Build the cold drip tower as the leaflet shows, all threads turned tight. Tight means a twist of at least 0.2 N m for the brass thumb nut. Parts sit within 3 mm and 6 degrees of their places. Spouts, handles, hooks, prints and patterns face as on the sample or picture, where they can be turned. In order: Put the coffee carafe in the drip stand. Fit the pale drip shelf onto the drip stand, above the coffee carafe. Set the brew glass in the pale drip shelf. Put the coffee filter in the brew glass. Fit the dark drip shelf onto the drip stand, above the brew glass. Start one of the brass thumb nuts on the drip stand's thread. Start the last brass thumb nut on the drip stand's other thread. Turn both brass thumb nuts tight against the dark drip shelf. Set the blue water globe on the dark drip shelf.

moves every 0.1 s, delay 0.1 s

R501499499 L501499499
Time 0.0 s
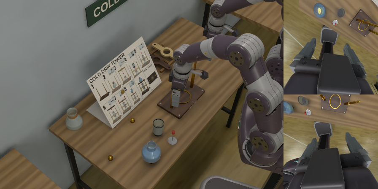C550 R578774544500600500534500594094e628677518 L539785489500600500533500594094e580686451

B503500498
B511499492
B522498484
B533498477
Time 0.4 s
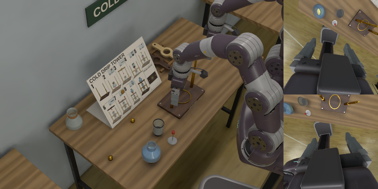C550 R577773546500600500535500594094e627677519 L538785491499600500535500594094e578686452

B543497470
B551496465
B555495462
B559494459
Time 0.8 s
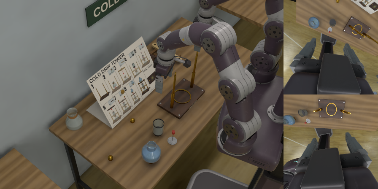C550 R566774560500600500544500590094e616677527 L522785510500600500544500590094e561686465

B560494457
B560494457
B558495459
B553495463
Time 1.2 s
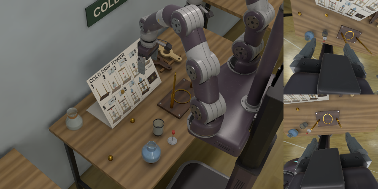C550 R556774581500600500555500583094e601677541 L506785536500600500555500584094e539686487

B546496467
B537497474
B528498480
B517499488
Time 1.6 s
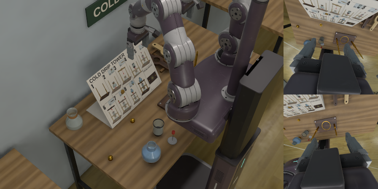C550 R550774595500600499562500578094e591676553 L497785555500600500562500579094e523686505

hold
hold
hold
hold
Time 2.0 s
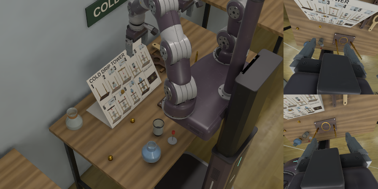C550 R550774598500600500564500577094e589676556 L495785559500600500563500577094e521685509

hold
hold
hold
hold
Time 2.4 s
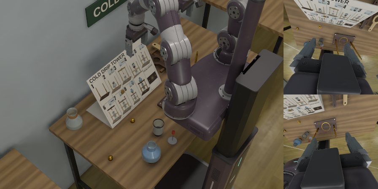C550 R550774598500600500564500577094e589677556 L495785560500600500563500577094e520686510

hold
hold
R500500499 L500500499
R500505499e500506500 L500506500e500506500
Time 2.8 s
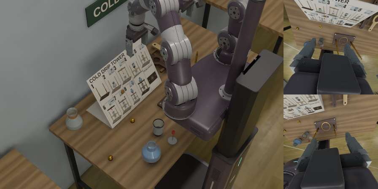C550 R550774598500600500564500577094e589677556 L495785559500600500563500577094e520686510

R500513499e500514500 L500514499e500514500
R501520499e500520500 L500519499e500520500
R501521499e500521500 L501520499e500521500
R501518499e501520499 L501518499e501520499
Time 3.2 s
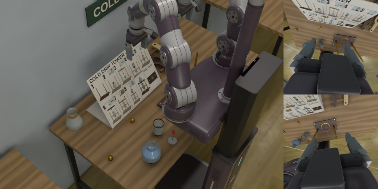C550 R550781598500600500564500577094e588682556 L495792560500600500563500577094e520691510

R500511499e501515499 L501512498e501514499
hold
hold
L500499499
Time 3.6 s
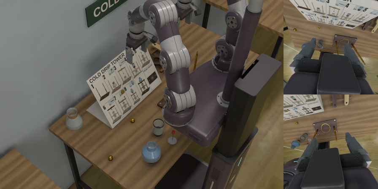C550 R550785598500600500564500577094e589688556 L495796559500600500563500577094e520697510

hold
hold
R500507504500501500500 L494503495
R499517510500503500500 L485508490
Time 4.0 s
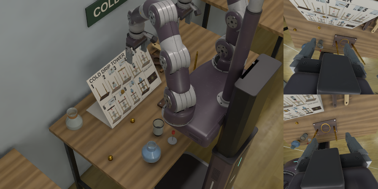C550 R550785598500600500564500577094e588688556 L495796559500600500563500577094e520697510

R496528518500505500500 L474515483
R494537525501507500500 L466520478
R494543528501508500500 L462523475
R495544529501509500500 L461523472
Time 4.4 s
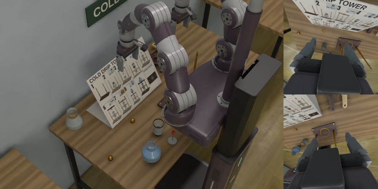C550 R548799607500600499570500571094e581692567 L483804551500600500563500577094e514699509

R495544530501509500500 L461523469
R495544530501508501500 L462521468500500501496
R495544530501508501500 L462520468
R495544530501509500496 L462520468
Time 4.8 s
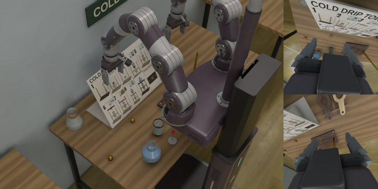C550 R545817619500600499578500563094e571705584 L468813540501600500563499577090e502704507

R495544530502509500500 L461520468
R495544530502508501500 L460519469500500501496
R495544531501508501500 L459520470
R494544531501508500500 L459521473
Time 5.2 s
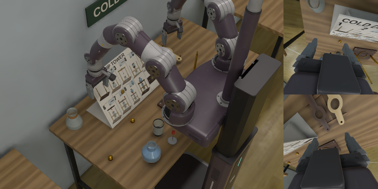C550 R543839634500600499586500551090e565722599 L449823525501600501563499577086e489711502

R495544530502508500500 L458523477
R495544530502509501497 L457525483
R494543530501509501500 L457528493499499501500
R495541528501508500500 L459531503499499501497
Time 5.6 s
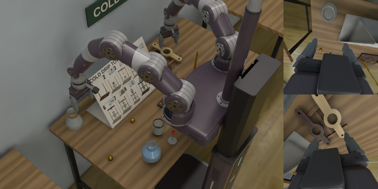C550 R540859647500600499592500539087e562743610 L430834516501600500563499577086e476724498

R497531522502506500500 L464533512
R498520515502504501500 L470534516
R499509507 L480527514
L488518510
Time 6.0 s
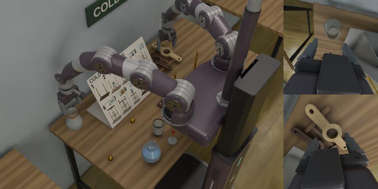C550 R538872656500600500595500532087e561762614 L416849521501600499563500578083e467746501

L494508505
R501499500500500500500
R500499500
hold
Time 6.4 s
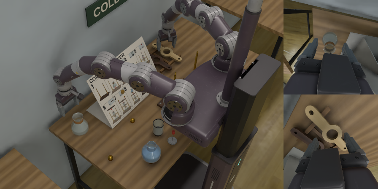C550 R538872656500600500595500532087e561763614 L413852523500600499563500578083e466754502

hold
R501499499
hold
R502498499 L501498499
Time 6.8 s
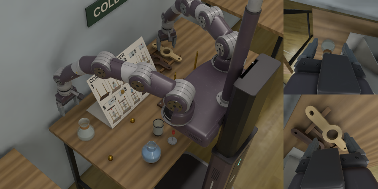C550 R538872656500600500595500532087e561763614 L413852523500600500563500578083e466754502

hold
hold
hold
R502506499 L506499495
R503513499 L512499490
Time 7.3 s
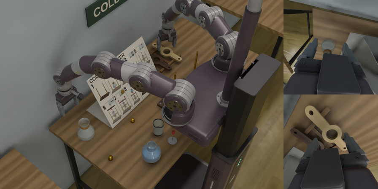C550 R538872656500600500595500532087e562763614 L413852523500600500563500578083e466753502

R504519499 L520499483501499500500
R503521499 L527499477
R502517499 L530499475
R501511499 L529499476
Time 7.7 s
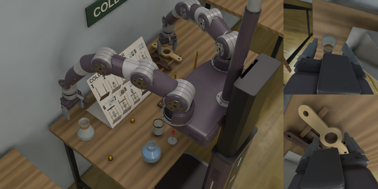C550 R539880656500600499595500532087e562771615 L421852516500600501562500578083e467744499

R500505500 L522499480
R500501499 L514499487
L508500494
hold
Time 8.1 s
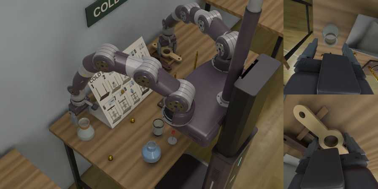C550 R539883656500600500595500532087e562774614 L431852508500600501562500578083e469737495

L501499499
hold
R501499499500500501460
R501499499500500500460
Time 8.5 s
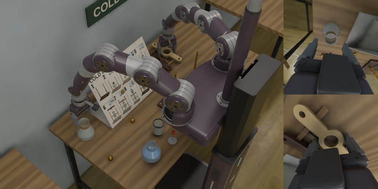C550 R539883656500600500595500532087e562774614 L431852508500600500562500578083e469737495

R501499500500500500460
R500499500500500500490
R500497499500500500490 L500500500
R501491499500500500490 L500506500
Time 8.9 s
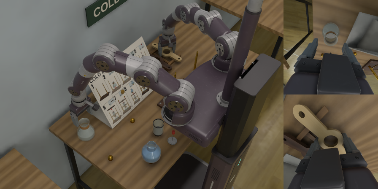C550 R539883656500600500595500532075e562774614 L431852508500600500562500578083e469737495

R501482499 L500513499
R501470499 L501518499
R501463499500500500500 L501521499
R501467499 L501522499
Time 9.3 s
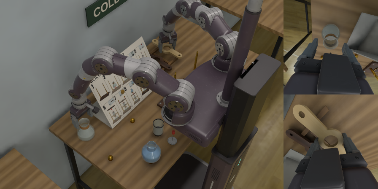C550 R539874656500600500595500532075e562766615 L431859508500600500562500578083e468741496

R501476499 L500520499
R501487499 L501516499
L501511499
R500499499 L501505500
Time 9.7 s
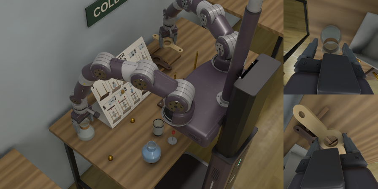C550 R540865656500600500595500532075e563757614 L431867508500600500562499578083e466749496

hold
hold
hold
L500499499500500500460
L500499499499500500460
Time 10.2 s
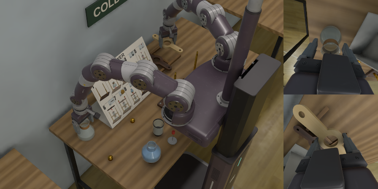C550 R539866656500600500595500532075e562757614 L431868508500600500562500578083e466751497

L501500499500500500460
L501500500500500500490
L501496500500500500490
L501489500500500500490
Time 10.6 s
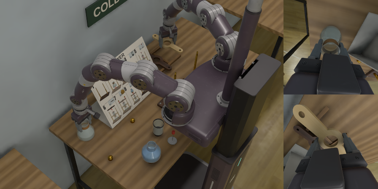C550 R539866656500600500595500532075e562757614 L431868508500600500562500578053e466751497

L504480500501502500500
L510473500501504500500
L518467500500506500500
L526462501499507499500
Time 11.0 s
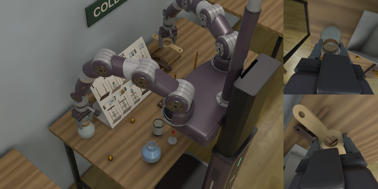C550 R539866656500600500595500532075e562757614 L433861508500600500564500577053e468743496

L532462502500508499500
L535464502500508499500
L538467504500508499500
L538469510500508499500
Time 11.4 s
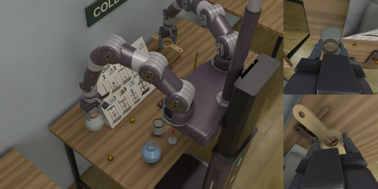C550 R539866656500600500595500532075e562757614 L446845509500600500573500569053e477726497

L536472517500507499500
L533475523500505499500
L527481522500504499500
L519488516
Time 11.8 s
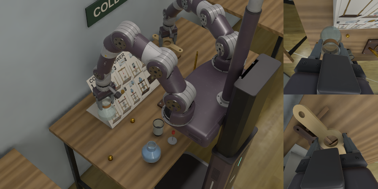C550 R539866656500600500595500532075e562757614 L461833517500600500579500561053e489713501

L511493510500501500500
L505496504
hold
hold
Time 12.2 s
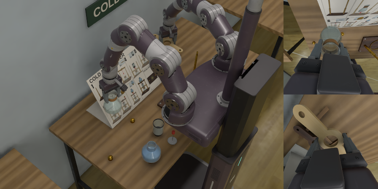C550 R539866656500600500595500532075e562757614 L466830522500600499581500559053e494710503

hold
hold
B498498501
B493493505
B486485510
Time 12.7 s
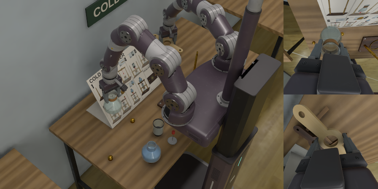C550 R539866656500600500595500532075e563757614 L466830522500600500581500559053e494710503

B479476514
B473468519
B467463523
B462457526
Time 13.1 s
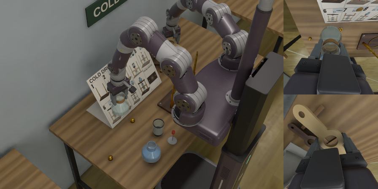C550 R545865656500600500593500536075e571756615 L478830519500600500578500562053e507710502

B460454528
B458451530
B456450530
B457451529
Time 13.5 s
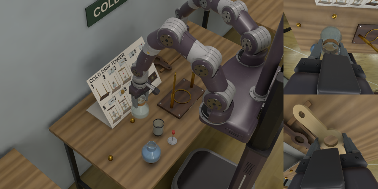C550 R557865657500600500590500543075e587757619 L500830515500600500573500568053e533710500

B459453529
B462456527
B465460525
B471466521
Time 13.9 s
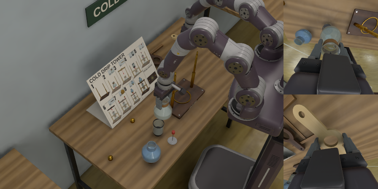C550 R572866660500600500586500552075e603757624 L530829514500600500566500575053e560711501

B476473516
L499500498 B482480512
B490488507
hold
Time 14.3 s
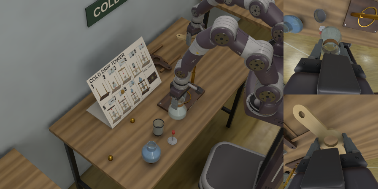C550 R580866663500600500583500556075e613757628 L546829514500600499562501578053e576711503

hold
hold
hold
hold
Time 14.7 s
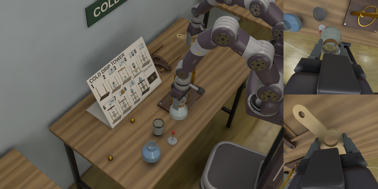C550 R580866663500600500582500557075e614757629 L546830514500600500562500579053e577711504

hold
hold
hold
L504501505
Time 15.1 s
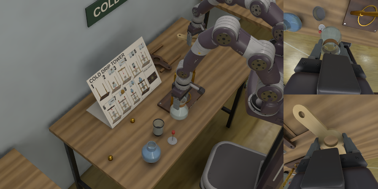C550 R581866663500600500583500556075e614757629 L546830514500600500562500579053e578710504

L511502513500499500500
L518504523
L523506531500498500500
L526510536
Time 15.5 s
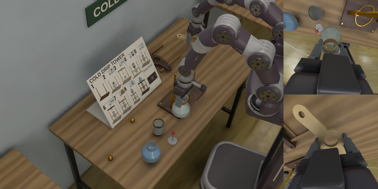C550 R580866663500600500583500556075e614757629 L550831520500600499561501579053e579711508

L526512538501499500500
L524514539
L522516539
L520519540
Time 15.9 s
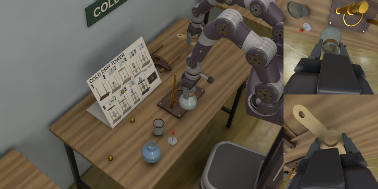C550 R581866663500600500583500556075e614757629 L560836537500600499559501580053e583715521

L515521540501501499500
L507521539501502500500
L498520537501502500500
L487518533
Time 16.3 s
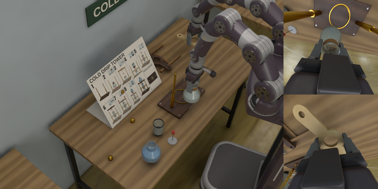C550 R581866663500600500583500556075e614757629 L566846555500600499561501580053e586725534

L479516529501501500500
L480513520
L486509512
L493504505
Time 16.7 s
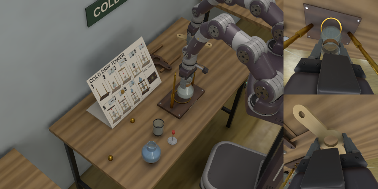C550 R580866663500600500583500557075e614757629 L559854567501600499562500579053e583736540

hold
hold
hold
hold
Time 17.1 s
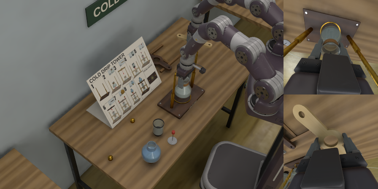C550 R581866663500600500583500556075e614757629 L557855569500600499562500579053e582738541

hold
hold
L500499498
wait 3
L500502499
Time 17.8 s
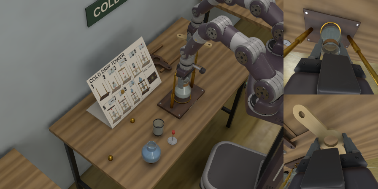C550 R581866663500600500583500556075e614757629 L557855569500600499562500579053e582738541

L500506498
L500509498
L500508499
L500507499
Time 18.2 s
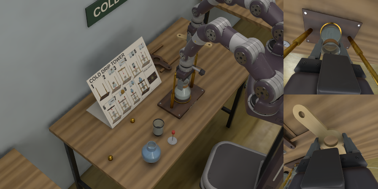C550 R581866663500600500583500556075e614757629 L557858569500600499562500579053e581741541

L501506498
L501505498
L500505499
L500506499
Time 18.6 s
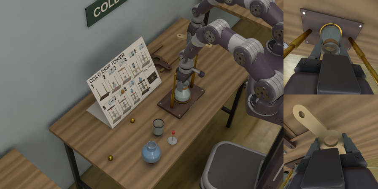C550 R581866663500600500583500556075e614757629 L557861568500600499562500579053e581743542

L500505499
L501502499
L501500499
hold
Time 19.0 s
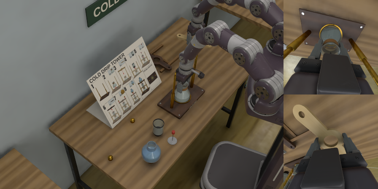C550 R581866663500600500583500556075e614757629 L556863569500600499562500579053e580745542

hold
R498491493500498500500 L501500499500500500515
R496483486500495500500 L501499499
R491475476500491500500 L500493498
R487469465500486500500 L500485498
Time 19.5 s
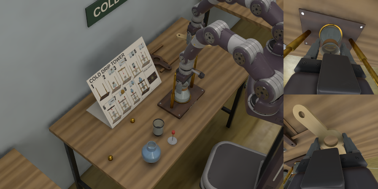C550 R580862660500600500581500559075e613753627 L557864569500600499562501579068e580746543

R485468459500484500500 L501479498
R483470456499482500500 L502476498
R483473455499482499500 L505478494
R483474455499481499500 L509482489500501499500
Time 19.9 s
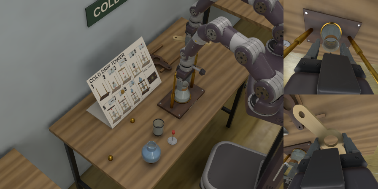C550 R573850644499600500565500576075e610738617 L557856568500600500562501579068e582739541

R483473456499481500500 L515483477500502500500
R483471457499481500500 L520483465500502500505
R484468457500481500500 L517486457500502500500
R484466458500481500500 L509490453500502500504
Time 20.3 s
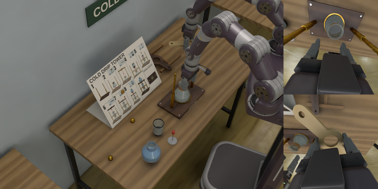C550 R566838625500600500540500591075e607728604 L563848559500600500563500577073e585728536

R485465458499481500500 L495494452500502499500
R486465458499481500500 L482498454499502499504
R488466456499481500500 L471501458499501500500
R490468455500482500500 L465503462499500500505
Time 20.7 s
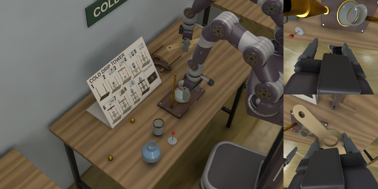C550 R560825610499600500517500599075e609718592 L563845542500600501566499576081e581722525

R493471453500481500500 L461503465
R495474452499481499500 L459502468500499501500
R497480451499482499500 L457504471500498501500
R498487453499483500500 L456507472
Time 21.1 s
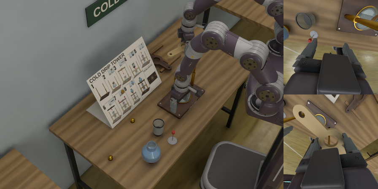C550 R556811587500600500485499599075e612711580 L545846524501600501565499576086e571725512

R499494463499486500500 L458513475499498501500
R500498475499491500500 L463519479499497501500
R501500487500495500500 L472518485
L482514491500499501500
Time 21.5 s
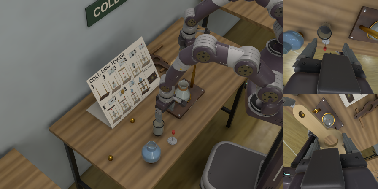C550 R556808571500600500465500594075e612709572 L528852513501600500563499578086e561734504

L492507497
L499502499
hold
hold
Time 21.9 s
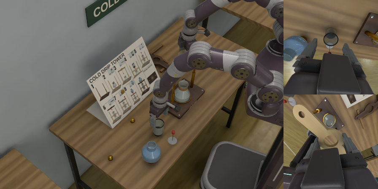C550 R556808570500600500464500593075e612709571 L523856510501600500562499578086e559739502

hold
hold
R501499501 L501499501
L501499502
hold
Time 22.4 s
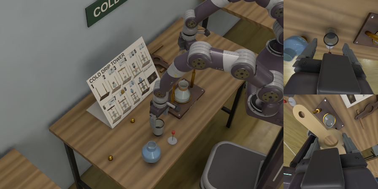C550 R556808570500600500464500593075e612710571 L523856510500600500562500578086e559739502

hold
hold
R503504499500501500500 L501504500
R505509497 L501511501
R506511496499501500500 L501517501
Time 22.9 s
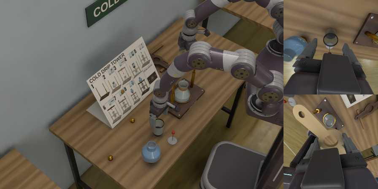C550 R556809570500600500464500593075e612710571 L523857510500600500562500578086e558740503

R505511496 L501520500
R503509498500501500500 L501520500
R502507499 L501518500
R502506500 L501514500
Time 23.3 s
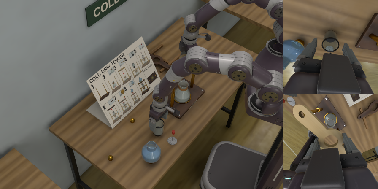C550 R557814568500600500466500594075e611712571 L523866510501600500562500578086e556747503

R502506500 L501509500
R502509500 L501504500
R501512500
R501513501
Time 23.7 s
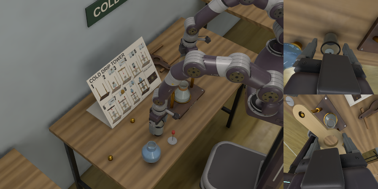C550 R558818568501600500466500594075e609713570 L523871510500600500562500578086e555752503

R501511501
R501506500
R501501500
hold
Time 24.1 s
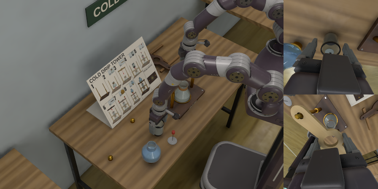C550 R558823568501600500466500594075e607716570 L523871510500600500562500578086e555752503

hold
R502496500501500499500 L501499500500500500460
R502493501501500498500 L501499500500500500460
R502492501502500497500 L501499500500500500460
R502493501502500497500 L501499501500500501460
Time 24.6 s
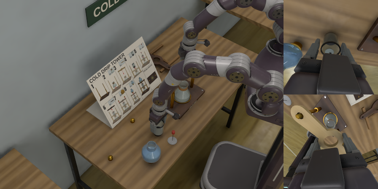C550 R558822568502600501466500594074e608716570 L523871510500600500562500578057e555752503

R502498500501500498500 L501499501500500501490
R501504500 L501499500500500500490
R501506500 L501499500500500500490
R501505500
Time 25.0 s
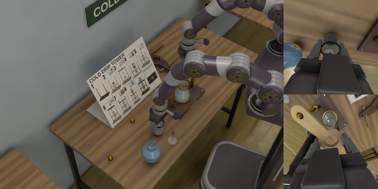C550 R558821568505600503466499594074e607717569 L523871510500600500562500578057e555752503

R501503500
hold
hold
hold
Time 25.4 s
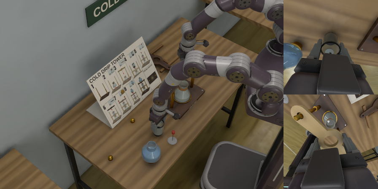C550 R558823568505600503466499594074e606718569 L523871510500600500562500578057e555752503

R502505501
R502512500500500499500
R502519500
R501524500
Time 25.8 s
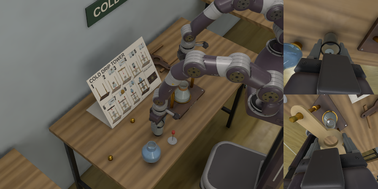C550 R558827568506600503466499594074e605719569 L523871510500600500562500578057e555752503

R501528500
R502530500
R501530500
R501531500
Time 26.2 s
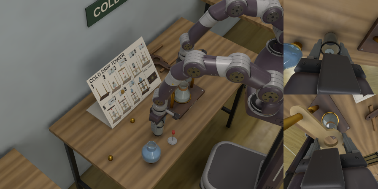C550 R558840568506600503466500594075e600728569 L523871510500600500562500578057e555752503

R501529500
R502525500
R502517500
R502509500
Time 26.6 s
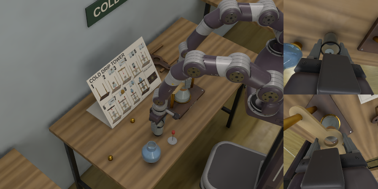C550 R558852568506600503466500594074e596737569 L523871510500600500562500578057e556752503

R502504500
hold
hold
R502501500500499500514 L501490500
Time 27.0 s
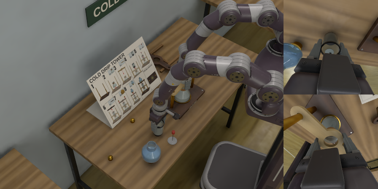C550 R558853568506600503466499594074e595739569 L523871510500600500562500578057e555752503

R502500500 L502480501
R501493500 L506468503
R501484500500500500500 L512458505
R502484501500502500500 L520454508
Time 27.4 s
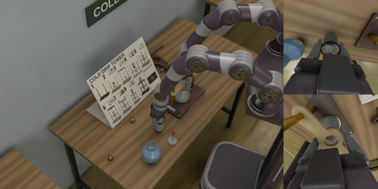C550 R558852568506600503466499594088e596738569 L524861511499600500562500578057e557744503

R502488502500504500500 L527455512
R502489505500507501500 L531459514
R501488510500510501500 L534462516
R502485520501514501500 L538466517
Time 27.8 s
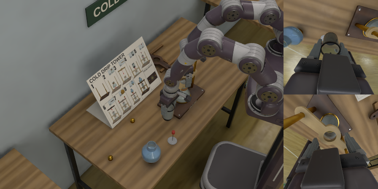C550 R558847569506600503472499596088e597734570 L534844516499600500562501578057e567725506

R504482530501517501500 L540470519
R505481538500518501500 L541475522
R506483544500519501500 L542480525
R507488547501519501500 L542487529
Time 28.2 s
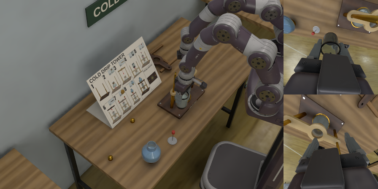C550 R559839583505600501499499600088e600728577 L552830525499600500562501578057e580712510

R508493547501519501500 L539493533
R510501545501518501500 L529497538
R511508544501518501500 L516497542500500499500
R512515541501519501500 L502495546
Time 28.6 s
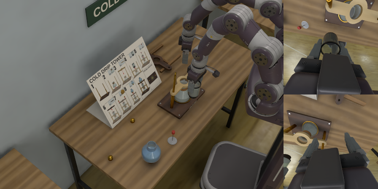C550 R562838604503600501528498596088e603726590 L566828541499600499562501578057e591708518

R513520538501519501500 L492494548
R514523536501518501500 L485497547
R514525535501518501500 L482500543
R514525534501518501500 L485502532
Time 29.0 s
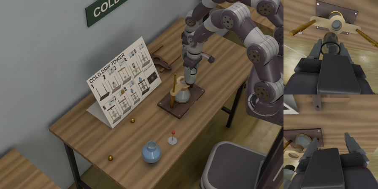C550 R568847621502600500554499584088e604733601 L561826561500600499562501578057e591713528

R514524534501518501500 L490504521
R515522534501519501500 L496502510
R515520534501519501500 L499500502
R514519534501518501500
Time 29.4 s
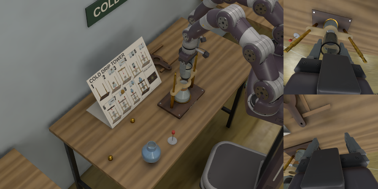C550 R573858637501600500575499566088e606742612 L557828569500600500562500578057e589719533

R513520534501518500500
R512520533500518500500
R511519531500517501500
R509515524501513501500
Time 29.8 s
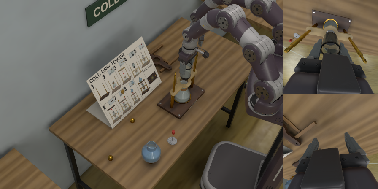C550 R579866652501600499590500543088e610753622 L557828569500600500562500578057e589719533

R507510516501509501500
R503504507
R501501501501501500500
hold
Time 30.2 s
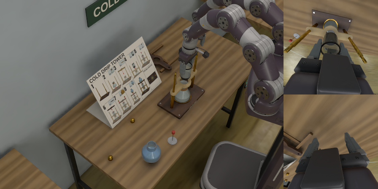C550 R581871658500600499595500532088e613759627 L557828569500600500562500578057e589719533

hold
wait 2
R500498498 L501498498
R500498497 L501498497
hold
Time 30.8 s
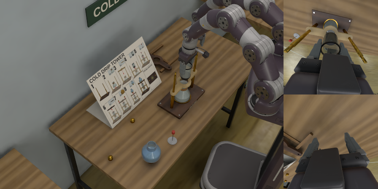C550 R580871658500600500595500532088e613759627 L557828569500600500562500578057e589719533

hold
hold
L500503499
L499508499
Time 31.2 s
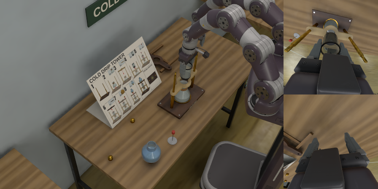C550 R580871658500600500595500532088e613759627 L557828569500600500562500578057e589719533

L499509499
L499509499
L500508498
L501508498
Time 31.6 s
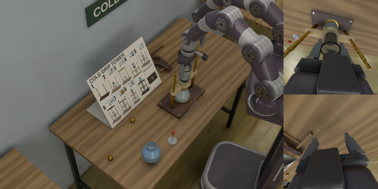C550 R580871658500600500595500532088e613759627 L556832569500600500562500578057e587722534

L501509498
L500511499
L500510499
L501508499
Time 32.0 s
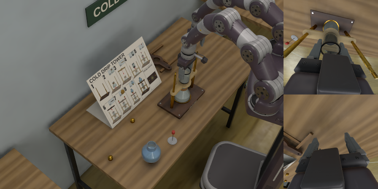C550 R580870658500600500595500532088e613759627 L556837569500600500562500578057e586725536

hold
hold
hold
L500500498
hold
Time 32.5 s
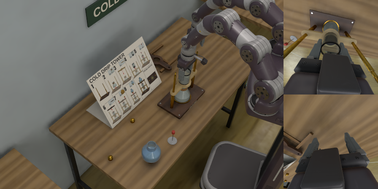C550 R580870658500600500595500532088e613759627 L557839569500600500562500578057e586726536

hold
L500500499500500500513
hold
hold
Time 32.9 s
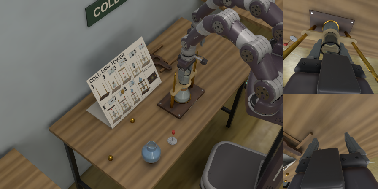C550 R580870658500600500595500532088e613759627 L557839569500600500562500578057e585726536

hold
L501498498
L501492498
L501485499
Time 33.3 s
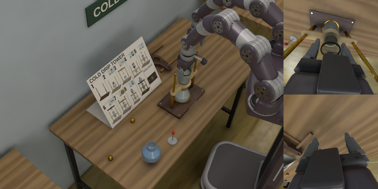C550 R580871658500600500595500532088e613759627 L556839568500600500562500578070e585726536

L501479499
L501478497
L501481487
L502486475500500500496
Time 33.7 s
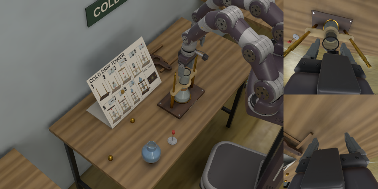C550 R580871658500600500595500532088e613759627 L557830568500600500562500578070e587721534

L502491462
L500496451500500500496
L498504447
L494512447499500500496
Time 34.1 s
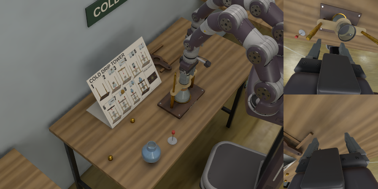C550 R580870658500600500595500532088e613759627 L557827550500600501562499578061e588713525

L488521453
L484529457499501500496
L482532458
L480531458500500501496
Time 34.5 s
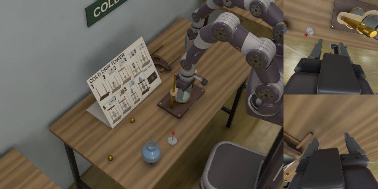C550 R580871658500600500595500532088e613759627 L552837531500600500563499578053e580716516

L481528456500500501500
L483525455
L484524456
L485523458
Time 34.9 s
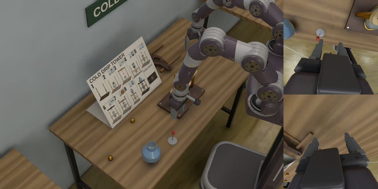C550 R580870658500600500595500532088e613759627 L544850512501600501563499578049e569725506

L489519467
L493513478
L497507489
L500502496
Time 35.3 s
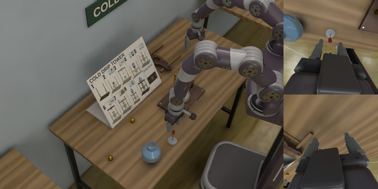C550 R580870658500600500595500532088e613759627 L540857500500600501563499578049e563733496

hold
hold
hold
hold
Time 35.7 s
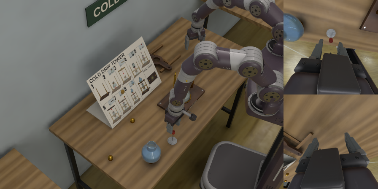C550 R580870658500600500595500532088e613759627 L540857499500600500563500578049e562733496

hold
L500500500
hold
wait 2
L502505499
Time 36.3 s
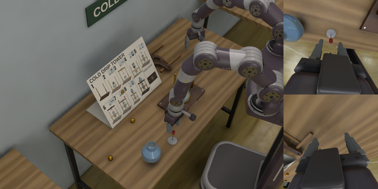C550 R580870658500600500595500532088e613759627 L540857499500600500563500578049e562734496

L503511499
L504516499
L503517499
L502515499
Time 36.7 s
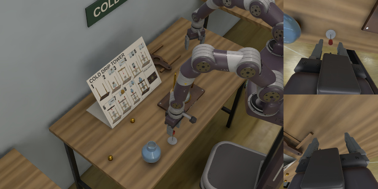C550 R580870658500600500595500532088e613759627 L541863499500600500563500578049e561737496

L501510499
L501505499
hold
hold
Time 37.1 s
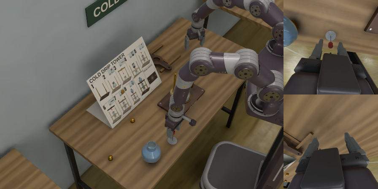C550 R580870658500600500595500532088e613759627 L541867499500600500563500578049e559742496

L501499500500500500460
L501499500500500500460
L501499499500500500467
hold
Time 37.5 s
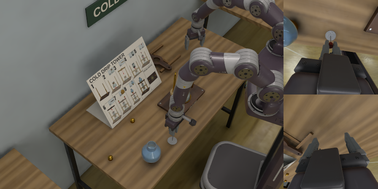C550 R580870658500600500595500532088e613759627 L541867499500600500563500578014e560742497

L501498499
L501492500
L501484501
L503476508
L506471516
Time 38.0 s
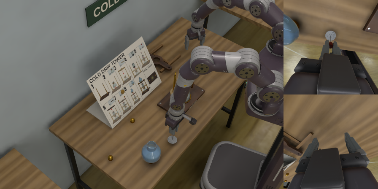C550 R580870658500600500595500532088e613759627 L541864499500600500563500578014e561739497

L509465524
L511460531
L513459534
L514459535
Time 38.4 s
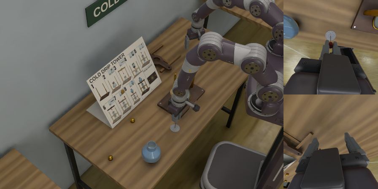C550 R580870658500600500595500532088e613759627 L543851508499600500563501578014e568726503

L514459534
L514459533
L515459533
L515459534
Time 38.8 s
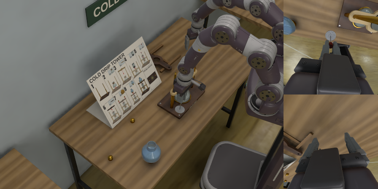C550 R580870658500600500595500532088e613759627 L549831525499600500563501578014e581712510

L514460537
L512464538
L510468541
L507472545
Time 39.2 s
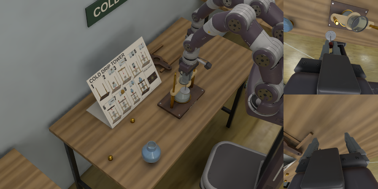C550 R580870658500600500595500532088e613759627 L555814541499600499563501578014e592704514

L505482548
L503492548
L502500538
L502505525
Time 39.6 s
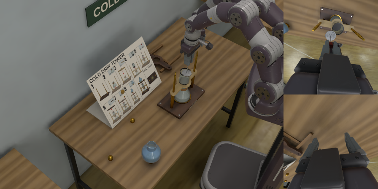C550 R580870658500600500595500532088e613759627 L557806562500600499563501578014e595705522

L501503512
hold
hold
hold
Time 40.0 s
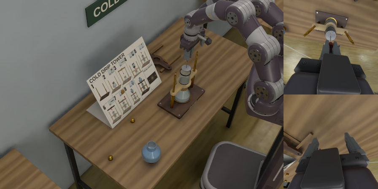C550 R580871658500600500595500532088e613759627 L557807569500600500563500578014e594708526

hold
hold
L500503499
L500507498
L499508498
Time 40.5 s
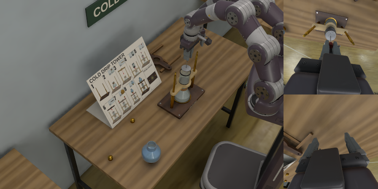C550 R580871658500600500595500532088e613759627 L557807569500600500563500578014e594708527

L499508499
L500507499
L500508499
L501512499
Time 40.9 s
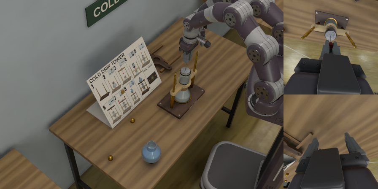C550 R580871658500600500595500532088e613759627 L556812569500600500563500578014e593710528

L501516499
L501520498
L500523498
L500523498
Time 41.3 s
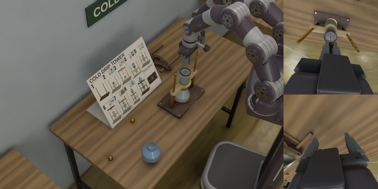C550 R580870658500600500595500532088e613759627 L557818569500600500563500578014e591714530

L501522499
L501516499
L501510499
Le495502505
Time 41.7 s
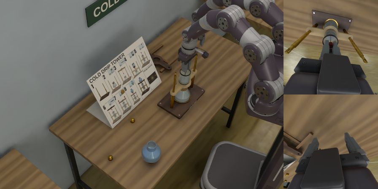C550 R580871658500600500595500532088e613759627 L557829569500600500563500578014e588720533

L501501498
hold
hold
L500501498500500500511
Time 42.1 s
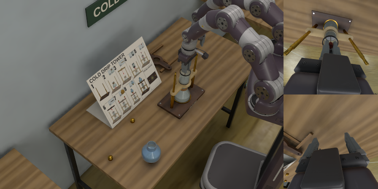C550 R580871658500600500595500532088e613759627 L557829569500600500563500578014e588720534

hold
hold
L501499499
L501495499
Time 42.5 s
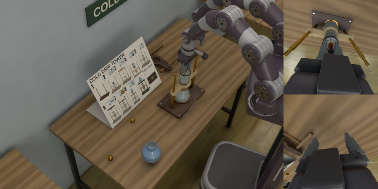C550 R580871658500600500595500532088e613759627 L556830569500600500563500578025e588720534

L501488499
L501485497500499500500
L501488495500496500500
L499492486500493500506
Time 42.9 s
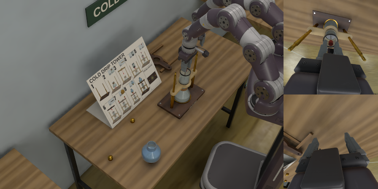C550 R580870658500600500595500532088e613759627 L557825568500600500562500579025e589718533

L497494472500490500500
L495497458500487499507
L492500449500486500500
L489505446499486500507
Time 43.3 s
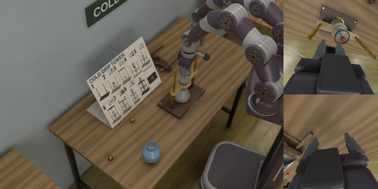C550 R580871658500600500595500532088e613759627 L555824555500600501548499588038e588713526

L485508448499485500500
L480514451499483500507
L476520455499482500500
L475526459499482500500
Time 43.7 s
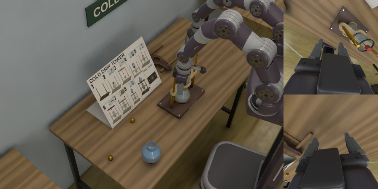C550 R580870658500600500595500532088e613759627 L549828536500600500529499596052e582712515

L475530463500482501500
L479528471500485501500
L485522479499489501500
L491514488499494501500
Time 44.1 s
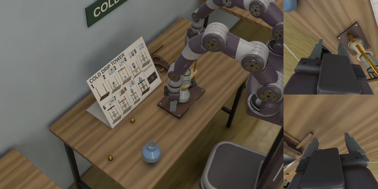C550 R580870658500600500595500532088e613759627 L538841519501600501501499600052e571721508

hold
hold
hold
hold
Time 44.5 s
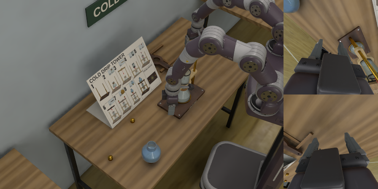C550 R580870658500600500595500532088e613759627 L536843517500600500498500600052e568724507

B502502500
B509509500
B518518499
B528527499
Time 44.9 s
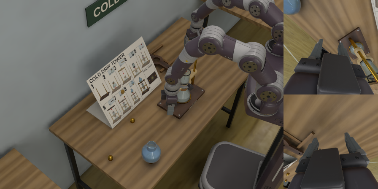C550 R578870657499600499595501532088e611759626 L534843516499600500498500600052e566724506

B535533500
L497501498 B540538500
B543542499
B544543499
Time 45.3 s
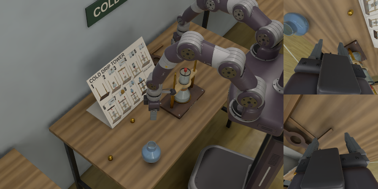C550 R556871649500600500595500532088e592759619 L512843509500600500498500600052e547725499

B542541499
B539537499
B534532499
B525525500
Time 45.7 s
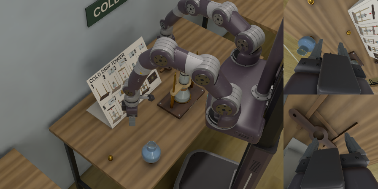C550 R533870640500600500595500532088e568759610 L488844500500600500499500600052e523724490

B516516500
B507507500
hold
hold
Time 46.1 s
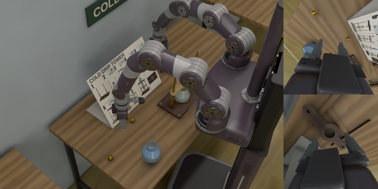C550 R525870637500600500595500532088e558759607 L481843497500600500498500600052e513724487

hold
hold
hold
hold
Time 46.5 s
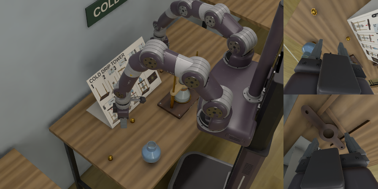C550 R526871638500600500595500532088e558759607 L481843497500600500499500600052e513724487

hold
hold
hold
R498507499 L496506495
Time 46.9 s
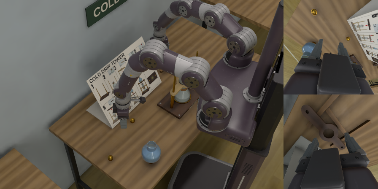C550 R526870638500600500595500532088e558759607 L481843497500600500499500600052e513724487

R496515499 L491513489
R496521499 L485523481
R497523500 L481530476
R499520500 L478535472
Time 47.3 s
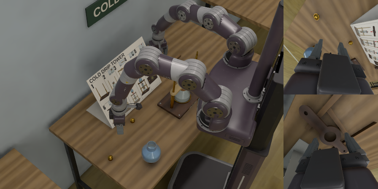C550 R524878638500600499595500532088e557766606 L476851492501600500499500600052e509730484

R500514499 L477536471
R501506499 L478536471
L479533473
R501499499 L483526479
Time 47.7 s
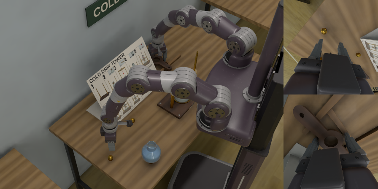C550 R524883638500600500595500532088e557773606 L466867479501600500498500600052e500746476

L489517486
L495508493
hold
hold
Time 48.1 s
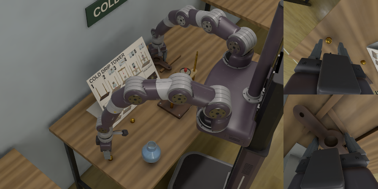C550 R524883638500600500595500532088e557773606 L462874474501600500499500600052e498756472

hold
hold
R501499500500500500460
R501499500500500500460
R501499499500500500460
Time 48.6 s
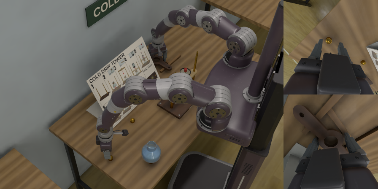C550 R524883638500600500595500532087e557773606 L462874474500600500499500600052e498756472

R501499499500500500490
R501494499500499500490 L501500499500498500500
R501486499500498500490 L502503498500495500500
R502478498500495500500 L503507497500493500500
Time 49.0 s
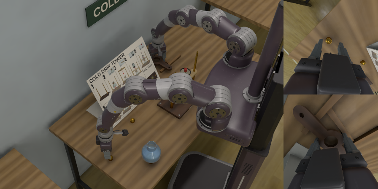C550 R524883638500600500595500532075e557772606 L462874474500600500497500600052e498756472

R507471495500489500500 L505510496500492500500
R512465492500484500500 L505512496500491500500
R517462488500482500500 L504516497500492501500
R521462483499482499500 L503517498500495501500
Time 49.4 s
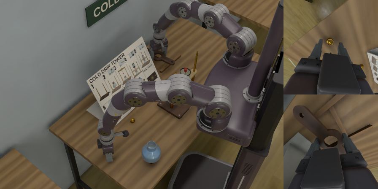C550 R527871636499600500588500547075e558758606 L464878473501600500485500599052e497760471

R524462480499481499500 L502515499
R526462477499481499500 L500509499
R525464476499481499500 L501503500
R523466475500481499500
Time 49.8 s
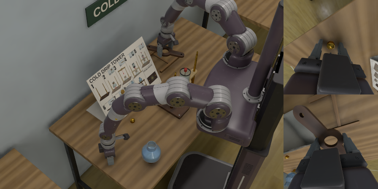C550 R536854628499600500572500569075e563737602 L464885472500600500481500598052e497766471

R520469475500481499500 L501499500
R517470475499481499500
R514471474499481499500
R512472473499482499500
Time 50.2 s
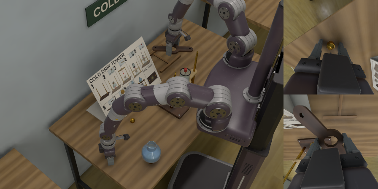C550 R545841618499600501549500587075e569722594 L464885472500600500481500598052e497766471

R511472472499482500500
R510471470499481500500
R508470468499481499500
R507469466499481499500
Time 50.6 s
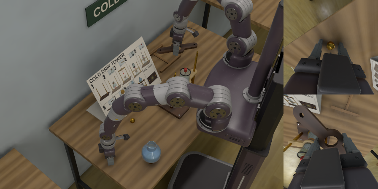C550 R549828606499600501524500597075e575709584 L464885472500600500481500598052e497766471

R507468464499481500500
R506470462499482500500
R506474460499482500500
R506479459499481500500
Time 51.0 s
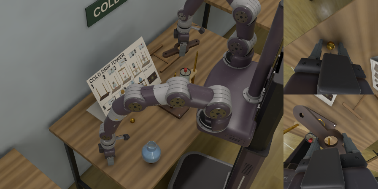C550 R552815591500600501496499600075e584698570 L464885472500600500481500598052e497766471

R505485459499482500500
R504492465499485499500
R503498474499488499500
R502501484499493500500
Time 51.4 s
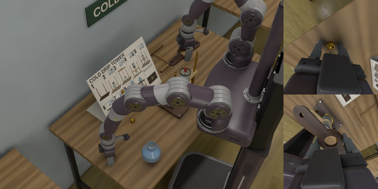C550 R554809575500600501473499596075e591693560 L464885472500600500481500598052e497766471

hold
hold
hold
hold
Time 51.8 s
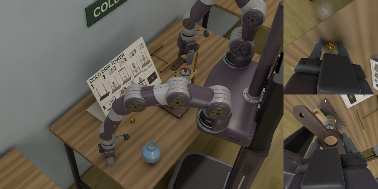C550 R555809570500600500465500594075e592693558 L464885472500600500481500598052e497766471

hold
R502500501
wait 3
R501499500500499500500 L501499500500500500460
L501499500500500500460
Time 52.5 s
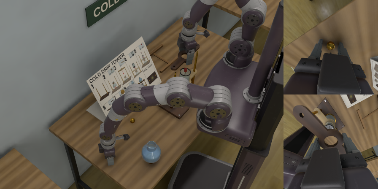C550 R555809570500600500465500594075e592693558 L464885472500600500481500598052e497766471

L501499500500500500460
L501499500500500500476
hold
hold
R502501499 L501495500
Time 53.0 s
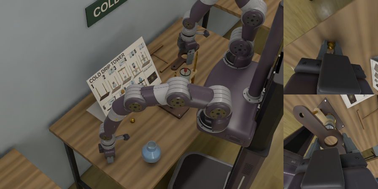C550 R555809570500600500464500593075e592693558 L464885472500600500481500598024e497766471

R505505497 L501489500
R506507496500501500500 L503481499
R506508496 L509475496
R506508497 L516471493
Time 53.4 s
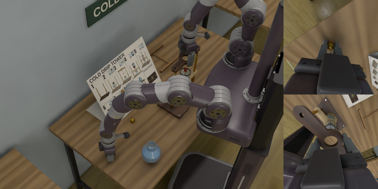C550 R556812569500600500465500594075e591694558 L465880472500600500481500598024e497761471

R504506499 L523471490
R502504500 L523477490
R501505500 L519484492
R501505500 L512491495
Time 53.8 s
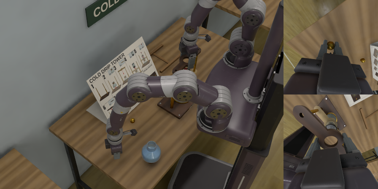C550 R557815568500600500465500594075e589695559 L474869468500600500481500598024e500748468

R501505500 L505496498
R501503500
R501501500
hold
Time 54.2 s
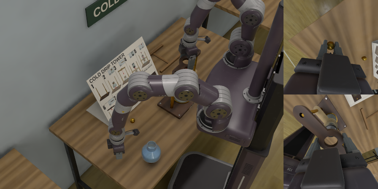C550 R557817568500600500465500594075e587696560 L476868467500600500481500598024e501745467

hold
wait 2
R501502500
R501505500
R501506500
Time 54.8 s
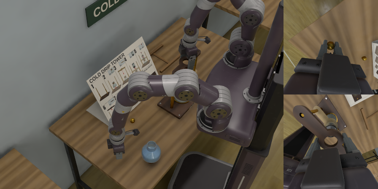C550 R557818568500600500465500594075e586697560 L476868467500600500481500598024e501745467

R501505500500499501500
R501505500
R502505500
hold
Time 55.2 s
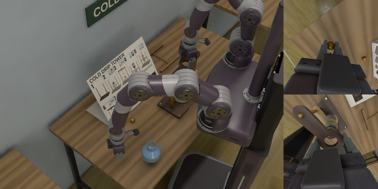C550 R557821568500600500464500593075e584698561 L476868467500600500481500598024e501745467

hold
R501501500500499500513
hold
R501500500
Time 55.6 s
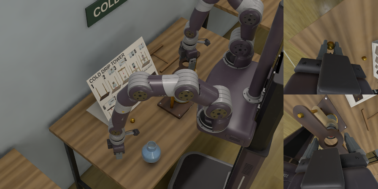C550 R557821568500600500464500593088e583699561 L476868467500600500481500598024e501745467

hold
R501498500
R501491500
R502484500
R501485500500502500500
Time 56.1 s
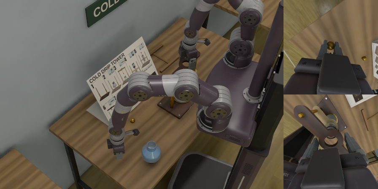C550 R557820568500600500464500593088e584698560 L476868467500600500481500598024e501745467

R499488498500505499500
R489487493500509500500
R478484486500512500500
R467486479500513500500
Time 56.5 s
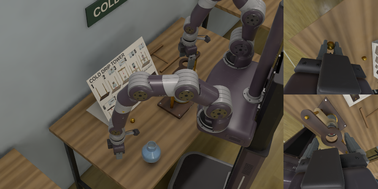C550 R555813567500600500471500596088e588695558 L476868467500600500481500598024e501745467

R459490474499514500493
R455500473499515500500
R455512474499515501492
R461526478499514501500
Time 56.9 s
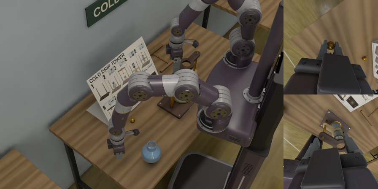C550 R538810556501600501492500600081e580697554 L476868467500600500481500598024e501745467

R466537482499514501493
R470544486500515501500
R474546488500514501492
R475547488499514502500
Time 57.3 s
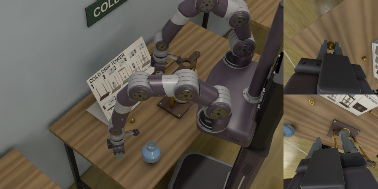C550 R522825548501600501514499599067e562710549 L476868467500600500481500598024e501745467

R474547488499514502493
R472546487500515501500
R470543485500515501500
R469542483500515502500
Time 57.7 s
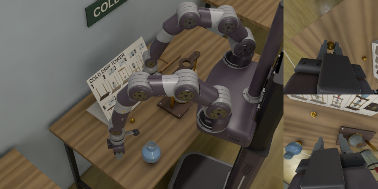C550 R511845542501600500535499594052e547728545 L476868467500600500481500598024e501745467

R469542482499514502500
R470541483499513502500
R472539484500513502500
R480531488500510501500
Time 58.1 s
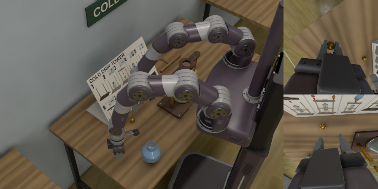C550 R497863534501600500554499584052e538750541 L476868467500600500481500598024e501745467

R487521493499506501500
R494510497
R499503499
R501500500
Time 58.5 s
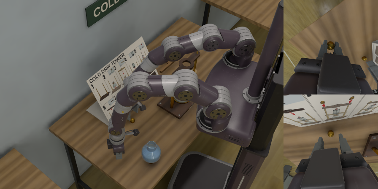C550 R490873530501600500563499578052e536764538 L476868467500600500481500598024e501745467

hold
hold
R501502500500498500500
R502506500500495500500
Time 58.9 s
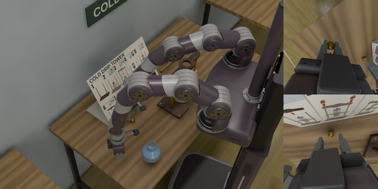C550 R490874529500600500562500578052e536764538 L476868467500600500481500598024e501745467

R503509500500493501500
R503512500500492501500
R503516499500492500500
R502518499500494500500
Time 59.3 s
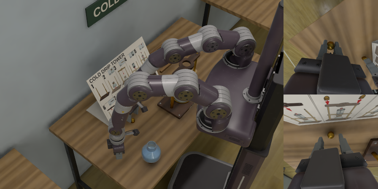C550 R491878529500600500555500584052e536768538 L476868467500600500481500598024e501745467

R501516500
R502511501
R502505501
hold
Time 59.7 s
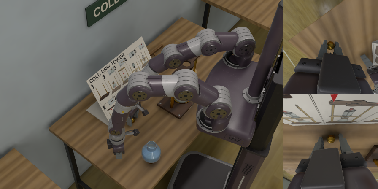C550 R491885529500600500550500587052e536775538 L476868467500600500481500598024e501745467

hold
R501499500
R501499500500500500460
R501499500500500500460
R501499501500500501460
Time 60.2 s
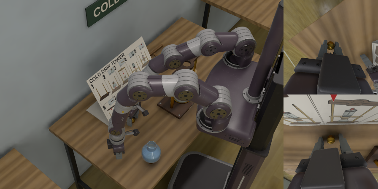C550 R491885529500600500550500587049e536775538 L476868467500600500481500598024e501745467

R501499501500500501476
R501498500
R501492500
R502486501500499500500
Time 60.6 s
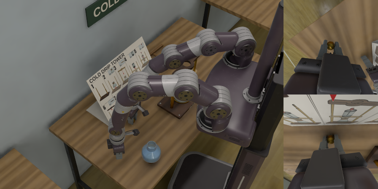C550 R491885529500600500550500587024e536775538 L476868467500600500481500598024e501745467

R502487501500495500500
R503489500500491500500
R506486501500487500500
R509481502500484499500
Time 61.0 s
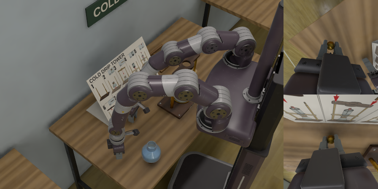C550 R491881529499600500545500589024e536769538 L476868467500600500481500598024e501745467

R512476502500483499500
R516472503500482500500
R518469503500482500500
R519468503501482499500
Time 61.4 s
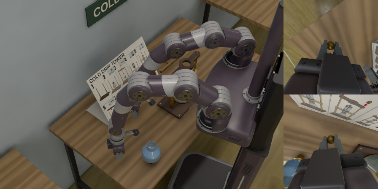C550 R496871530499600500519501598024e537757538 L476868467500600500481500598024e501745467

R519467503501482499500
R519468503500482499500
R518469504500482499500
R517470504500482500500
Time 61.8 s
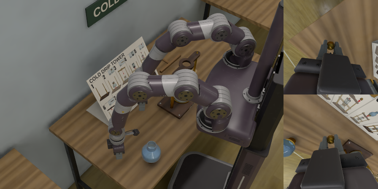C550 R504857531499600500492500600024e542741539 L476868467500600500481500598024e501745467

R517472503500482499500
R516472502500482499500
R515474502500482500500
R514475503500482500500
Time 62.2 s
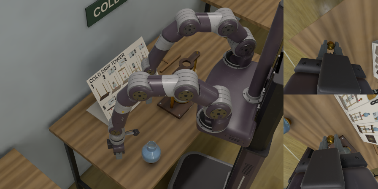C550 R510846533500600500468500595024e548728540 L476868467500600500481500598024e501745467

R513475503501482499500
R513476502501483499500
R513476502500482500500
R513476502500482500500
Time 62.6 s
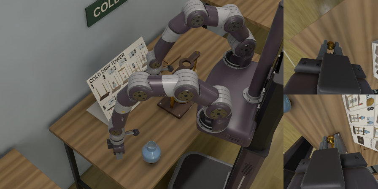C550 R515835533499600500443500582024e555718541 L476868467500600500481500598024e501745467

R514475503500482500500
R514475503500482499500
R514475503500482499500
R513475502500483500500
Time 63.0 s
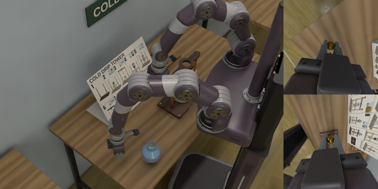C550 R522823535499600500421500561024e563709543 L476868467500600500481500598024e501745467

R514475502500483500500
R514474503500482500500
R514475503500482499500
R513477502501484499500
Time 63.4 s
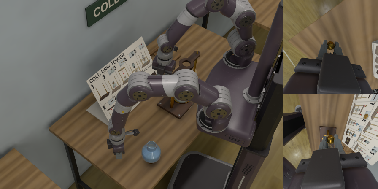C550 R527812536499600500407499537024e572702544 L476868467500600500481500598024e501745467

R510482502501488500500
R507487502500492500500
R504493501500496500500
hold
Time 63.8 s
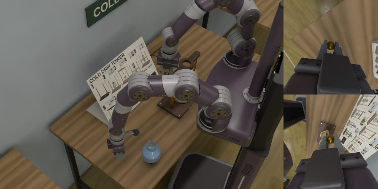C550 R531805536499600500402499519024e579697546 L476868467500600500481500598024e501745467

hold
hold
B499496497
R502499501 B497486487
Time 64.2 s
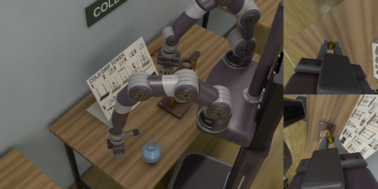C550 R531804536500600500402500518024e580697546 L476868467500600500481500598024e501745467

B493472473
B489459461
B486450454
B485445450
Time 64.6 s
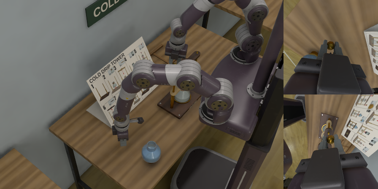C550 R544804554500600501404500527024e591697557 L482868491500600500490500600024e506745484

B485448451
B487453456
B490463465
B494477478
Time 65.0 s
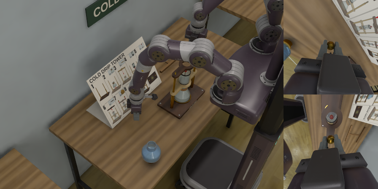C550 R565804578499600500408499539024e614697576 L496867523500600499503501600024e520745517

B498491491
hold
hold
hold
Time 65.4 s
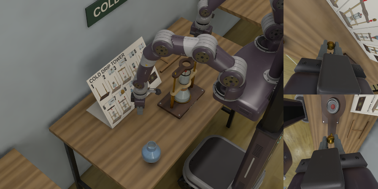C550 R571804584500600501409500542024e620697581 L500868532500600500507500600024e524745525

hold
hold
hold
hold
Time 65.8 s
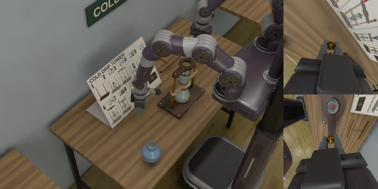C550 R572804584500600500409499543024e621697581 L500867532500600500507500600024e524745525

hold
hold
hold
hold
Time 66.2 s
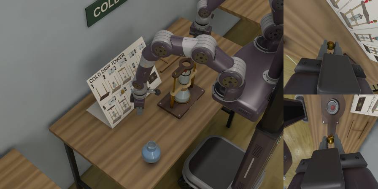C550 R571804584500600501409500542024e620697581 L500868532500600500507500600024e524745525

hold
hold
R502503502 L503490501500499500500
R503508503 L507480503500497500500
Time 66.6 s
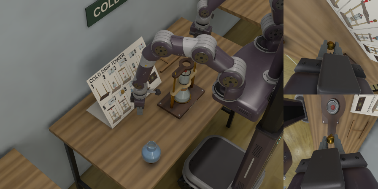C550 R571804584500600501409499542024e620697581 L500867532500600500507500600024e524745525

R504512504 L511468506500493500500
R503513504 L515459508500491500500
R503511504 L519454509500489500500
R502509504 L522453509500488499500
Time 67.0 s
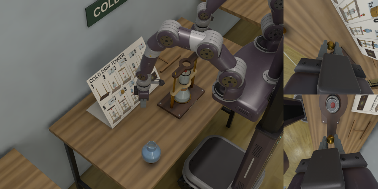C550 R572809586500600500409500542024e618699582 L504855534499600500498500600024e530733526

R502507502 L523453509500488499500
R502505500 L524453510500488499500
R502505500 L526455510500488499500
R501505500 L528456510500488499500
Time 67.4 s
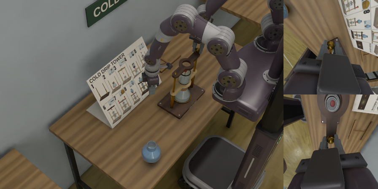C550 R572813587500600501409500542024e615700582 L514832539499600500478500597024e542715527

R501505500 L531457510500488499500
R501504500 L533460510500488499500
R501503500 L536464511500487499500
L536471512500488499500
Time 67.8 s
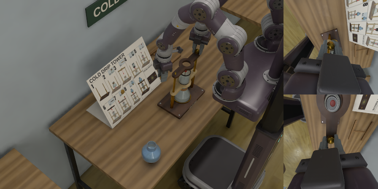C550 R572815587500600501409500542025e614701582 L528814543499600500460500592024e559700525

L530482510500490499500
L521490507500493499500
L511496503500496499500
hold
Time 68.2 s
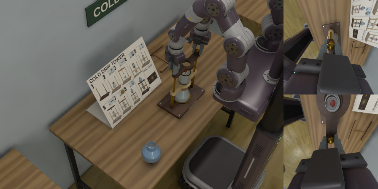C550 R572815587500600501409499542024e614701582 L539808547500600500448500586024e571694522

hold
L500499501
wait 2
L501499501
hold
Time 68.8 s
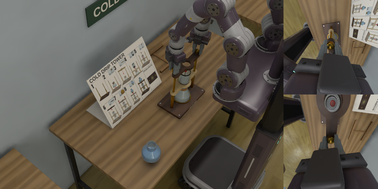C550 R572815587500600501409499542024e614701582 L539808547500600500448500585024e572694522

hold
hold
L503502503
L505505505
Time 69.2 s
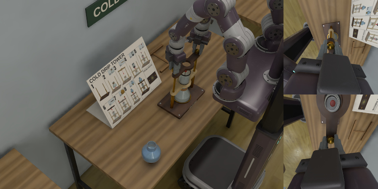C550 R572815587500600501409499542024e614701582 L539808548500600500448500585024e572694522

L506507506
L506507505
L504506503
L502505501
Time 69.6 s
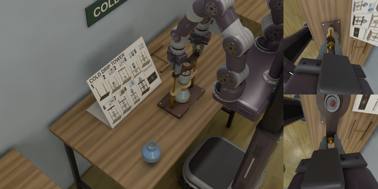C550 R572815587500600501409499542024e614701582 L542811550500600500448500585024e571695525

L501505500
L500505500
L500505500
L500504500
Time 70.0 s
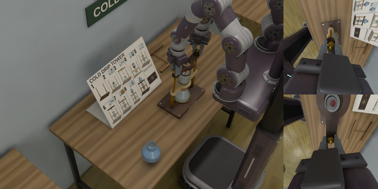C550 R572815587500600501409499542024e614701582 L542813550500600500448500585024e569696526

L501503501
hold
hold
R501503500499521500500 L501501501
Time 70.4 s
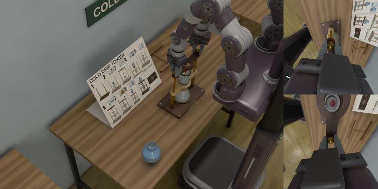C550 R572815587500600501409499542024e614701582 L542815550500600500448500585024e569697527

R501503500499542500500 L501502501500504501500
R501503500500549500500 L501502501500521500500
R501503500500550500500 L501502501500540500500
R501503500499550501500 L501502501500549500500
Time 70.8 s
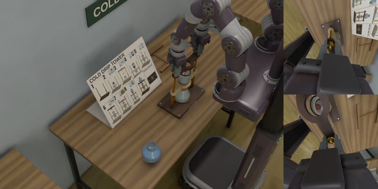C550 R572815587500600501448499585024e614701582 L542815550500600500467500594024e569697527

R501503500499551501500 L501502500500551500500
R501503500500551500500 L502502500500550500500
R501502500500551500500 L502502500500551499500
R501502500499550500500 L502502500500551499500
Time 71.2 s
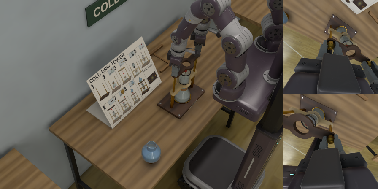C550 R572815587499600501522499598024e614701582 L542815550499600500542500591024e569697527

R501502500499550500500 L502502500500550500500
R501501500500550500500 L502502499500551500500
R501501500500551500500 L501501499500552500500
R501501500499551501500 L501501499500551500500
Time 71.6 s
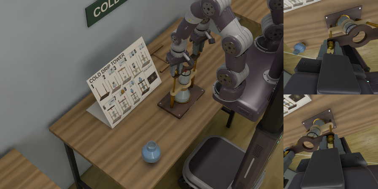C550 R572815587500600501583500556024e614702582 L542815550500600500593500537024e569697527

R501500500500550501500 L501501499500550500500
R501500500500550500500 L501500499500551500500
R501499500500551500500 L501500499500551500500
R501499500500551500500 L500500498500551500500
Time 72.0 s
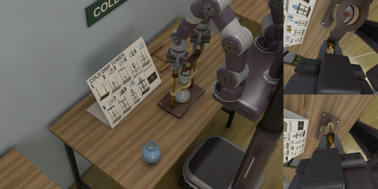C550 R572815587500600500599500483024e614702582 L542815550500600500593500463024e569697527

R501499500500550501500 L500499498500551500500
R501498500500550501500 L500499499500551501500
R501498500500549500500 L500499499500550501500
R501497500500550500500 L499498499500551501500
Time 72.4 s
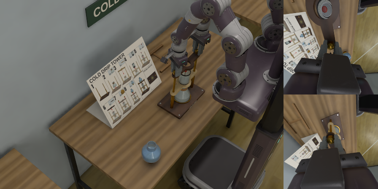C550 R572815587500600500560500420024e614702582 L542815550500600500541500409024e569697527

R501497500500546501500 L499498499500551501500
R501497500500528500500 L499498499500550501500
R501497500500510500500 L499497499500547501500
L499497500500530501500
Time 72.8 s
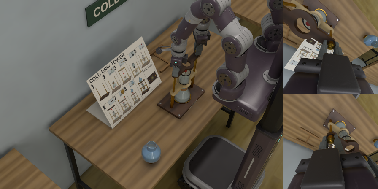C550 R572815587500600500511500401024e614702582 L542815550500600500476500403024e569697527

hold
hold
hold
R501497500500499500511 L499497500500500501511
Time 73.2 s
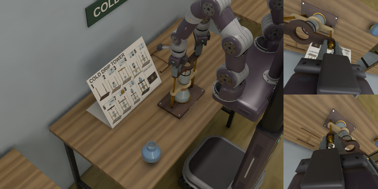C550 R572815587500600500509500400024e614702582 L542815550500600500452500412024e569697527

hold
hold
hold
R501500499500488500500 L501500499500489500500
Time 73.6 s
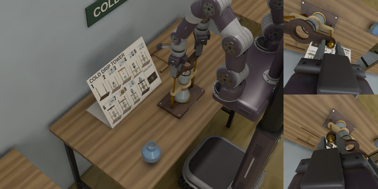C550 R572814587500600500510500401035e615701583 L542814550500600500452500412035e569697527

R501500499500467500500 L501500500500468500500
R501499500500453500500 L501499500500453500500
R501499500500449500500 L501499500500449500500
R501499500500449500500 L501499499500449500500
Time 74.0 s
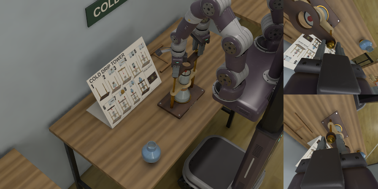C550 R572814587500600500558500419035e614701582 L542814550500600500501500400035e569697527

R501500499500448500500 L501499499500448500500
R501500499500449500500 L502499500500449500500
R501499500500449500500 L501499500500448501500
R501499500500449500500 L501499500500448501500
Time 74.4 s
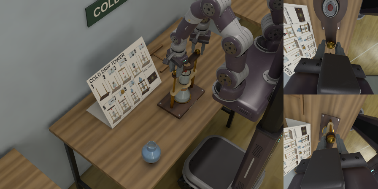C550 R572815587500600500597500474035e614701582 L542814550500600500564500423035e569697527

R501499500500449500500 L501499500500449500500
R501500500500448500500 L501499500500448500500
R501500500500448500500 L501500499500448500500
R501499499500449500500 L501500499500449500500
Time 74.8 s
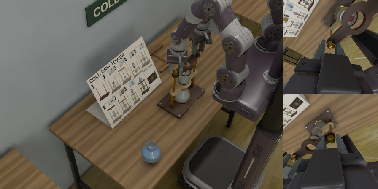C550 R572815587500600500581500558035e614701582 L542814550499600500600501502035e569697527

R501499499500448500500 L501499500500449500500
R502499500500448500500 L502499500500449500500
R502500500501449500500 L502499500500448500500
R501500500501449500500 L501499500500449500500
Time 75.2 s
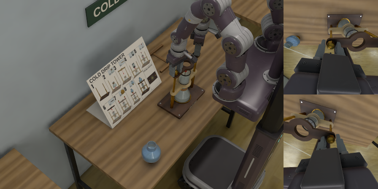C550 R572815587500600500525500597035e614701583 L542814550500600500576501565035e569697527

R501499500500449500500 L501499499501449500500
R501499500500448500500 L501499499501448500500
R501499499500448500500 L501499500500448500500
R501499499500449500500 L501500500500449500500
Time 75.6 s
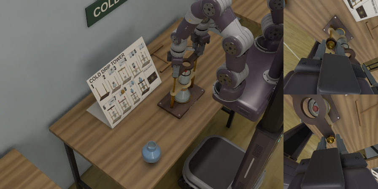C550 R572815587500600500442500581035e614701583 L542814550500600500498500600035e569697526

R501500500501449500500 L501500500500449500500
R501500500501449500500 L501499499500449500500
R501499500500448500500 L501499499500448500500
R501499500500448500500 L502499500500448500500
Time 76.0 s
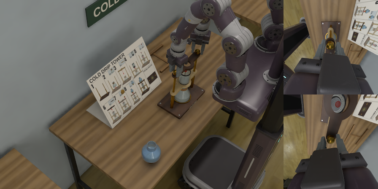C550 R572815587500600500401500516035e614701582 L542814550500600500428500570035e569697526

R501500499500449500500 L502499500500449500500
R501500499500449500500 L501499500500449500500
R501499500500448500500 L501499500500448500500
R501499500500461500500 L501499499500461501500
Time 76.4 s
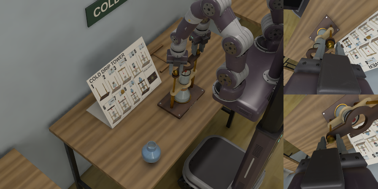C550 R572815587500600500419500442035e614702582 L542814550500600500400500498035e569697526

R502499500500482500500 L501499499500482501500
L501499500500496500500
hold
R501500499500500500465 L501500500500500500465
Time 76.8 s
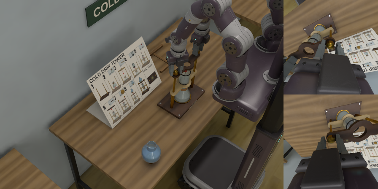C550 R572815587500600500437500423035e614701583 L542814550500600500404500472035e569697526

hold
R501499500
hold
R501499500500512501500 L500499499500512500500
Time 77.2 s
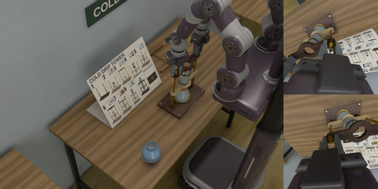C550 R572815587500600500437500422024e614702583 L542814550500600500404500472024e569697527

R501499500501533501500 L500499499500533500500
R501499500500547500500 L500499499500547501500
R501499500500551500500 L500499499500551501500
R501499500500552500500 L500499499500552500500
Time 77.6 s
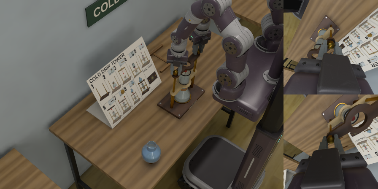C550 R572815587500600500407500464024e614701582 L542814550500600500403500523024e569697526

R501499500500551500500 L500499499500552500500
R501499500500551500500 L500499499500552500500
R501499500500551500500 L500499499500553500500
R501499500500552500500 L500499499500553500500
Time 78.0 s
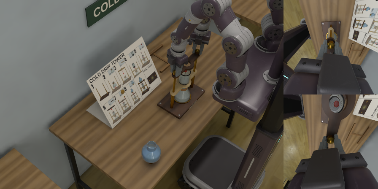C550 R572815587500600500409500541024e614702582 L542814550500600500447500585024e569697527

R501499500500552500500 L500499499500552500500
R501499500500552500500 L500499499500552500500
R501499500500551500500 L500499499500553500500
R501499500500551500500 L500499499500553500500
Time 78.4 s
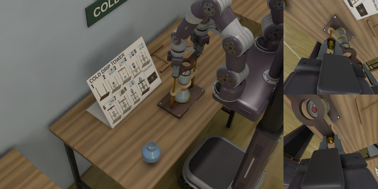C550 R572815587500600500464500593024e614702582 L542814550500600500522500597024e569697527

R501499500500552501500 L500499499500553500500
R501499500500552501500 L500499499500553500500
R501499500500551500500 L500499499500552500500
R501499500500552500500 L500499499500552500500
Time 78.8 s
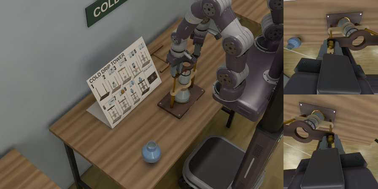C550 R572815587500600500540500591024e614702582 L542815550500600500585500553024e569697527

R501499500500552500500 L500499499500552500500
R501499500500551500500 L500499499500552500500
R501499500500551501500 L500499499500553500500
R501499500500551501500 L500499499500553500500
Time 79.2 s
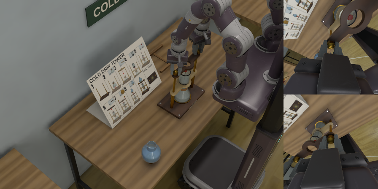C550 R572815587500600500593500536024e614702582 L542815550500600500597500478024e569697527

R501499500500552500500 L500499499500553500500
R501499499500552500500 L500499499500552500500
R501499499500552501500 L500499499500552500500
R501499500500551501500 L500499499500552500500
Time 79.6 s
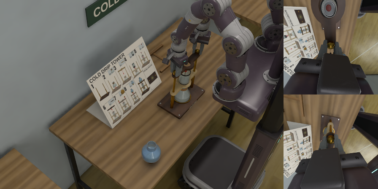C550 R572815587500600500591500459024e614702582 L542815550500600500553500415024e569697527

R501499500500552500500 L500499499500553500500e498499503
R501499500500552500500 L500499499500553500500
R501499500500552501500 L500499499500552500500
R501499500500540501500 L500499499500540500500
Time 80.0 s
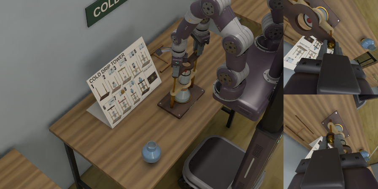C550 R572815587500600500545500410024e613701583 L542815550500600500487500401024e569697527

R501499500500519500500 L500499499500521500500
hold
hold
R501499500500500500511 L500499499500500500511
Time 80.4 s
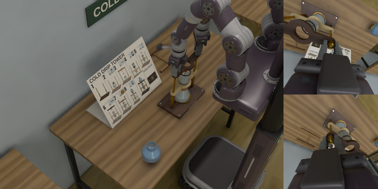C550 R572815587500600500510500400024e614701583 L542815550500600500452500412024e569697527

hold
hold
hold
R501499499501496500500 L502499500500497500500
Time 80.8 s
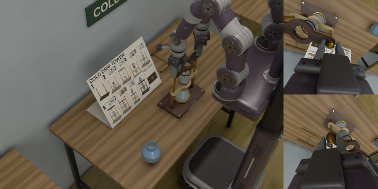C550 R572815587500600500509500400035e614701583 L542815550500600500452500412035e569697527

R501499499501478500500 L502499500500478500500
R501500500500459500500 L501499500500459500500
R501500500500450500500 L501499500500450500500
R501499500500448500500 L501500500500448500500
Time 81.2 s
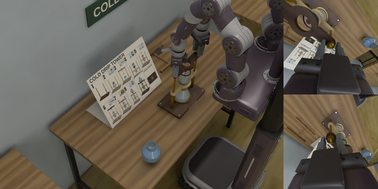C550 R572815587500600500550500413035e614701582 L542815550500600500492500400035e569697527

R501499500500448500500 L501500499500449501500
R501499500500448500500 L501499499499448500500
R501499499500449500500 L501499500500449500500
R501499499500449500500 L501499500500449500500
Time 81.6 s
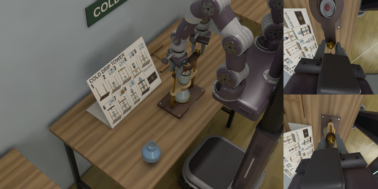C550 R572815587500600500597501474035e614701583 L542815550500600500565500424035e569697527

R501499500500449500500 L501499500500449500500
R501499500500449500500 L501499500500448500500
R501500500500449500500 L501499499500449500500
R501500500501448500500 L501499499500448500500
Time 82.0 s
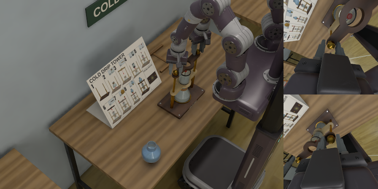C550 R572815587499600500587501549035e614701583 L542815550500600500600500492035e569697527

R501499499501448500500 L501499500500448500500
R501499499500448499500 L502499500500448500500
R502499500500448499500 L502499500500449500500
R501499500500448500500 L501499500500448500500
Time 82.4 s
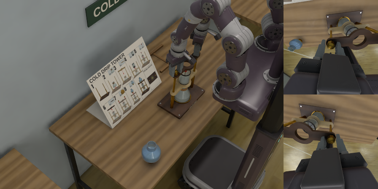C550 R572815587500600500526500597035e613701582 L542815550500600500576500565035e569697527

R501499500500449500500 L501499500500448500500
R501500500500449500500 L501500499500449500500
R501499500500448500500 L501500499500449500500
R501499499501448500500 L501499500500449500500
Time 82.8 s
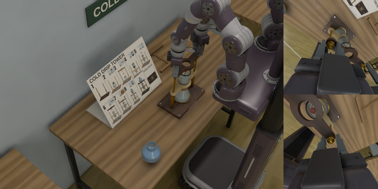C550 R572815587500600500450500587035e613701583 L542815550500600500508500600035e569697527

R501499499501449500500 L501499500500448500500
R501499500500448500500 L501499500500448500500
R501499500500449500500 L501499500500449501500
R501500500500449500500 L501499500500449501500
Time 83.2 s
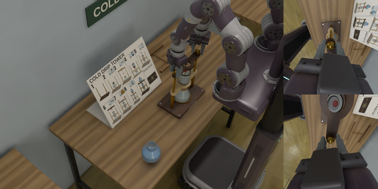C550 R572815587500600500403500526035e613701583 L542815550500600500435500576035e569697527

R501500500500449500500 L501499499500449500500
R501499500500449500500 L501499499500449500500
R501499499500448500500 L501499500500448500500
R501499499500452500500 L501499500500451501500
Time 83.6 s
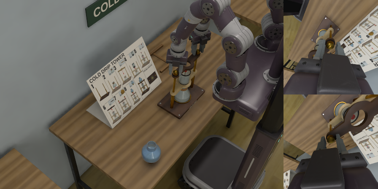C550 R572815587500600500413500451035e613701583 L542815550500600500400500509035e569697527

R502499500500470500500 L501499500500470501500
R502499500500490501500 L502499500500490500500
hold
R501499500500500500465 L501499500500501500465
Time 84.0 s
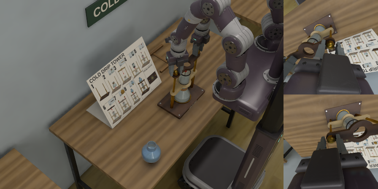C550 R572815587499600500437500422035e614701583 L542815550500600500404500471035e569697527

hold
hold
R501500500
R501500500500504500500 L500500499500503500500
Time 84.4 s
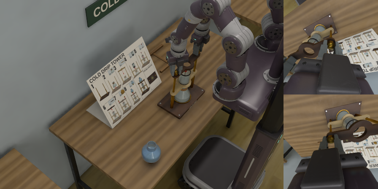C550 R572815587500600500437500422024e614701583 L542815550500600500404500472024e569697527

R501500500500522500500 L500500499500522500500
R501500500500542500500 L500500499500542500500
R501500500500550500500 L500500499501550500500
R501500500500551500500 L500500499501551500500
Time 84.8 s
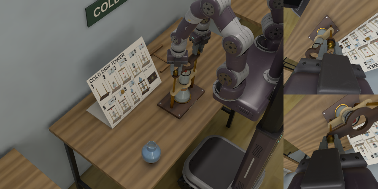C550 R572815587500600500411500455024e613701583 L542815550500600500401500513024e569697527

R501500500500552500500 L500500499500553500500
R501500500500552500500 L500500499500553500500
R501500500500552500500 L500500499500553501500
R501500500500552501500 L500500499500552501500
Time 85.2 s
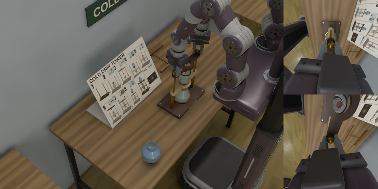C550 R572815587500600500402500522024e613701583 L542815550500600500432500573024e569697527

R501500500500552501500 L500500499500552500500
R501500500500552500500 L500500499500553500500
R501500500500551500500 L500500499500552500500
R501500500500551500500 L500500499500552500500
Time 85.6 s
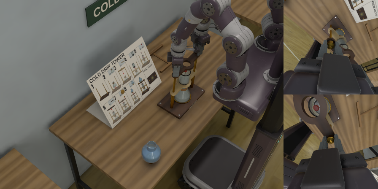C550 R572815587500600500456500590024e613701583 L542815550500600500514500599024e569697527

R501500500500551500500 L500500499500552500500
R501500500500552500500 L500500499500553500500
R501500500500552500500 L500500499500553500500
R501500500500552501500 L500500499500552500500
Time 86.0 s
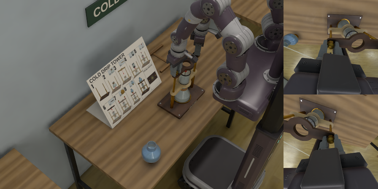C550 R572815587500600500531500595024e613701582 L542815550500600500579500561024e569697527

R501500500500552501500 L500500499500553500500
R501500500500552500500 L500500499500553500500
R501500500500551500500 L500500499500552500500
R501500500500552500500 L500500499500553500500
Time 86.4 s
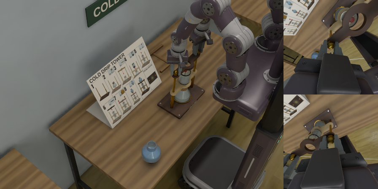C550 R572815587500600500589500545024e613701582 L542815550500600500599500487024e569697527

R501500500500552500500 L500500499500553500500
R501500500500552501500 L500500499500552500500
R501500500500551501500 L500500499500552500500
R501500500500551500500 L500500499500552500500
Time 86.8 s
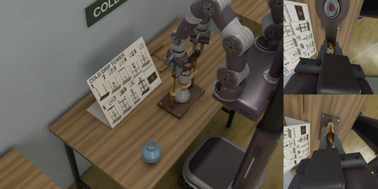C550 R572815587500600500597500477024e613701582 L542815550500600500568500427024e569697527

R501500500500552500500 L500500499500553500500
R501500500500551501500 L500500499500552500500
R501500500500551501500 L500500499500552500500
R501500500500548500500 L500500499500549500500
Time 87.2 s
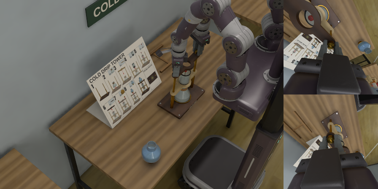C550 R572815587500600500545500411024e613701582 L542815550500600500487500401024e569697527

R501500500500530500500 L500500499500531500500
R501500500500511500500
L500500499500502500500
hold
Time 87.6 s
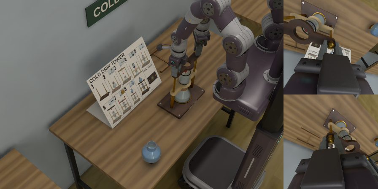C550 R572815587500600500509500400024e613701582 L542815550500600500452500412024e569697527

R501500500500499500511 L500500499500501500511
hold
L500500499500500500500
hold
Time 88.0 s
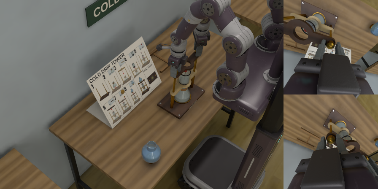C550 R572816587500600500510500400035e613701583 L542815550500600500451500413035e569697527

R501499499500496500500 L502499500500496500500
R501499499500478500500 L502499500500478500500
R501499500500459500500 L501499500500459500500
R501499500500450500500 L501499500500450500500
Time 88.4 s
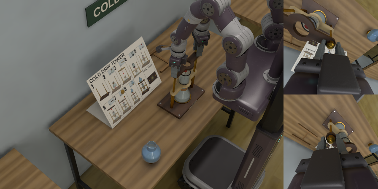C550 R572815587500600500532500405035e613701583 L542815550500600500473500404035e569697527

R501500500500449500500 L501499499500449500500
R501500500500448500500 L501499499500448500500
R501499500500448500500 L501500500500448500500
R501499499500448500500 L501500500500448500500
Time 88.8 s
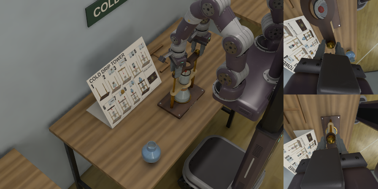C550 R572816587500600500585500447035e613702583 L542815550500600500539500408035e569697527

R501499499500448500500 L501499500500449500500
R501499500500448500500 L501499499499448500500
R501499500500449500500 L502499499499448500500
R502500500500449500500 L502499500500449500500
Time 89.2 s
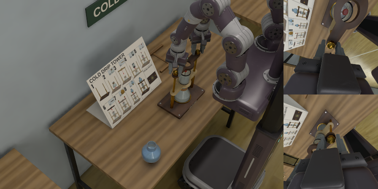C550 R572815587500600500595500532035e613701583 L542815550500600500596500473035e569697527

R502500500500449500500 L501499500500449500500
R501499499500449500500 L501499500500448500500
R501499499501449500500 L501499500500449500500
R501499500501448500500 L501499500500449500500
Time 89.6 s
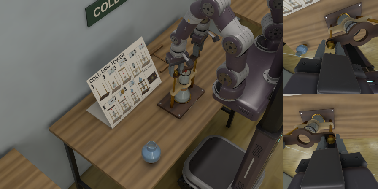C550 R572815587500600500545500589035e613701583 L542815550500600500587500549035e569697527

R501499500500448500500 L501499499500449500500
R501499500500449500500 L501500499500448500500
R501500500500449500500 L501500500500449500500
R501500500500448500500 L501499500500449500500
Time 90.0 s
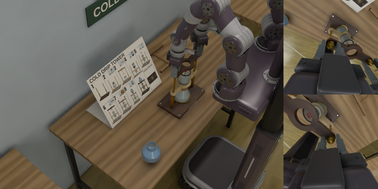C550 R572815587499600500468500595035e614701583 L542815550500600500527500596035e569697527

R501499499501449500500 L501499500500449501500
R501499499501449500500 L501499500500448501500
R501499500500448500500 L502499500500448500500
R501499500500448500500 L502499499500448500500
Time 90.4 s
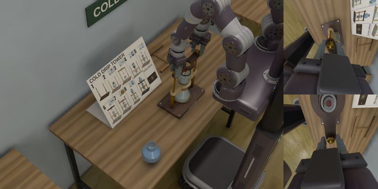C550 R572816587500600500415500553035e613701582 L542815550499600500461500592035e569697527

R501499500501449500500 L501499499500449500500
R501499500501448500500 L501499500500448500500
R501499499500449500500 L501499500500448500500
R501500499500449500500 L501499500500449500500
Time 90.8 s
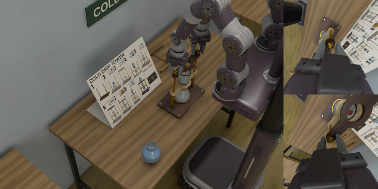C550 R572815587500600500405500468035e613701582 L542815550500600500404500528035e569697527

R502500500500452500500 L501500500500452501500
R502499500500470500500 L501500500500470501500
R501499500500490500500
L501499499500499500500
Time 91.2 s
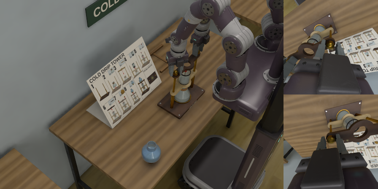C550 R572815587500600500437500423035e613701583 L542815550500600500404500472035e569698527

R501499500500500500465 L501499499500500500465
hold
hold
hold
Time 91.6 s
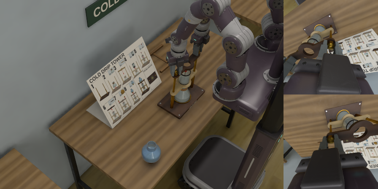C550 R572816587500600500437500422024e613702583 L542815550500600500404500472024e569698527

R501499500500504500500 L500499500500504500500
R501499500500522500500 L500499500500522500500
R501499500500542500500 L500499500500542500500
R501499500500550501500 L500499500500550500500
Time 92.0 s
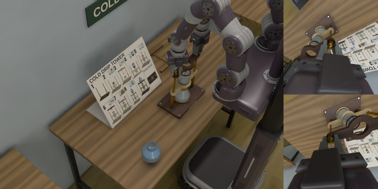C550 R572816587500600500421500439024e613702583 L542815550500600500400500495024e569698527

R501499500500551501500 L500499500500552500500
R501499500500551500500 L500499500500553500500
R501499500500552500500 L500499500500552500500
R501499500500551500500 L500499500500552500500
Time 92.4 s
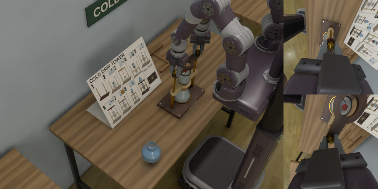C550 R572816587500600500401500512024e613702583 L542815550500600500425500566024e569698527

R501499500500551500500 L500499500500553500500
R501499500500552501500 L501499500500553500500
R501499500500552501500 L501499499500553500500
R501499500500551501500 L501499499500552500500
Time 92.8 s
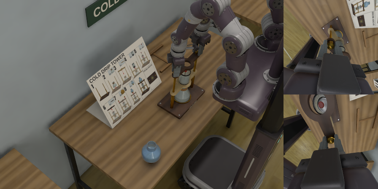C550 R572816587500600500439500579024e613702583 L542815550499600500495500600024e569698527

R501499500500551501500 L501499499500551500500
R501499500500552500500 L501499499500551500500
R501499500500552500500 L501499499500551500500
R501499500500551501500 L501499499500552500500
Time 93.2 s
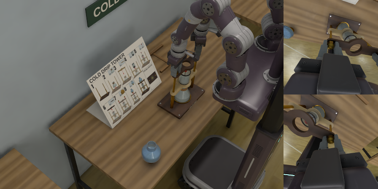C550 R572816587500600500513500599024e613702583 L542815550499600500566500575024e569697527

R501499500500551501500 L500499499500552500500
R501499500500551500500 L500499499500551500500
R501499500500551500500 L500499499500551500500
R501499500500552500500 L500499499500552500500
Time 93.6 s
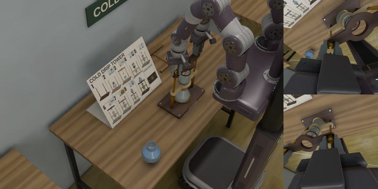C550 R572816587500600500579500561024e613702582 L542815550500600500600500506024e569698527

R501499500500552501500 L500499499499552500500
R501499500500551501500 L500499499499552500500
R501499500500551500500 L500499499500552500500
R501499500500551500500 L500499499500551500500
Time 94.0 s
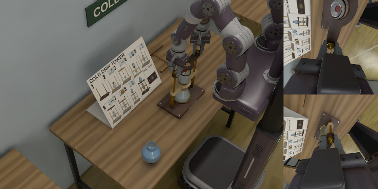C550 R572816587500600500599500487024e613702582 L542815550500600500574500433024e569698527

R501499500500552501500 L500499499500551500500
R501499500500552501500 L500499499500551500500
R501499500500552500500 L500499499500552500500
R501499500500551500500 L500499499500552500500
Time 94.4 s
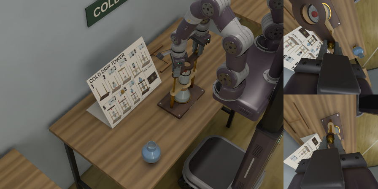C550 R572816587500600500568500427024e613702583 L542815550500600500515500401024e569698527

R501499500500547500500 L500499499500548500500
R501499500500530500500 L500499499500530500500
L500499499500511500500
hold
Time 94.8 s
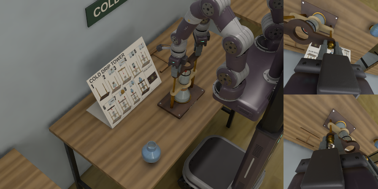C550 R572816587500600500510500401024e613702583 L542815550500600500452500412024e569698527

R501499500500500500500
hold
R501499500500500500511 L500499500500499500511
hold
hold
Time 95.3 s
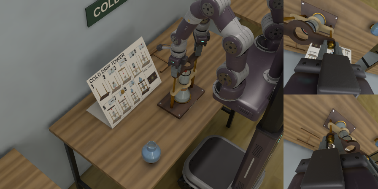C550 R572816587500600500509500400036e613702583 L542815550500600500451500413028e569698527

hold
R501500499500496501500 L501499499500496501500
R501500499500478501500 L501499499500478501500
R502499500500458500500 L501499500500459500500
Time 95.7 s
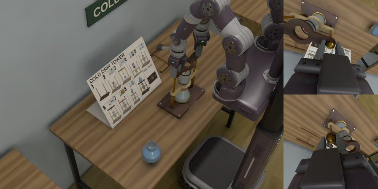C550 R572816587500600500512500401035e613702583 L542815550500600500454500411035e569698527

R502499500500450499500 L501499500500451500500
R501499500500449500500 L501500500500449500500
R500499500500448500500 L501500499500448500500
R501499499500448500500 L501499499500448500500
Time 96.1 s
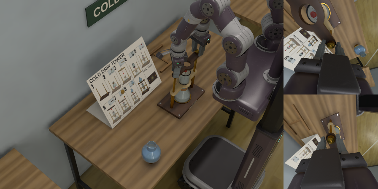C550 R572816587500600500573500431035e613702583 L542815550500600500520500402035e568698527

R501500499500448500500 L502499500500448500500
R501500500500448500500 L502499500500448500500
R501499500500449500500 L501499500500448500500
R501499500500448500500 L501499500500448500500
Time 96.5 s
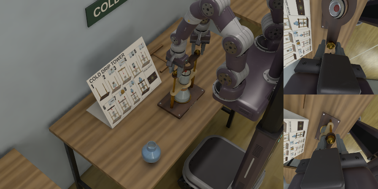C550 R572816587500600500600500503035e613702583 L542815550500600500584500445035e569698527

R502499500500448500500 L501499499500449500500
R502499499500449500500 L501499499500449500500
R501499499500449500500 L501499500500448500500
R501499500500449500500 L501499500500449500500
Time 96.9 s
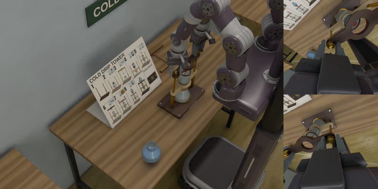C550 R572816587500600500568500573035e613702583 L542815550500600500598500521035e569698527

R501499500500448500500 L501499500500448500500
R501500500501448500500 L501499500500448500500
R501500500501449500500 L501499500500449500500
R501499499500448500500 L501499499500448500500
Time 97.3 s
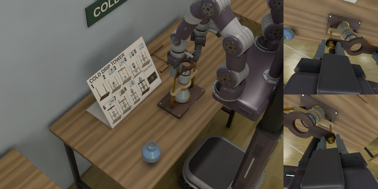C550 R572816587500600500497500600035e613702583 L542815550500600500554500584035e569698527

R501499499500449500500 L501500499500449500500
R501499500500449500500 L502500500500449500500
R501499500500449500500 L502499500500449500500
R501499500500448500500 L501499500500448500500
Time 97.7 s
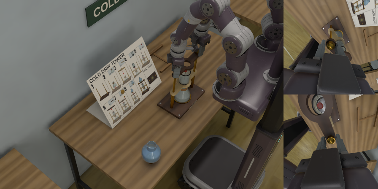C550 R572816587500600500427500569035e613702583 L542816550500600500479500598035e569698527

R501499500501448500500 L501499500500448500500
R501499500501448500500 L501499499500448500500
R501500499500449500500 L501499499500449500500
R501500499500449500500 L501499500500449500500
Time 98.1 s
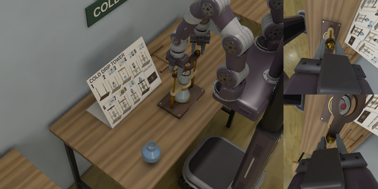C550 R572816587500600501400500497035e613702582 L542815550500600500416500554035e568698527

R501499500500448500500 L501499500500448501500
R501499500500452500500 L501499500500452501500
R502499500500470500500 L501499500500470500500
hold
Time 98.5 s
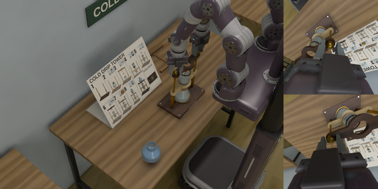C550 R572816587500600500430500429035e613702583 L542815550500600500402500481035e569698527

R501499500
R501499500500500500465 L502499499500500500465
hold
hold
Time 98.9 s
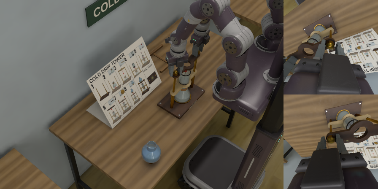C550 R572816587500600500437500423029e613702583 L542815550500600500404500472035e569698527

hold
hold
hold
hold
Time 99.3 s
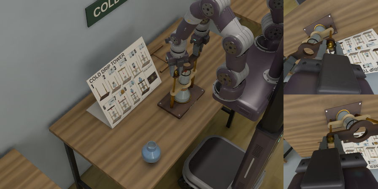C550 R572816587500600500437500423024e613702583 L542815550500600500404500472024e569698527

hold
R501499500500504500500 L500500500500504501500
R501500500500523501500 L500500500500523501500
R501500500500543501500 L500500500500543501500
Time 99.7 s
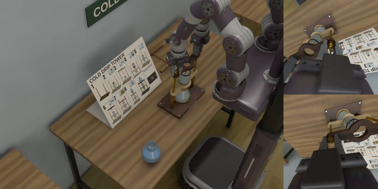C550 R572816587500600500431500427024e613702583 L542815550500600500402500479024e569698527

R501500500500552500500 L500500500500551500500
R501500500500553500500 L500500500500553500500
R501500500500554500500 L500500500500554500500
R501500500500553500500 L500500500500553500500
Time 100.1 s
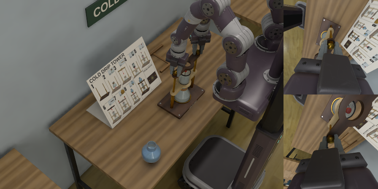C550 R572816587500600501400500495024e613702583 L542815550500600500415500553024e569698527

R501500500500554501500 L501500500500554500500
R501500500500553501500 L501500500500553500500
R501500500499554501500 L501500500500553500500
R501500500499554501500 L501500499500553500500
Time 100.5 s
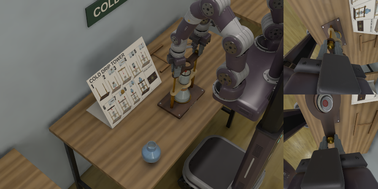C550 R572816587500600501422500562024e613702582 L542815550500600500470500595024e569698527

R501500500500554500500 L501500499500554500500
R501500500500553500500 L501500499500553500500
R501500500500554500500 L501500499500554500500
R501500500500553500500 L501500499500553500500
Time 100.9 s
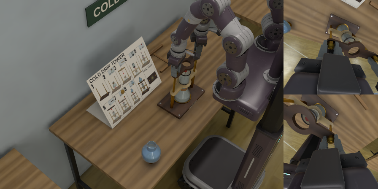C550 R572816587500600500501500600024e613702583 L542815550500600500557500582024e569698527

R501500500500554500500 L501500499500554500500
R501500500500554500500 L501500499500553500500
R501500500500554501500 L500500499500553500500
R501500500500553501500 L500500499500553500500
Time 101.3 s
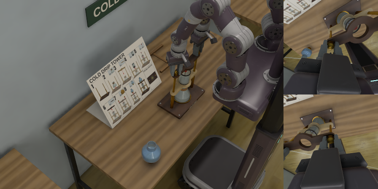C550 R572816587500600500574500567024e613702583 L542815550500600500599500515024e569698527

R501500500500553500500 L500500499500554500500
R501500500500553500500 L500500499500554500500
R501500500500554500500 L500500499500554500500
R501500500500554501500 L500500499500552500500
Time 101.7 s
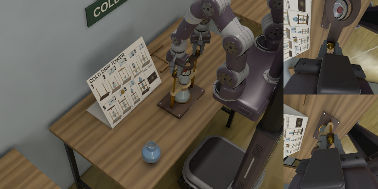C550 R572816587500600501600500493024e613702582 L542816550500600500579500438024e569698527

R501500500500554501500 L500500499500552500500
R501500500500549501500 L500500499500549500500
R501500500500531500500 L500500499500532501500
R501499500500512500500
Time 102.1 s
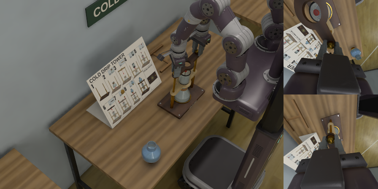C550 R572816587500600500569500428026e613702582 L542816550500600500518500402026e568698527

hold
hold
R501499500500500500510 L501500499500501500510
hold
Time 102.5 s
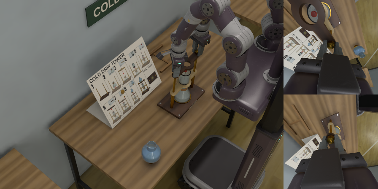C550 R572816587500600500565500424026e613702583 L542816550499600500513500401026e569698527

hold
L501499500500500500500
R501499499 L501497500
R501493499 L501490500
R501486500 L501484500
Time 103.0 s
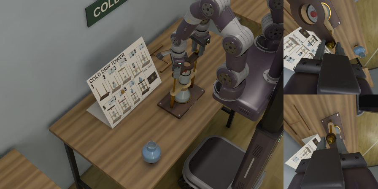C550 R572816587500600500565500424036e613702583 L542815550500600500513500401036e569698527

R503483500 L502485500500499500500
R504484502 L502489499500498500500
R508488511 L501493499500497500500
R514493520500500500540 L500496499500496500500
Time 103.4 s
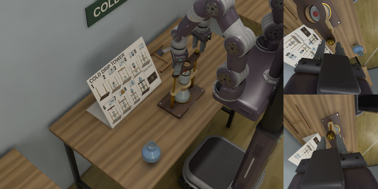C550 R573810587500600500565500424036e617699582 L542810550500600500514500401036e572695524

R522499529500500500540 L500498499500495500500
R528503534500500500540 L499498498500494500500
R531504533500500500518 L498498495500492500500
R530503529 L497499492500490500505
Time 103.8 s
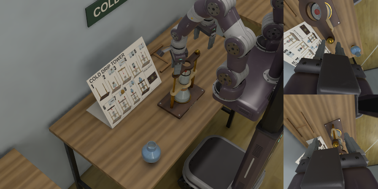C550 R579808597500600500565500424086e623697587 L541809549500600500520500402036e572694523

R524502522 L494501485500487500500
R516501515 L491503479499483500505
R508500508 L488506475499482500500
L486508472500481500505
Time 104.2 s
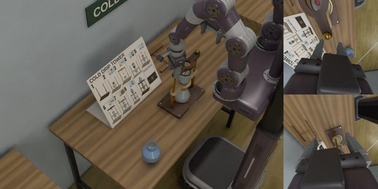C550 R591810609499600499565500424094e628696591 L539809543500600500541500409046e571694521

L486510469500481501500
L485511466499481501505
L486513465499481500500
L486514464499481501505
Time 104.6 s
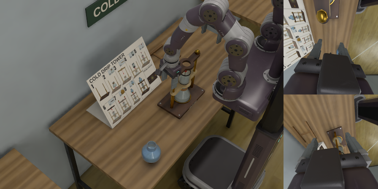C550 R591810610500600500565500424094e628696592 L532814530500600501565500424056e565696517

L486516464499481501500
L488517463499482500505
L489518463499481501500
L490519463499481501505
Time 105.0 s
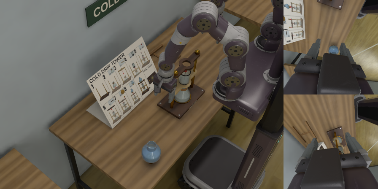C550 R591810610500600500565500424094e628696592 L527820516501600501582500443066e556701510

L490519464499481501500
L491519466499481501505
L491519467499481500500
L491517469499481500500
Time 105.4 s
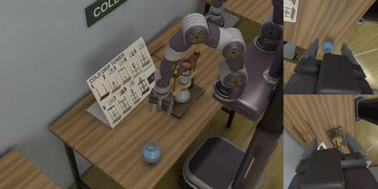C550 R591810610500600500565500424094e628696592 L522830499500600501596500472076e548707501

L491515471499481501500
L491515471499482501500
L491514472499482500500
L491512473499481500500
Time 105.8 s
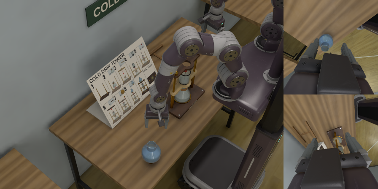C550 R591810610500600500565500424094e628696592 L518837486500600501600500501076e542714492

L491511474499481501500
L492510477499483501500
L494507482499486500500
L496504488499491500500
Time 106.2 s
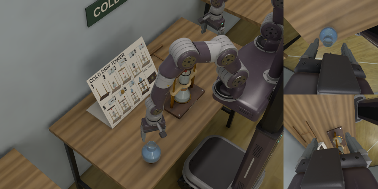C550 R591810610500600500565500424094e628696592 L514843474500600500596500528076e539720484

L498501494500496501500
L500499498500499501500
hold
hold
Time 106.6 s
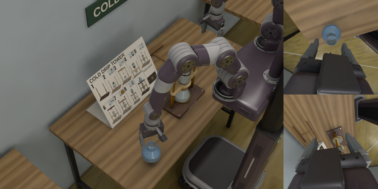C550 R591810610500600500565500424094e628696592 L513844471500600500593500536076e538722482

L502507501
L504516501
L503522500
L502523500
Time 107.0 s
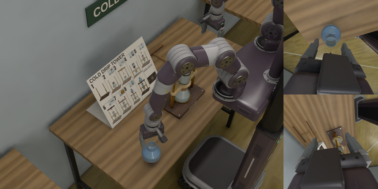C550 R591810610500600500565500424094e628696592 L513848471500600500593500536076e537725481

L502519500
L502513500
L501506500
hold
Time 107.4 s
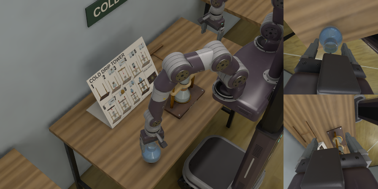C550 R591810610500600500565500424094e628696592 L514856471500600500593500536076e534732479

L501499501
hold
L501499500500500500460
L501499500500500500460
L501499500500500500460
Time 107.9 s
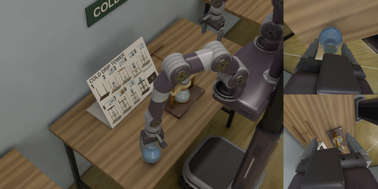C550 R591810610500600500565500424094e628696592 L514857471500600500593500536069e533733479

L501499500500500500460
L501498500500500500490
L501491501500499500490
L502481502499498500490
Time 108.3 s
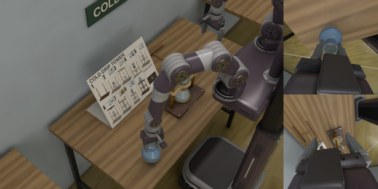C550 R591810610500600500565500424094e628696592 L514857471500600500593500536044e533733479

L505467506499495500500
L508456511500491500500
L512454518501491500500
L516456523500493500500
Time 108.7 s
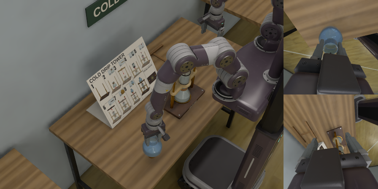C550 R591810610500600500565500424094e628696592 L515844473500600499590500544044e539721483

L519458526500494500500
L520460528501495500500
L521460530501496499500
L521461531500497499500
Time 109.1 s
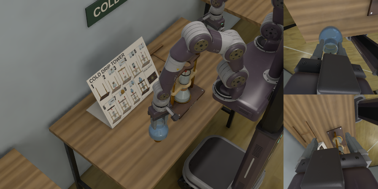C550 R591810610500600500565500424094e628696592 L522826485499600499585501552044e551705493

L522462531500497500500
L522463532501498500500
L522465533501498499500
L522466533501497499500
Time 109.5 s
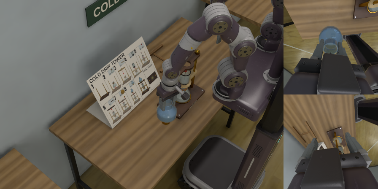C550 R591810610500600500565500424094e628696592 L530812496500600499583501555044e569694502

L522466535501497500500
L522467536501497500500
L521468538501497500500
L520471539501497499500
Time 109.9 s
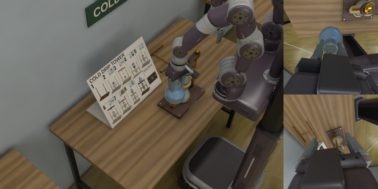C550 R591810610500600500565500424094e628696592 L540795513500600499580501559044e588688506

L520473541501496499500
L519476543501495500500
L517480546501494500500
L516483548501494499500
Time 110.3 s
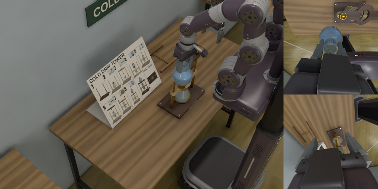C550 R592810610500600500565500424094e628696592 L547785529500600499577501564044e597687503

R500500500 L515489550502493499500
L514495551502493500500
L513502550501493500500
L511507546501493499500
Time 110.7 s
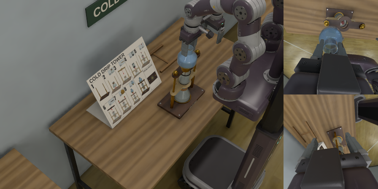C550 R591810610500600500565500424094e628696592 L554779552499600499569501572044e592686507

L508508535501494499500
L506506523501496500500
L504503511501498500500
L502500503
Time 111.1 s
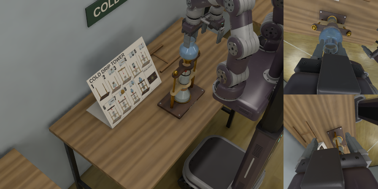C550 R591810610500600500565500424094e628696592 L557782567500600499563501577044e587688518

hold
hold
hold
hold
hold
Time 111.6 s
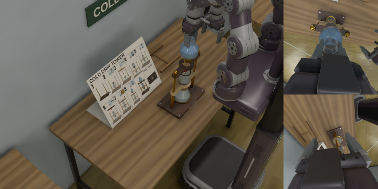C550 R591810610500600500565500424094e628696592 L557783569500600500563500578044e586688519

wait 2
L500502498
L500505498
L500505499
L499506499
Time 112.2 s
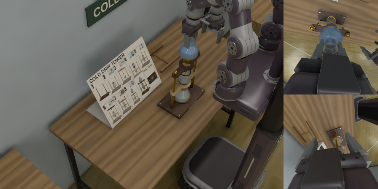C550 R591810610500600500565500424094e628696592 L557784569500600500563500578044e586688519

L500507499
L501508499
L501512499
L501515499
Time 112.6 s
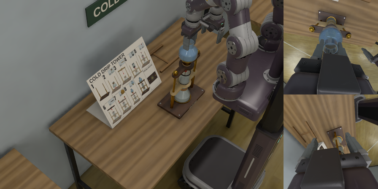C550 R591810610500600500565500424094e628696592 L557788569500600500563500578044e585689521

L501514499
L501510499
L501504499
hold
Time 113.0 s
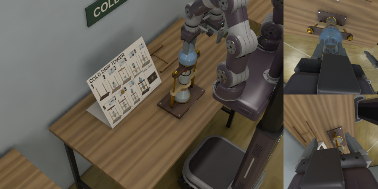C550 R591810610500600500565500424094e628696592 L557794569500600500563500578044e583690524

hold
hold
L500501500500500500515
hold
hold
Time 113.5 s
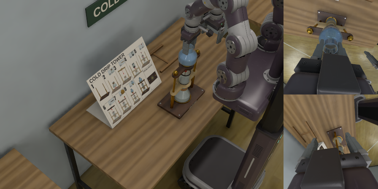C550 R591810610500600500565500424094e628696592 L557794569500600500563500578044e583690524

hold
L501495499
L501488499
L501483499
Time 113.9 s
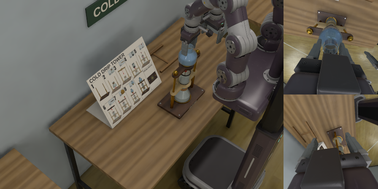C550 R591810610500600500565500424094e628696592 L557794569500600500563500578059e583690524

L501480498
L498480492
Re500501500 L494482481e506491483
L490485469500500500534
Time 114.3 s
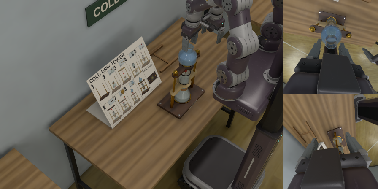C550 R591810610500600500565500424094e628696592 L556786567500600500563500578059e586688519

L487487458
L486489453
L487489453
L490490461
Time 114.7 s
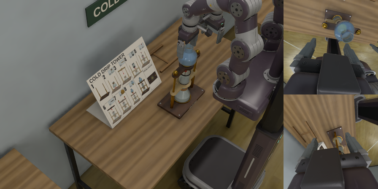C550 R591810610500600500565500424094e628696592 L551780551500600501563499578093e591685508

L492493471
L495496482
hold
hold
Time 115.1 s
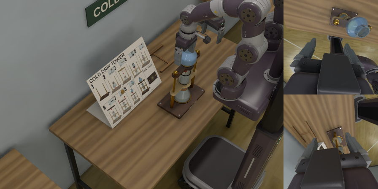C550 R592810610500600500565500424094e628696592 L548777538500600501563499578093e596685503

hold
hold
hold
hold
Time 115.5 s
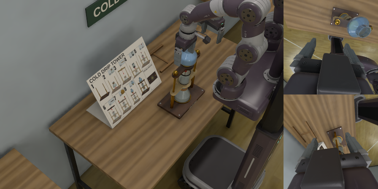C550 R591810610500600500565500424094e628696592 L548777538500600500563500578093e596685503

hold
hold
hold
hold
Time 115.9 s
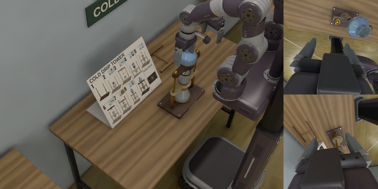C550 R591810610500600500565500424094e628696592 L548777538500600500563500578093e596685503

hold
hold
hold
hold
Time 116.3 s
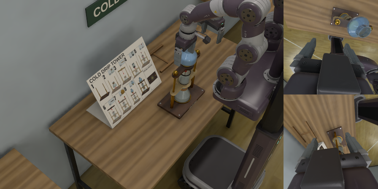C550 R591810610500600500565500424094e628696592 L548777538500600500563500578093e596685503

done
